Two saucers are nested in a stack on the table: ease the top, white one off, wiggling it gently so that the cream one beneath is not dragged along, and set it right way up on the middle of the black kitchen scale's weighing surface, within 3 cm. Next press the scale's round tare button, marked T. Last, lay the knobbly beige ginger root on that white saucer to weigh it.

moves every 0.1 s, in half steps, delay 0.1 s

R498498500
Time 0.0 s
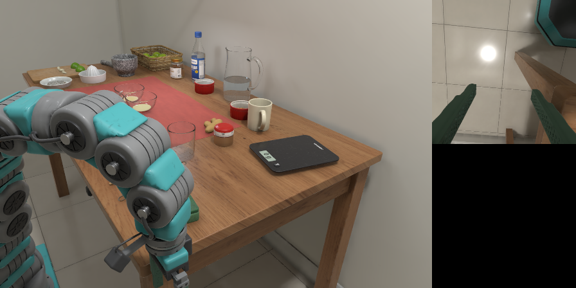C528 R481635347500600500443500582080e425555368

R501482496498500496500
R507456491497500492500
R509428493495496489500
R506408497494490485500
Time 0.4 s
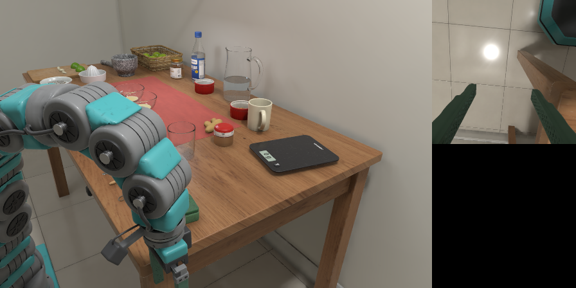C528 R482628346504600498443503582080e424554369

R490404517494482483500
R477412541492474483500
R477440541494478487500
R488474520e470492502
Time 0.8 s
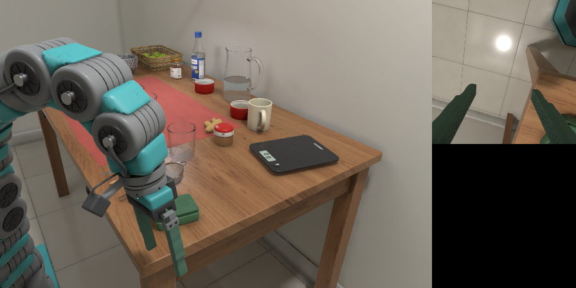C528 R479609351517598494433516572080e413547374

Re492502485
hold
Re498506484
hold
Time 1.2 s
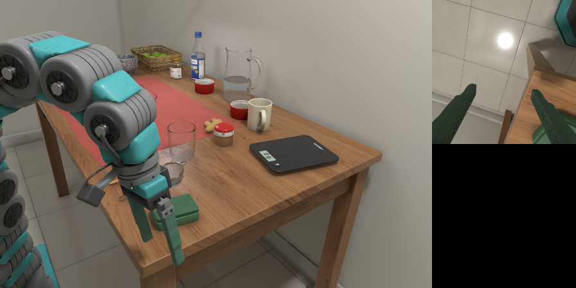C528 R478608352518598495431516571080e409546373

Re498508484
R500500498498500500500e498508482
Re498508484
hold
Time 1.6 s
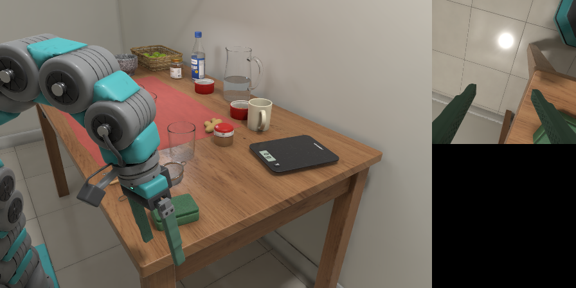C528 R479608352518598495431517571080e408548369

R498500502e500508486
R495496509500498500460e492508487
R478484537497486494460e456492504
R458470568494472487460e419482514
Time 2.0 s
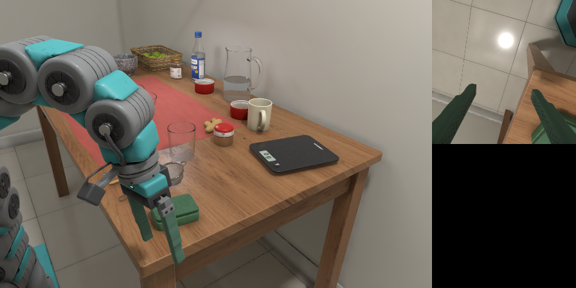C528 R478607354519598495430517569080e407549366

R446470585494466485500e405484516
R445476592496466486460
R445484594498466486460
R446488596498464486464
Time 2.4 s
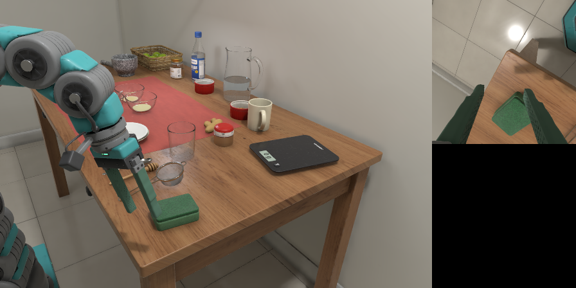C528 R467602372531595496418529549052e388546370

R444490596498464488500
R444494596501464490500
R446498596501464492500
R446498596499464492500
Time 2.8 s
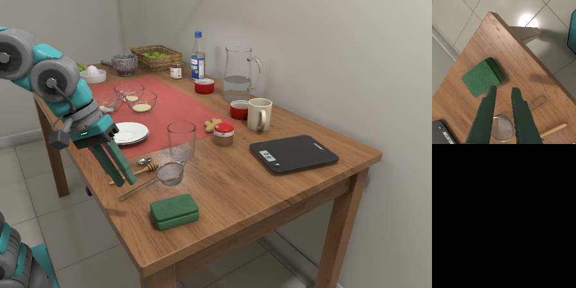C528 R454600393541591503411539525021e371547372

R444502598499464492500
R444502598501466492500
R444504598501466492500
R444504600499464494500
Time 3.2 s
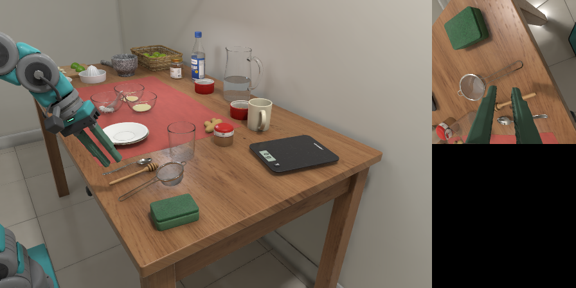C528 R441601414545588512411546501021e360548374

R444504598499464494500
R444508598499464494500
R444510598497464492500
R446510598495464493500
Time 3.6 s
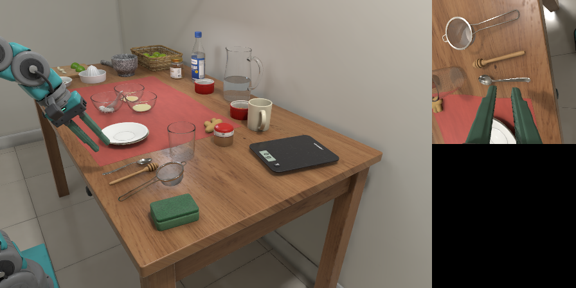C528 R428602435546586522417551477021e354549377

R446510598495466495500
R446510600497470494500
R448512597498476496500e507498539
R453514591496484501500e527492539
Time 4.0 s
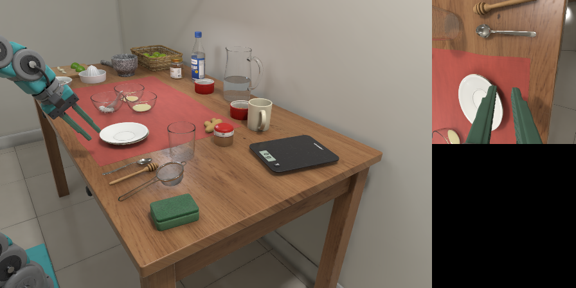C528 R416605456545585528427553456021e351549385

R465516573498492502500e531490538
R478514551500496502500e524494529
R489508528500498502500e514498516
hold
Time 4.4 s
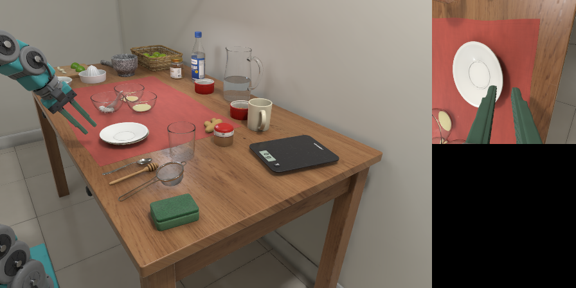C528 R409608470543586529430552451021e356548393

hold
hold
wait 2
R504498499
hold
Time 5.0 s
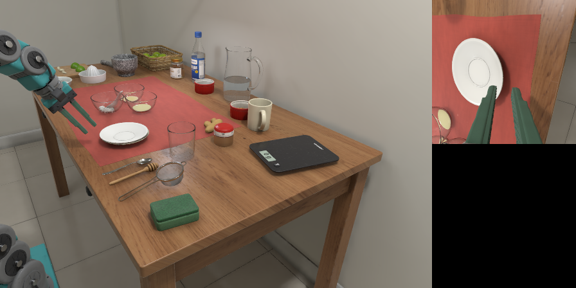C528 R409608471543586529430552451021e357548394

hold
hold
R513516508
R524532517
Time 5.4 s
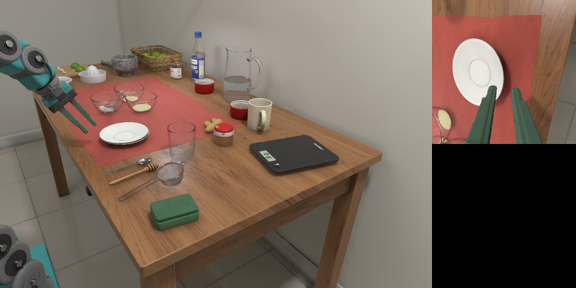C528 R409608471543586529430552451021e357548394

R524538517
R522534513
R518526512
R513520506
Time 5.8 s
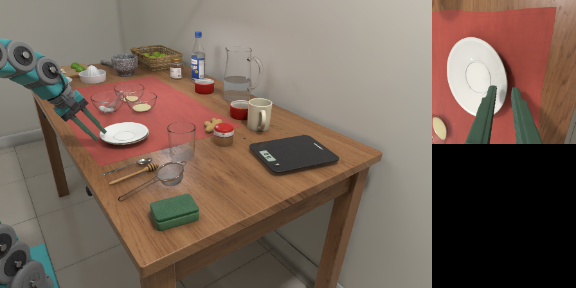C528 R414616475543586529429551451021e360549399

R506512503
hold
hold
R502498498502500500479
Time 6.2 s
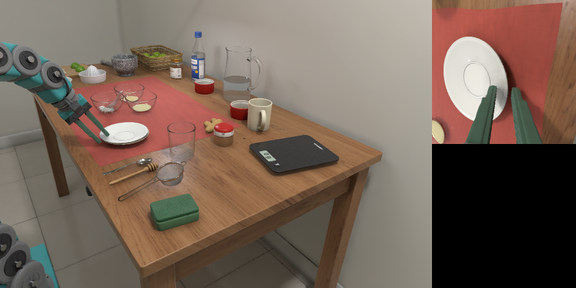C528 R415618476543586529429551451021e361550401

hold
hold
hold
hold
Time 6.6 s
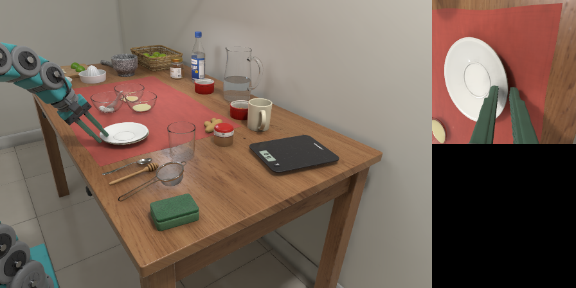C528 R416618476543585529430552452011e361550400

hold
hold
hold
R500500500498500502514
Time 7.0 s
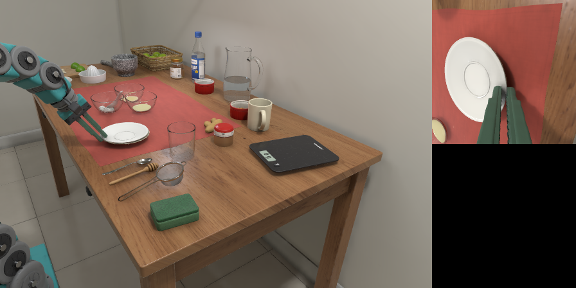C528 R415618476543585530430552452006e360550400

hold
R502502500
hold
hold
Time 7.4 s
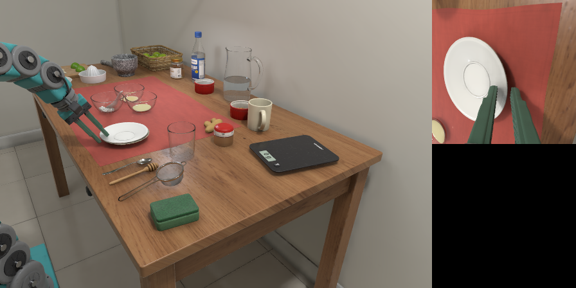C528 R415618476542586529429551451020e361550400

hold
R498492496
R491478493
R487470490
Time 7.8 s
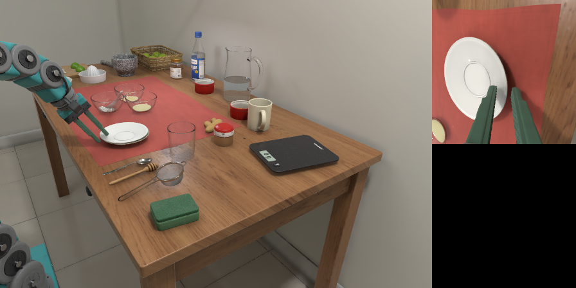C528 R415617475542586529429551451020e361549400

R488472487
R493480493
R498490498
hold
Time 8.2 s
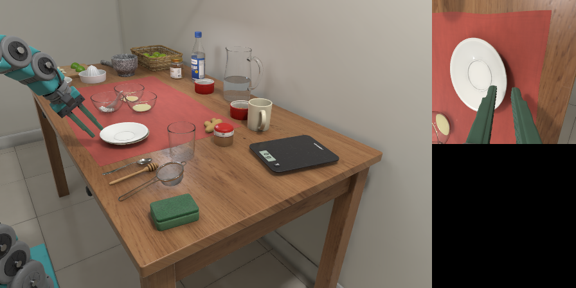C528 R412612474542586529429551451020e359548397

hold
R509512505
R515526510
R515526510502500500500
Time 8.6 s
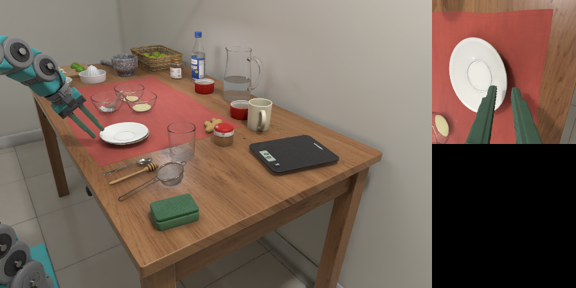C528 R413614474542586529429551451020e360548398

R513520506
R508512501
hold
hold
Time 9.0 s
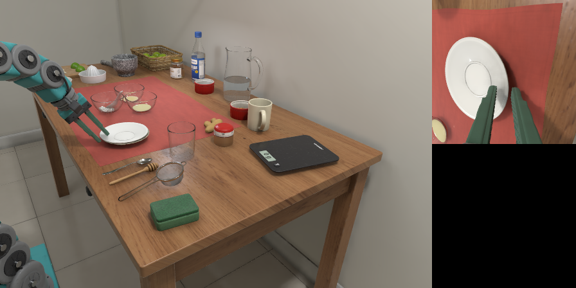C528 R415618476542586530429552452020e361550400

R500500500500500500479
hold
hold
hold
hold
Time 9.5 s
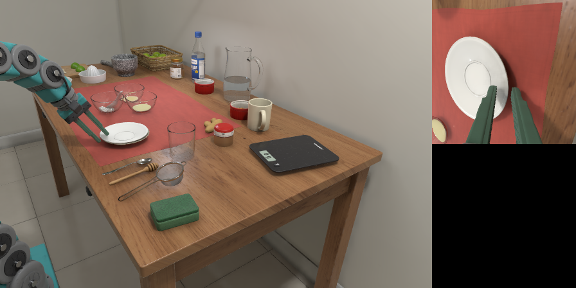C528 R415618476543586529429552452019e361550400

hold
hold
R502500498
hold
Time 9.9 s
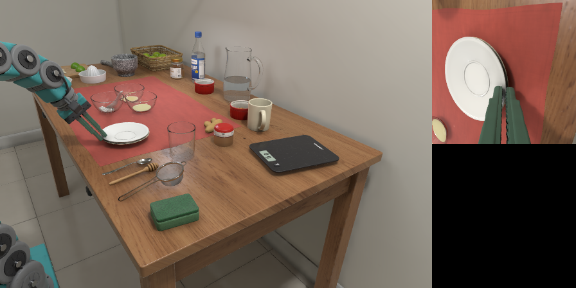C528 R415618476543585530429552452004e361550400

hold
R502500500498500500510
hold
hold
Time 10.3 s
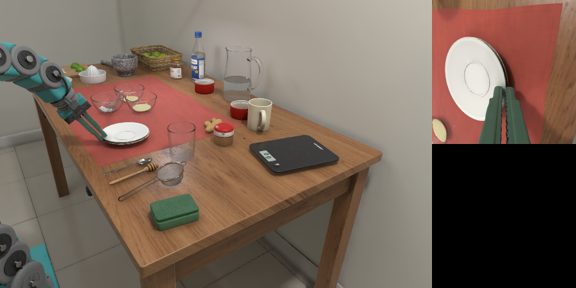C528 R415618476543585530430552452004e361550400

R502500498500500502500
hold
hold
R500500500
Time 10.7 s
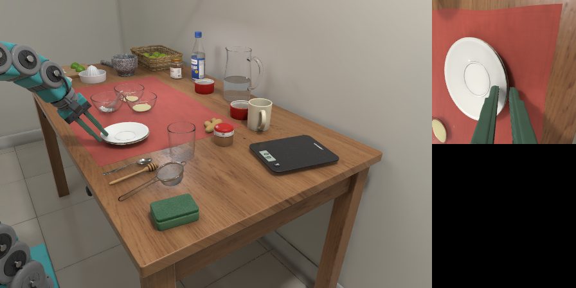C528 R415618476543586530429552452014e361550400

R500502500
R502504500498500500500
R502502500498500500485
hold
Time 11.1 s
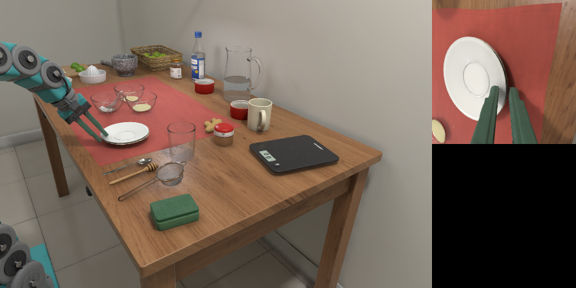C528 R415618476542586529429551451014e361550401

hold
hold
hold
hold
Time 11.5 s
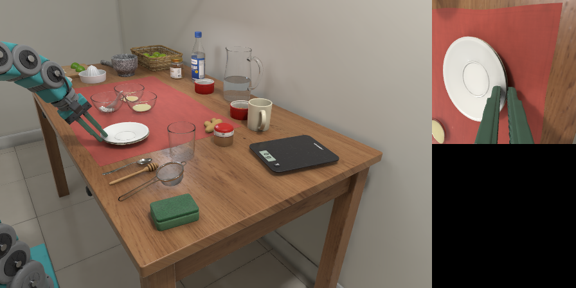C528 R415618476542586529429551451006e361550401

hold
hold
hold
hold
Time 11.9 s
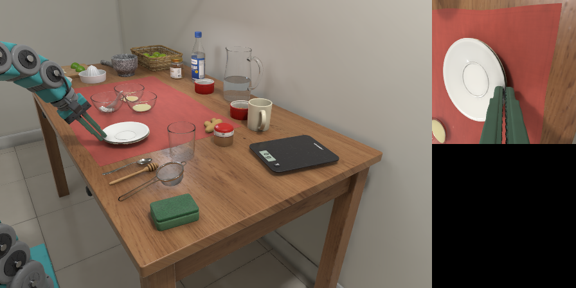C528 R415618476543586529429552452003e361550401

hold
hold
hold
hold
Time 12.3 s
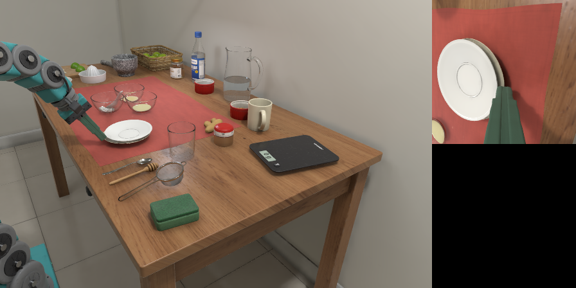C528 R415618476543586529429551451000e361550401

R509482505497498504500
R519468510493494509500
R536486518492492513500
R547514524490492515500
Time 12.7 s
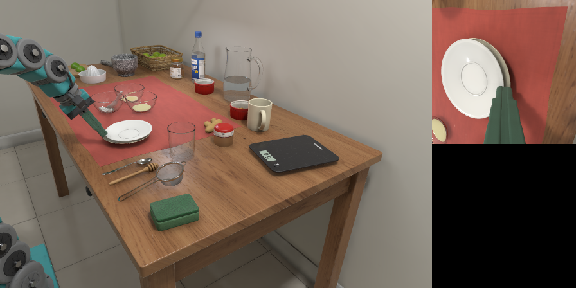C528 R418614478538589527429546447000e370547404

R536528518492494513500
R517528508497496506500
R504516499
R498506496500500500500
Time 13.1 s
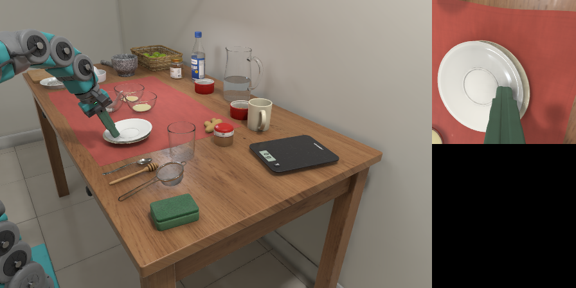C528 R424619481529593524427538442000e379547409

R495502493
R493502491
R493502491
R493502491
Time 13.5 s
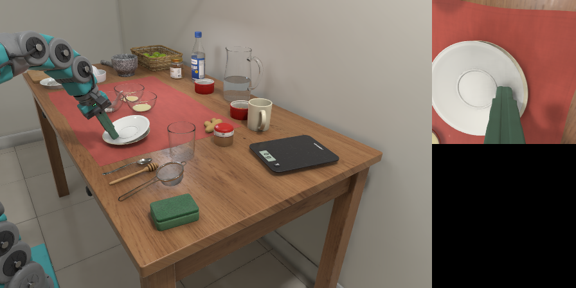C528 R423620480529593524428538442000e378547407

R493500491
R493500491
hold
hold
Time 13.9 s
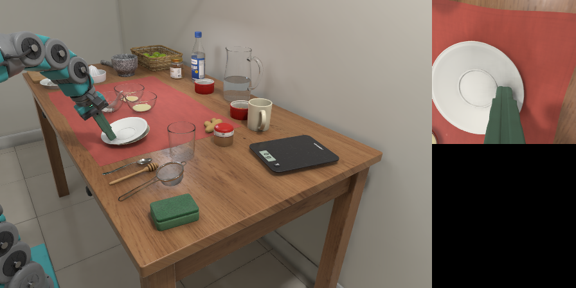C528 R421620478529593524428538442000e377547406

R502490500
R502478500
R496470497503502494500
R485466494510504487520
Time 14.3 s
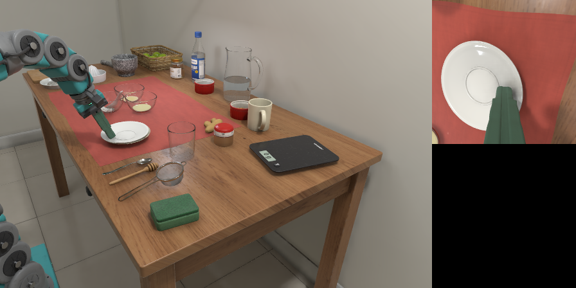C528 R421617478529593523427537442000e377546406

R468472486516506480500
R459478481517508478500
R461490481514508482500
R472496485509504489500e450516470
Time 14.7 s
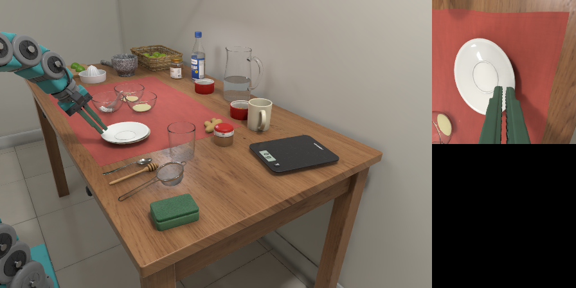C528 R415612476543585531431553450009e361548398

R487498492503502496500e482508482
R498500496e499502494
hold
hold
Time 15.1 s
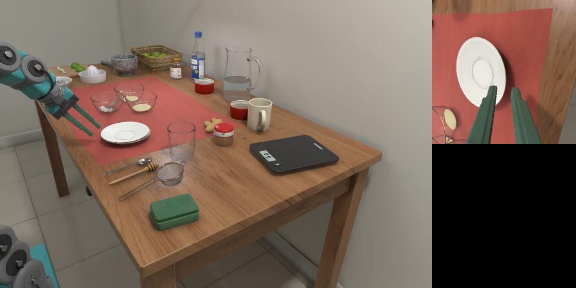C528 R411611474549581533434559454020e354550394

R511512505
R517524510
R518526512
R515520510
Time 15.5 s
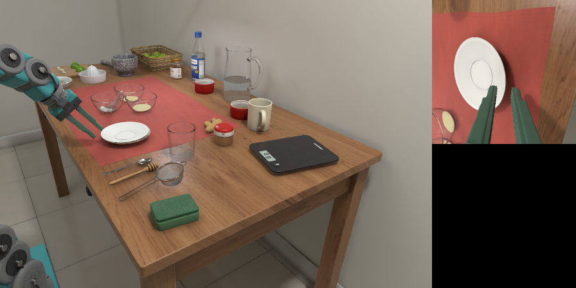C528 R413614475548581533433558454020e356551396

R515518506
R513514504
R506508503
R502502502
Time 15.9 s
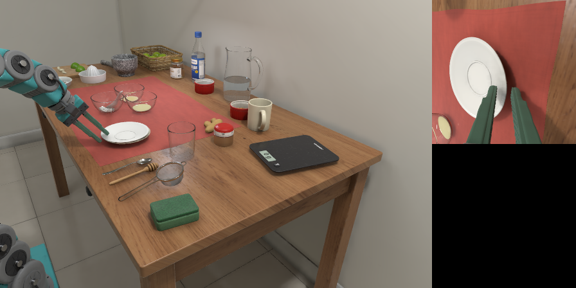C528 R416618477548581533433558454020e357552398

hold
R502498500500500500480
hold
hold
hold
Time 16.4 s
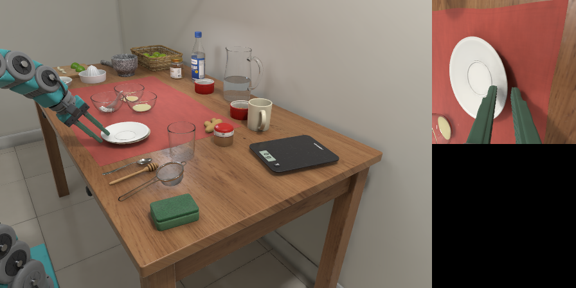C528 R416618477548581533433559454017e358552399

hold
hold
hold
hold
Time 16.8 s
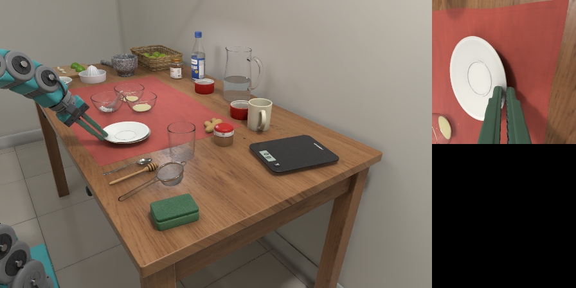C528 R416618477549581533434559454006e357552399

hold
hold
hold
hold
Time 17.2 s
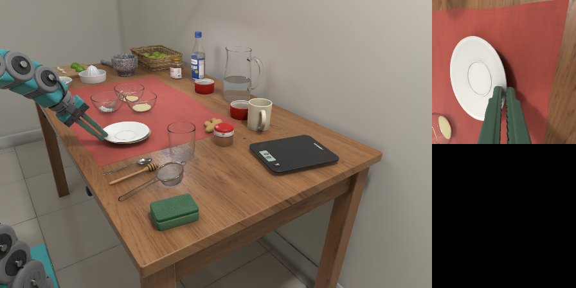C528 R416618477549581533434559454006e357552399

hold
Re516496496
Re531494490
Re539494487
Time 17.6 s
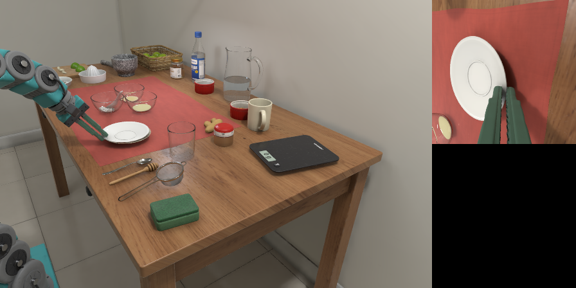C528 R416618477549581533434559454005e358551398

Re541496489
R502500498500498502500e539496487
R501494494500494502500e532498480
R501488492500494502500
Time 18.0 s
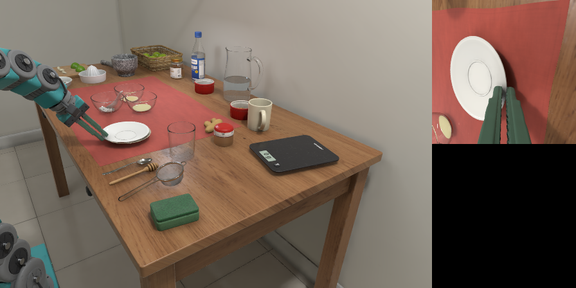C528 R416618477548581534434559453005e366551395

R498486496500502502500
R494484501500510500500
R490482503505512493500
R492482501509508489500
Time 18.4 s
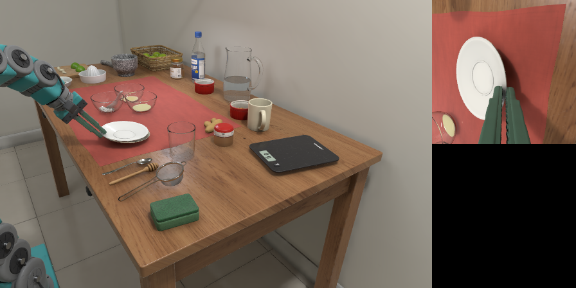C528 R415615476550580533433560456004e367550394

R495482495510498487500
R499484490510490487500
R502484488510488487500
R503480492509492489500
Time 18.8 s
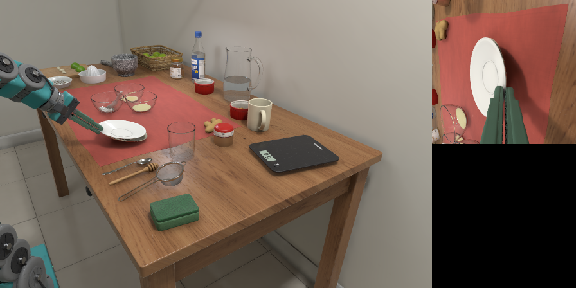C528 R414611476557571541442571460002e358553390

R500482498503502494500
R499480506500508498500
R501472506
R504470499
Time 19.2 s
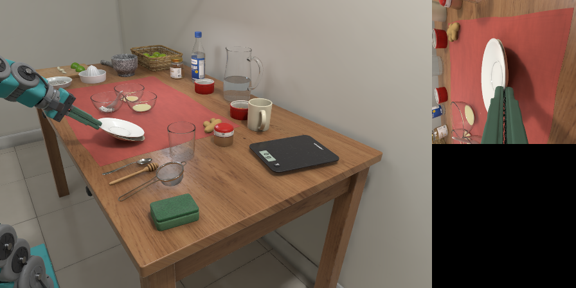C528 R414606476561568542444574462001e355553388

hold
hold
R500498500
hold
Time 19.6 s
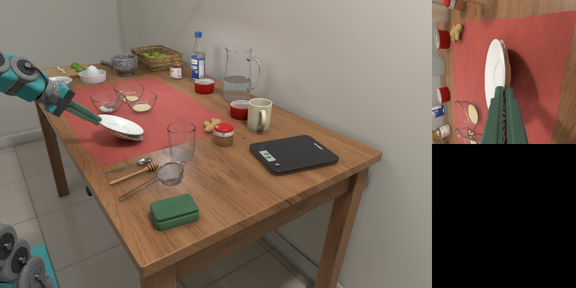C528 R414604475561568542444574462001e356552387

R502502500
R502516500502500498500
R500524498
R498520496
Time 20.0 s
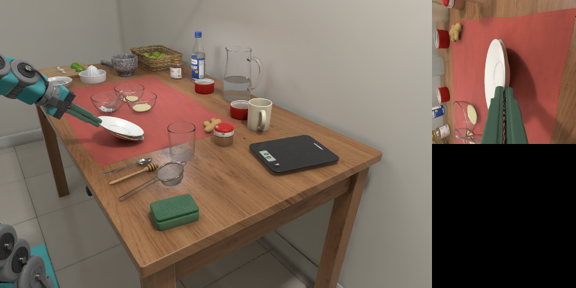C528 R414607476561567542445574462001e355553388

R500514498498502502500
R502514500495502507500
R504516501492500513500
R506518501490500517500
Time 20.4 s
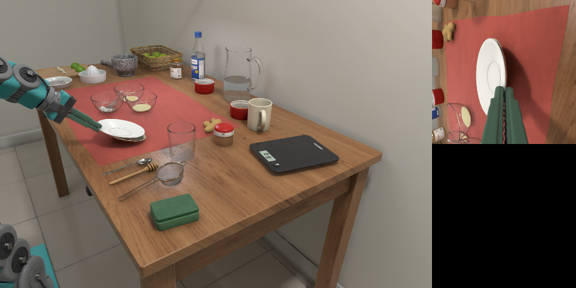C528 R414610476559570540442572461001e355554389

R508518503490500517500
R510518503490500515500
R508518503491500511500
R506516503495498507500
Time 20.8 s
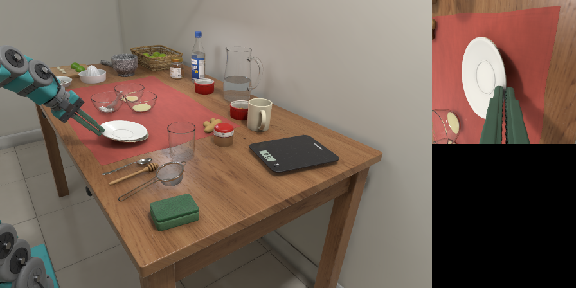C528 R415614476551579534434561456003e364550393

R506514503
R504512501
R504510499
R504508499
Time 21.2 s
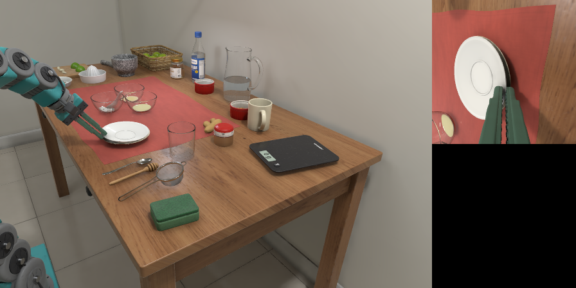C528 R415617477549580534434560454004e366550395

R502506500500502502513
hold
hold
hold
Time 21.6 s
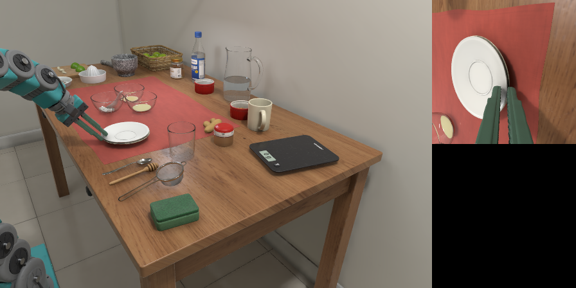C528 R416618477549580534434560455017e366551395

hold
hold
hold
hold
R495490495
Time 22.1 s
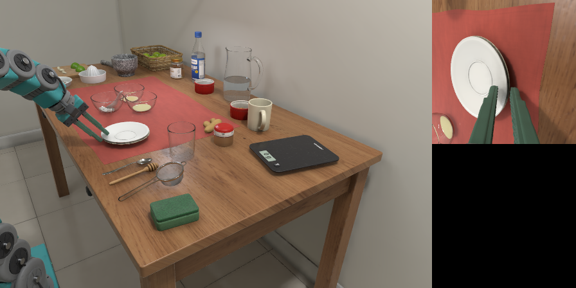C528 R416618477549580534433559455017e366551395

R491480491498498500483
R499474494495498507500
R510474503492498513500
R521488509488496518500
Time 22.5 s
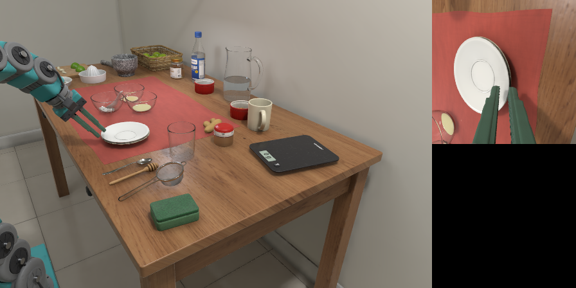C528 R415613476546583532432556453007e368549394

R526500515486496518500
R528512513488498516500
R524520511490498513500
R515520504493498509500
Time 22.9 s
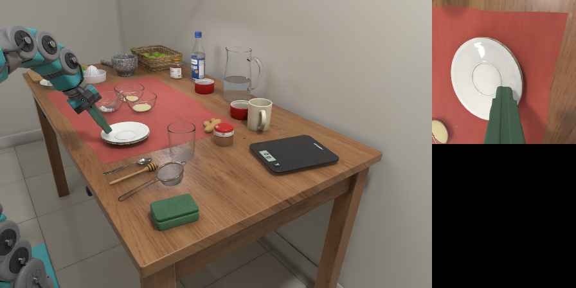C528 R420614479534591525427542446000e382547402

R506522503497500504500
R502522500498500502500
R500518498
R499510496
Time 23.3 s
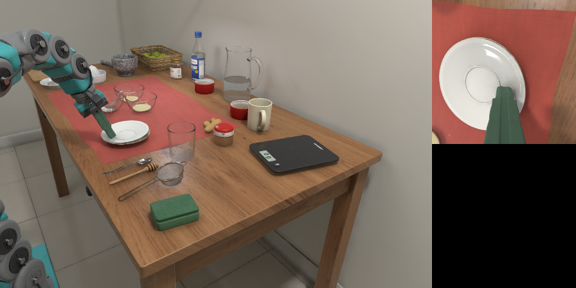C528 R421619480530593522426537444000e386548405

R498504496
R495502495
R493500493
R493500493
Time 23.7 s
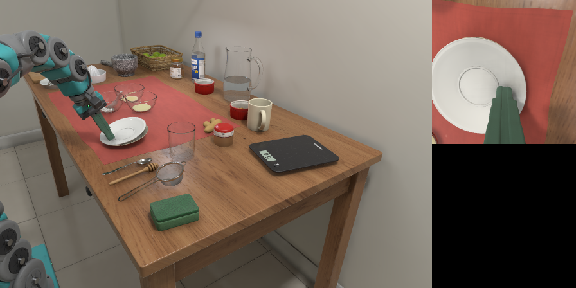C528 R420620479530593522426537444000e386548405

R495500493
R497500494
R499498496
R500488498
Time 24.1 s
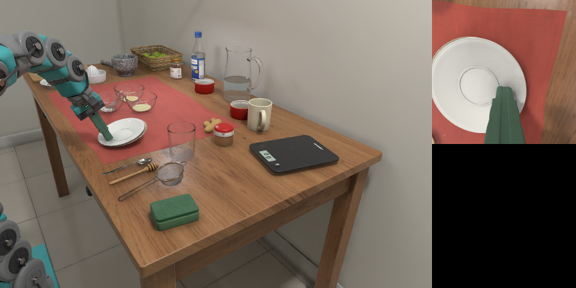C528 R419620478530593522426537444000e385548403

R502476498
R498470496503500496500
R487470494509502489520
R474476487512504482500
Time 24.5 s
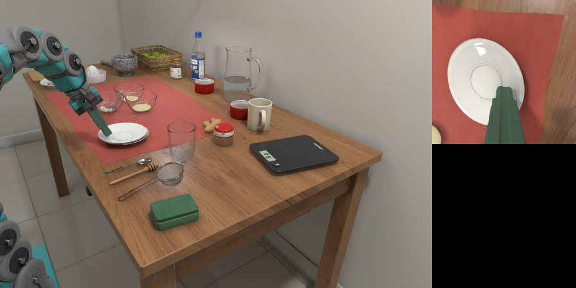C528 R419615477533592524427540445000e384547402

R467482480514504480500
R471492477512504484500
R478498485509502491500
R489498491503500496500
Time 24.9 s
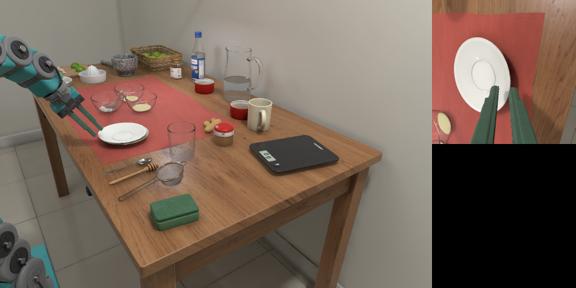C528 R412612474545584531431555452019e369548394

R496500497
hold
hold
R511514505
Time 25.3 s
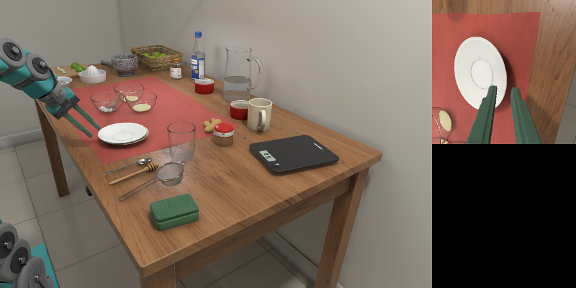C528 R411612473546583531432556452020e366549392

R519528508
R517528508502500502500
R513520506
R508510503
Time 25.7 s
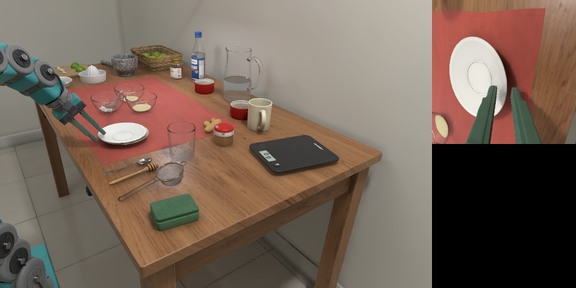C528 R414617475546583532432556453020e368550394

hold
hold
R502498500500500500480
hold
hold
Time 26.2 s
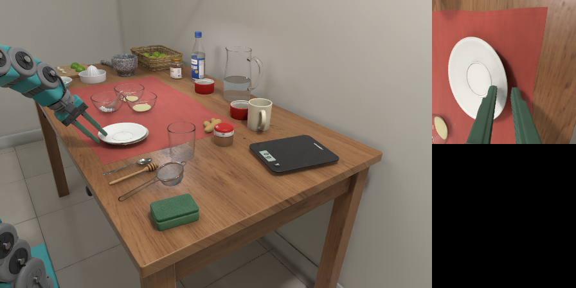C528 R414618475546583532432556453019e368550395

hold
hold
hold
hold
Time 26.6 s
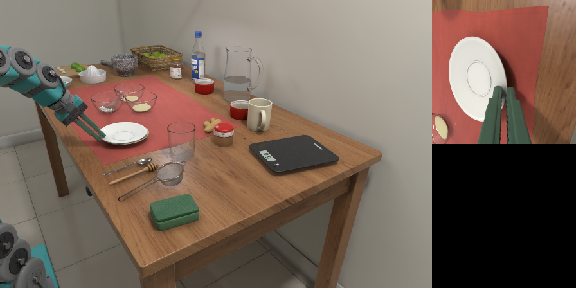C528 R414618475546583532432556453005e368550394

hold
R499494496500496502500
R499488492500494502500
R499486496500500502500
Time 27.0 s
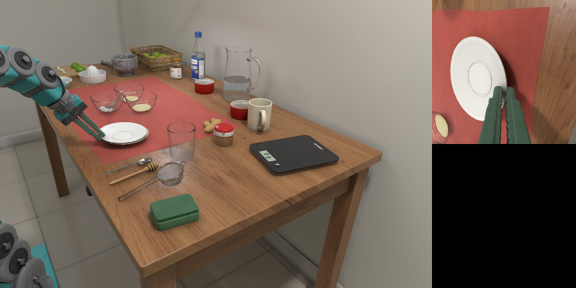C528 R414617475545583533433556452005e368550393

R496486501498508502500
hold
R500500500
hold
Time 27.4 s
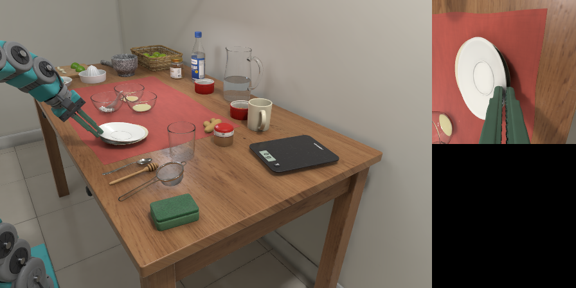C528 R414614475546583532431556453004e367549394

hold
R498494500503504494500
R494488501508508487500
R493484495510502485500
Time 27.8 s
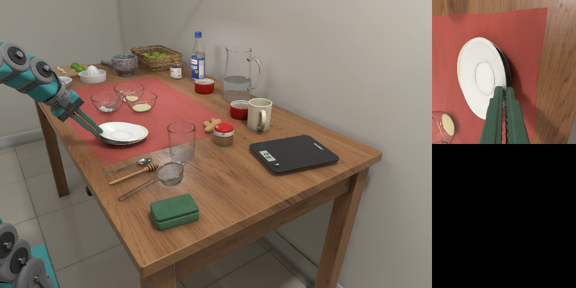C528 R413614475550580532433560456003e365549394

R499482490512492482500
R503480490514488482500
R503482490510490487500
R502482498505498491500
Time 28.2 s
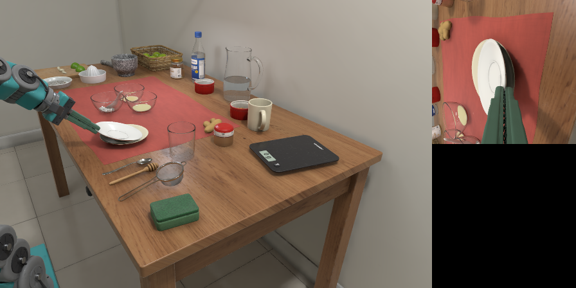C528 R413610473558569543444572459001e356554386

R501482504502508498500
R501474506
R502468502
R502478500
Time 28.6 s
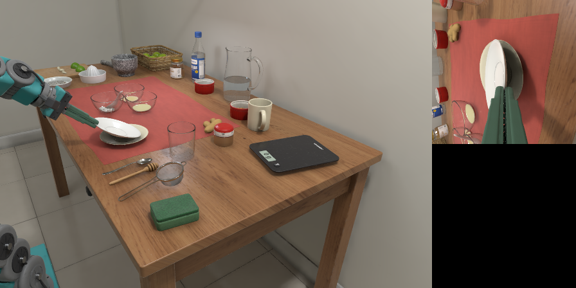C528 R412605474561568542444574462001e353554386

hold
hold
hold
R520478497502502498500
R540456495
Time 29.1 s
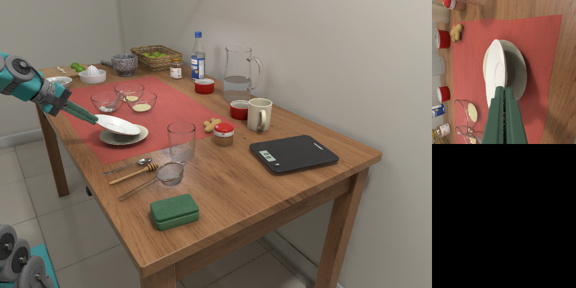C528 R412603474560568542444574462001e354553386

R563444492501502496500
R583442489503504492500
R595448488505508489500
R601454487507508489500
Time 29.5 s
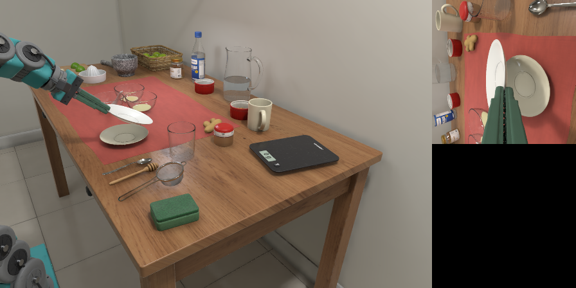C528 R425593472563566541445575463001e361549386

R607462486507508489500
R609470486507508489500e550496510
R609478486505508489500
R609482486505508489500
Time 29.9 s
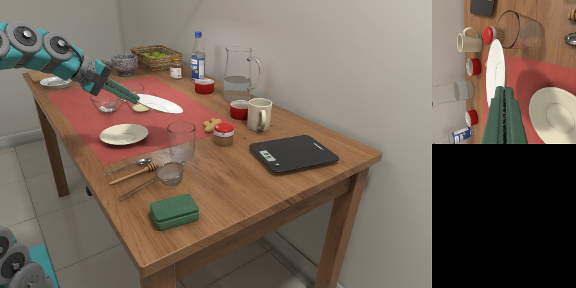C528 R449584470569561539448580470001e372547388

R609486486506508487500
R609490486506508487500
R607494486505508489500
R609500486505508489500
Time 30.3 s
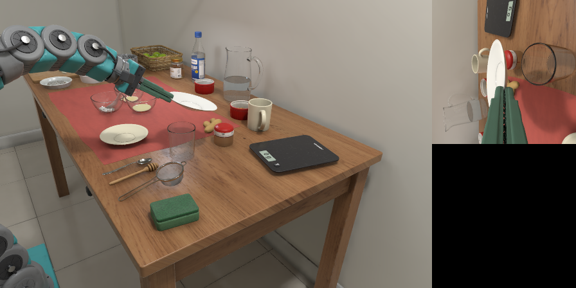C528 R473582467575555537451584475001e384547392

R609504486506508487500
R607510486504508487500
R605512487505508489500
R603516487505508489500
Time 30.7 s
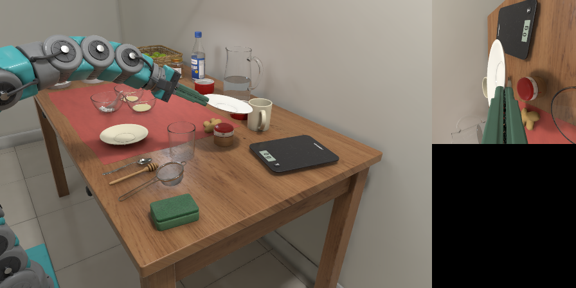C528 R498583464581549534455587480001e398549398

R603524489505508489500
R601526489505506489500
R597536490
R593542488
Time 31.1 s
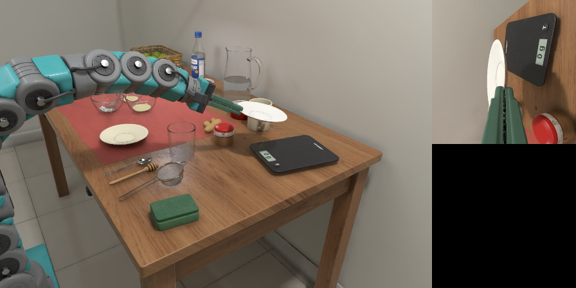C528 R521589461585544530459590485001e413554404

R588554491501500496500
R578558494
R560560494
R538552497
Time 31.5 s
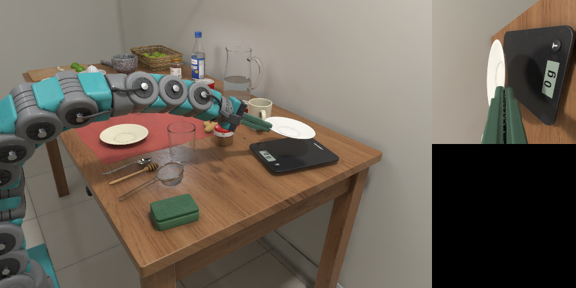C528 R541602459585543530459590486001e430562406

R518540500
R508528501
R500512502
hold
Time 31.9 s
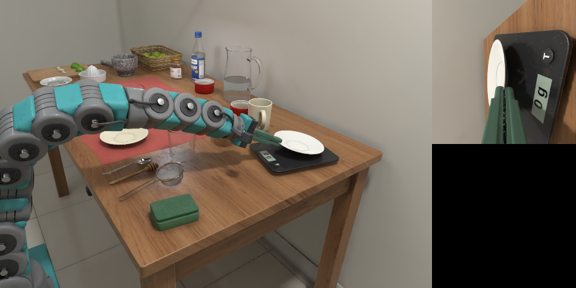C528 R547611459586542530460591486001e435566410

hold
hold
hold
hold
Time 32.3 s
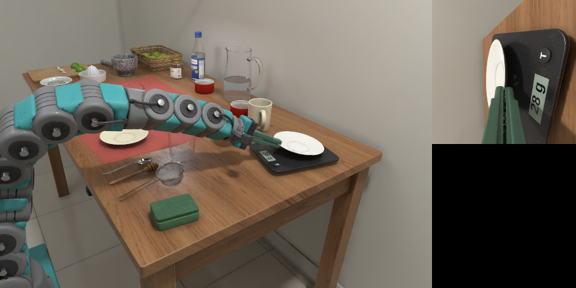C528 R547612459586542530460591486001e435566410

R496494499
hold
hold
hold
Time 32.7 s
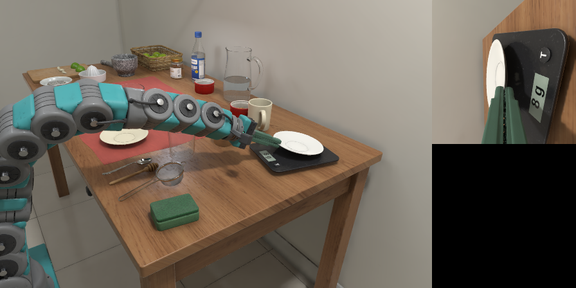C528 R547612459586542530461591486001e435566410

R500498500500500500515
hold
hold
hold
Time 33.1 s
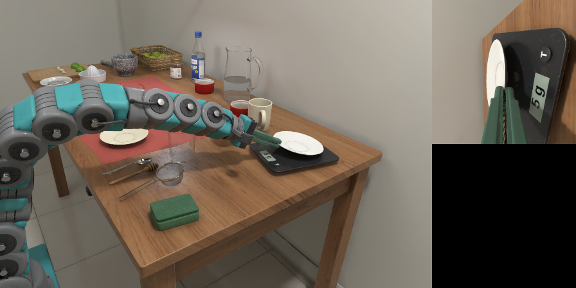C528 R547612459585542530460591486006e435566410

hold
hold
R491496495
R479494491
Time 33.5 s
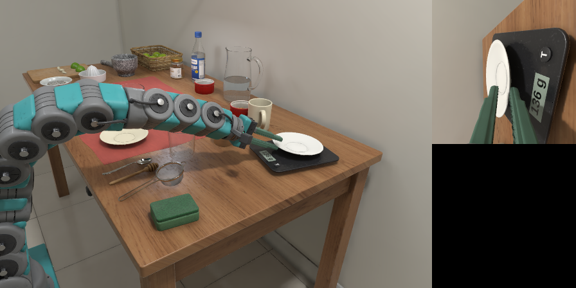C528 R547612459585542530460591486016e435566410

R474488483500500502484
R483484476497500508500
R496488466494500515500
R505500457493500521500
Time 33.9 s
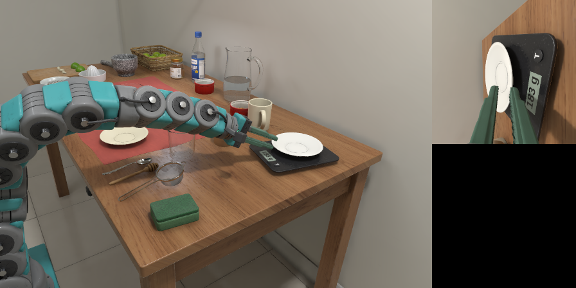C528 R543609455584544530458590485014e432564405

R508512453491502525500
R510520454491502525500
R509520463493502521500
R507518475494502515500
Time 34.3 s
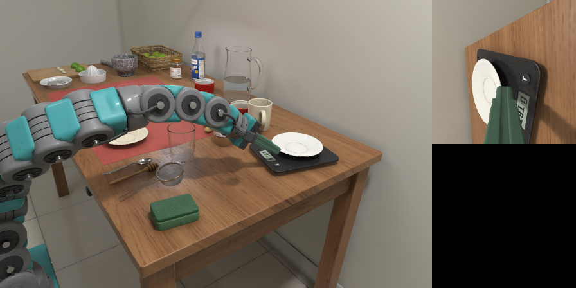C528 R544612446575560527443580480000e438568397

R502516486495502509500
hold
hold
hold
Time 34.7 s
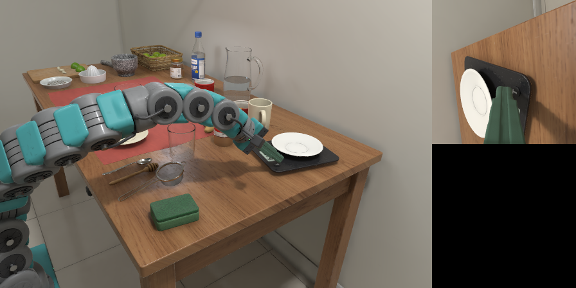C528 R545615442571566525437575478000e441569397

hold
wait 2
R500500498
hold
hold
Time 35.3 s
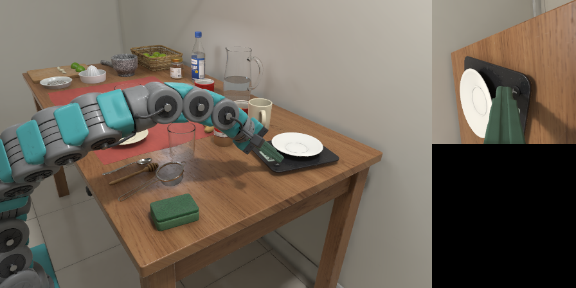C528 R545615442571566525437575478000e441569398

hold
R498500498
R498504498500498502500
R500508498
R500510500
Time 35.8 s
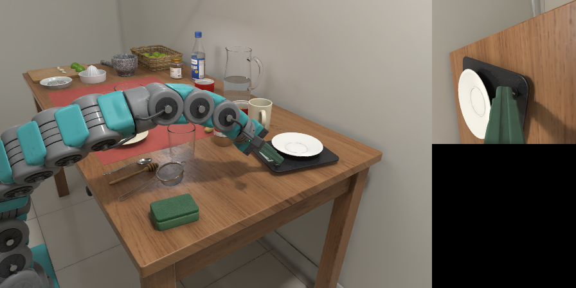C528 R545616442570567525437574478000e441570397

R498510500
R496510501
hold
R498498500
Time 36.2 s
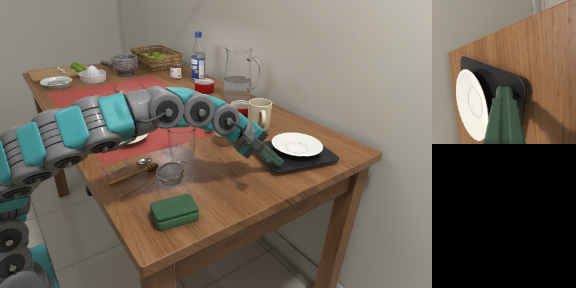C528 R546618442571566526438575478000e441570397

hold
hold
hold
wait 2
R492472497
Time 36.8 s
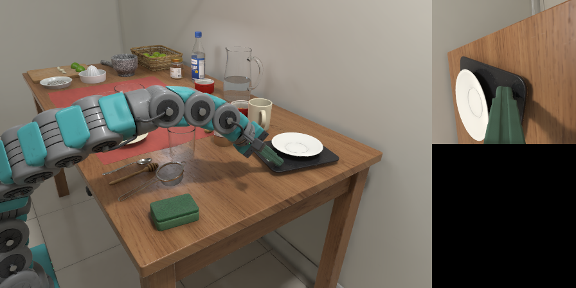C528 R546617442570567525437574478000e442570397

R487450496
R490460497
hold
hold
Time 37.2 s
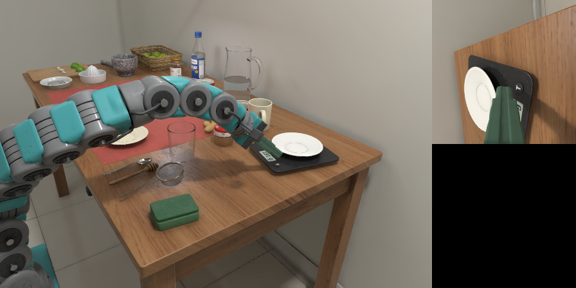C528 R544611442570567526437574478000e440567398

R500498498
R500496498
R500488498e502492504
R498478498e502482504
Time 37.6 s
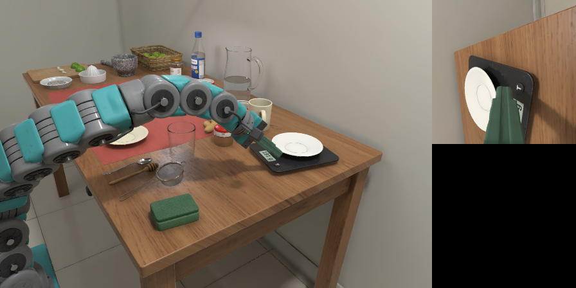C528 R544610441570567525437574478000e440567398

R498476500500500500500e500476502
R500486498e500484500
R500496498e502496502
hold
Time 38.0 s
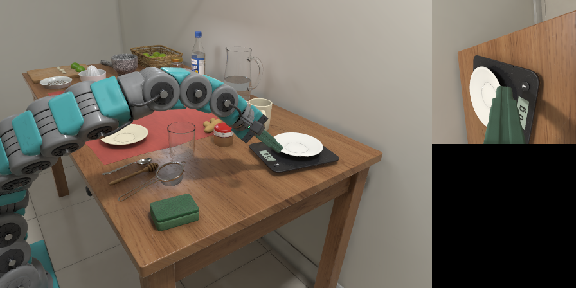C528 R544607441570567525437574478000e440563398

hold
R483480510496498499500
R467464522492496497500
R456462534481490494500
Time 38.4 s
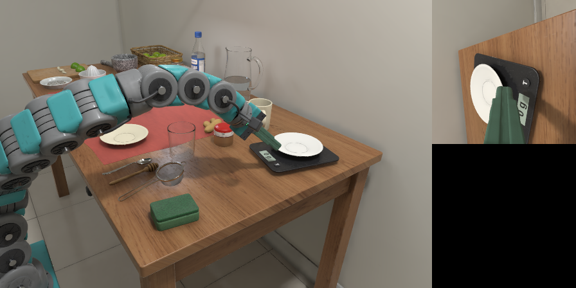C528 R542604443570567524437574475000e439562399

R453468542473486491500
R451476546471484492500
R451482544469482492500
R451484544468482490500
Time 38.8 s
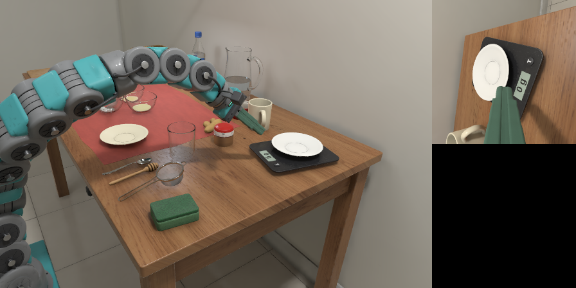C528 R531598453572567518446571454000e431556406

R451488546470484490540
R454492548471484492540
R456492548469484492540
R456496550469484492540
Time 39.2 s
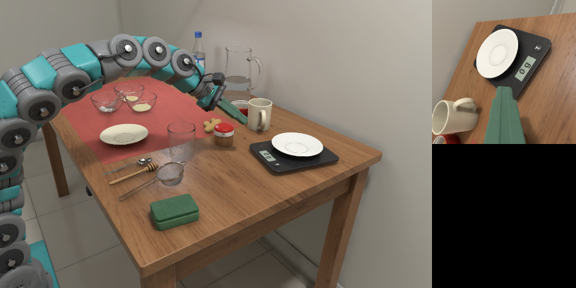C528 R520596465576564511460559430005e419551418

R454498550469482492540
R456502548469482492540
R456502548470484490540
R458504550470484490540
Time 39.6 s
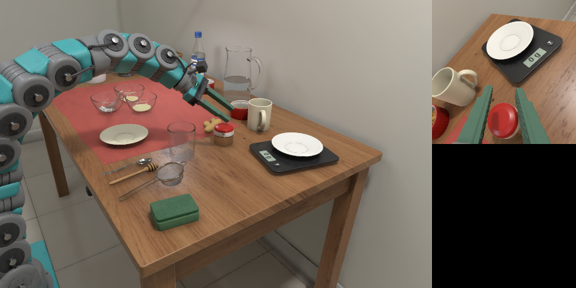C528 R511596475579561506473544415037e413550426

R458506550469484492538
R458510552469484492500
R458512552470484490500
R460516549470484490500e469514544
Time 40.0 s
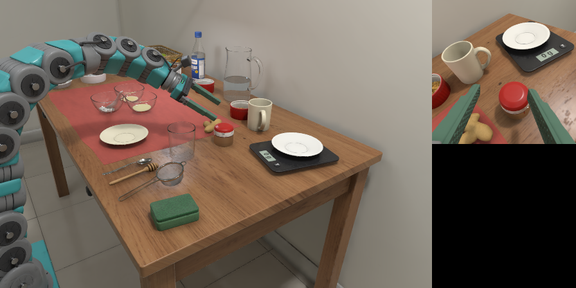C528 R502598486584555502487524404073e404551438

R462520549471484492500e473516544
R461528555473486493500
R461536557479488495500
R470538548488492498500
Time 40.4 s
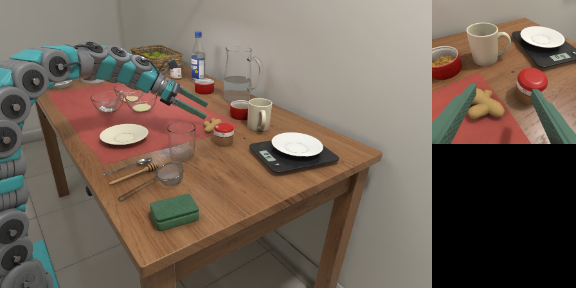C528 R493604499587549500499503400079e397555449

R480532531
R490518513
R498502502502500500500
hold
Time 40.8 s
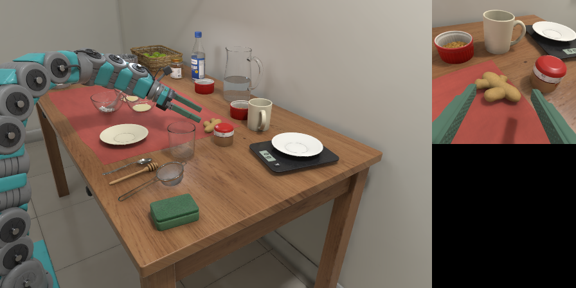C528 R489610505587548501501500400079e393559457

R499498496
R499502496500498500500
R509514495500492500500
R521530493500486500500
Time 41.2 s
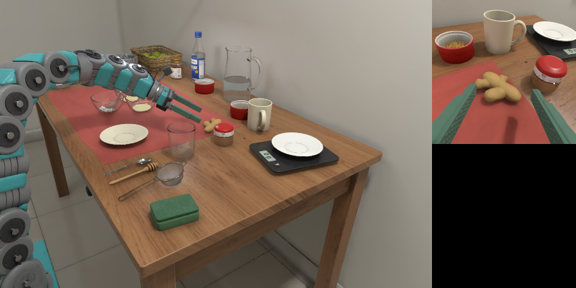C528 R489611505588548502502500400079e393559456

R528538496500482500500
R526536501502480500500
R520530501502484502500
R516522500500490502500
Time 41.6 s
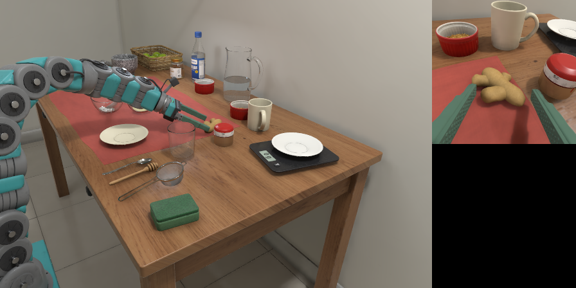C528 R495619505587548513515500401079e396561454

R508510501
R502502500
hold
R500498498500498500460
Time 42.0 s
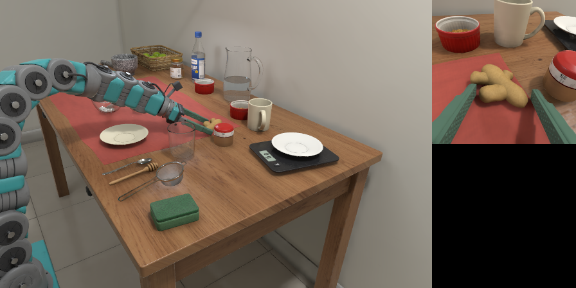C528 R497621505586548515518500402079e398562453

R500498498500498500460
R500498498502500500460
hold
R500498498500500500460
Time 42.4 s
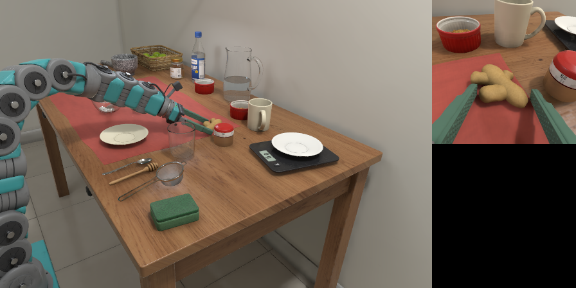C528 R497621505586548516519500402072e398562453

R500498498500500500460
R500498498500500500490
R499498496500500500490
R499494496500500500490
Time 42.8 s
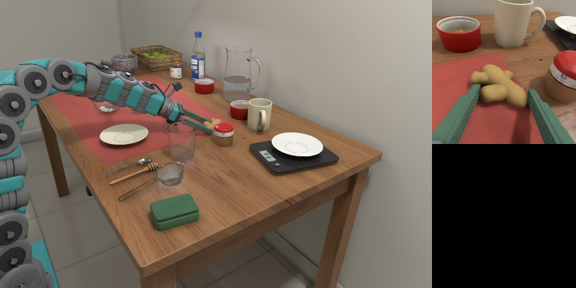C528 R497621505586548516519500402068e398562453

R498478496
R494458499
R488446498
R485448496
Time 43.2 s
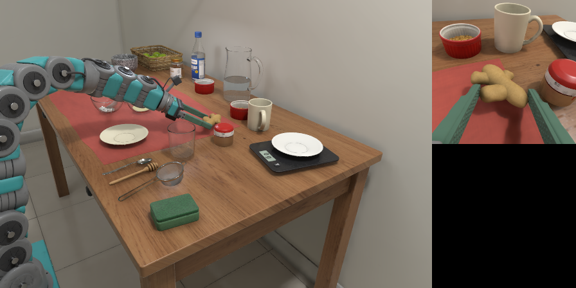C528 R496615505586549516519500402068e398560450

R489468495
hold
hold
hold
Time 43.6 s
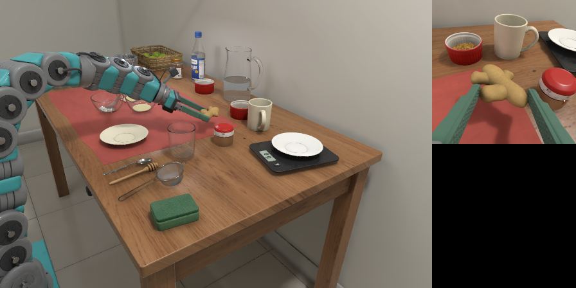C528 R494610504586548516518500402068e397557448

R505472489
R511446478
R530432464500496500500
R550432451500494500500
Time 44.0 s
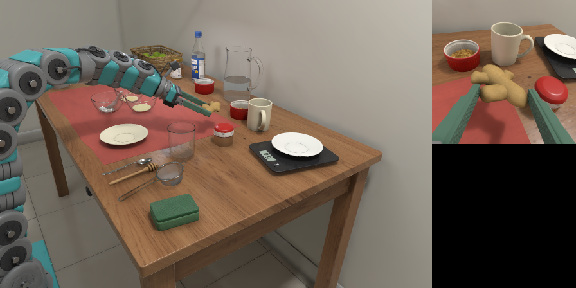C528 R496602502586549517519500402068e399555444

R567442443502494498500
R575454442502494498500
R581466441500494498500
R587478441500494498500
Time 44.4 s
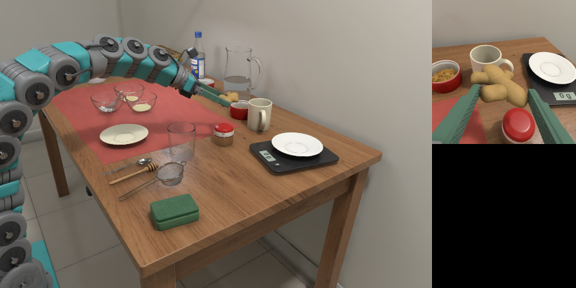C528 R512591490584549521524500403068e410551431

R589488442502494498500
R589494442502494498500
R588504447500494498500
R590512448501494496500
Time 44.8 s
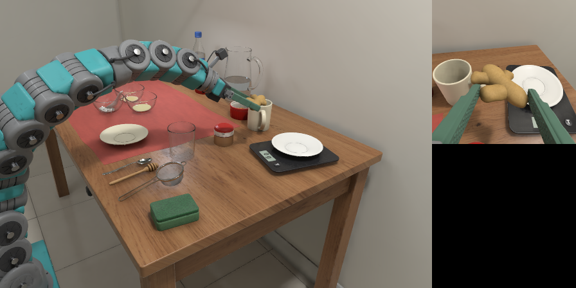C528 R532590477583550525529500404068e425555420

R589526453501494496500
R585538455499496496500
R578554462500498498500
R569564469
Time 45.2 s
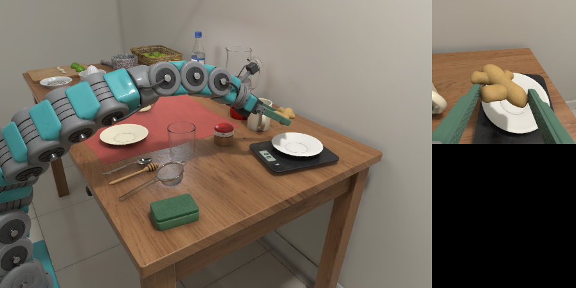C528 R551597467582549529533500406068e440564415

R548564482
R527560493
R510546497
R502530500
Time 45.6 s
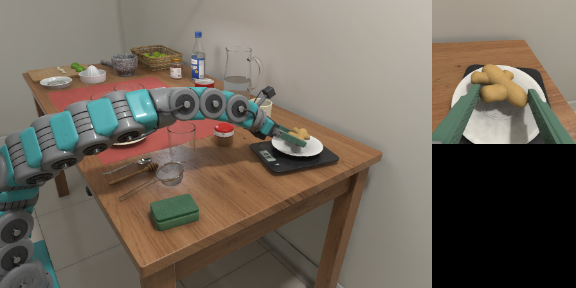C528 R561611463582549529533500406068e449573414

R500514498500498500500
Re504514498
hold
R498496500
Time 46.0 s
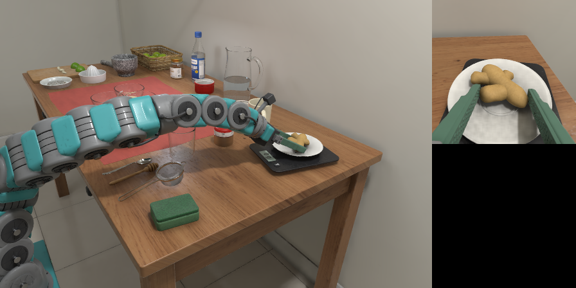C528 R561614463582549530534500406068e450576413

hold
R500496498502500500510
hold
R496494501
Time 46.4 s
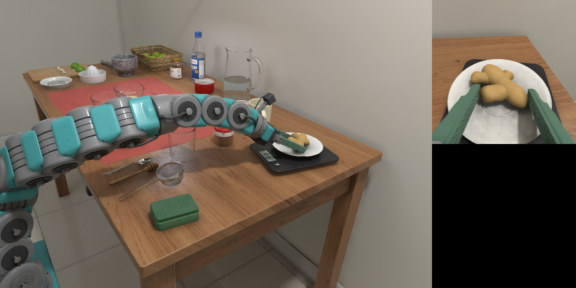C528 R561614463582549530534501406068e450576413

R485482496500500498500
R474468489500500498512
R462452487
R456442485
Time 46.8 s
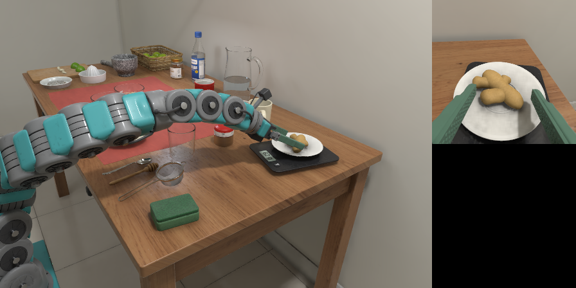C528 R558609462583548529533500406080e448574411

R456438485
R460438487
R470450490
R481468492
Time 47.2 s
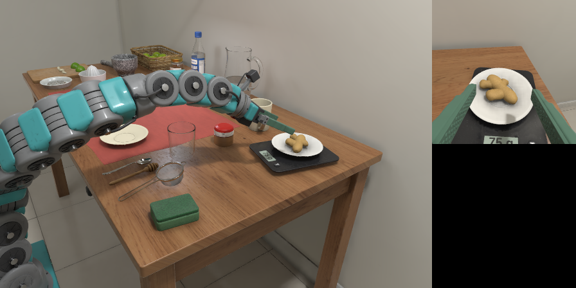C528 R548596459583548530534500406080e440565405

R490482497
hold
hold
hold
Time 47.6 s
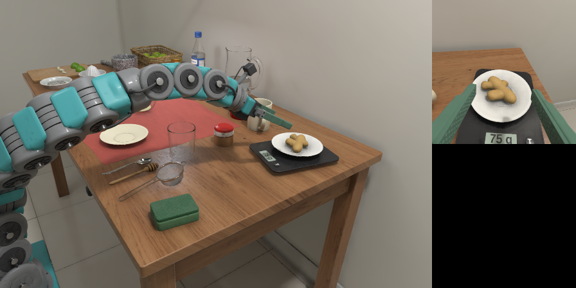C528 R547593458583548530534500406080e438563404

hold
hold
hold
hold
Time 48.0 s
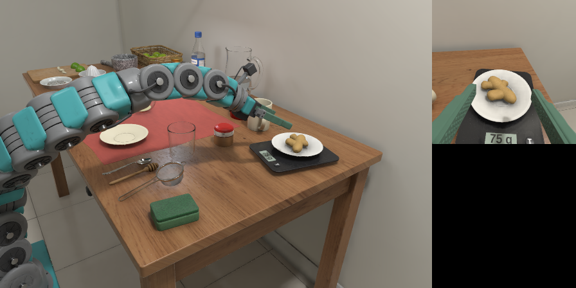C528 R547593458583548530534500406080e438563404

hold
hold
hold
hold
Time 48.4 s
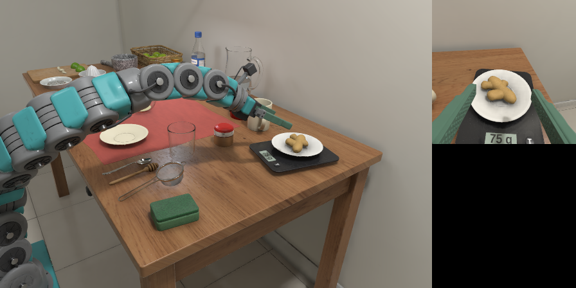C528 R547593458583548530534500406080e438563404

done
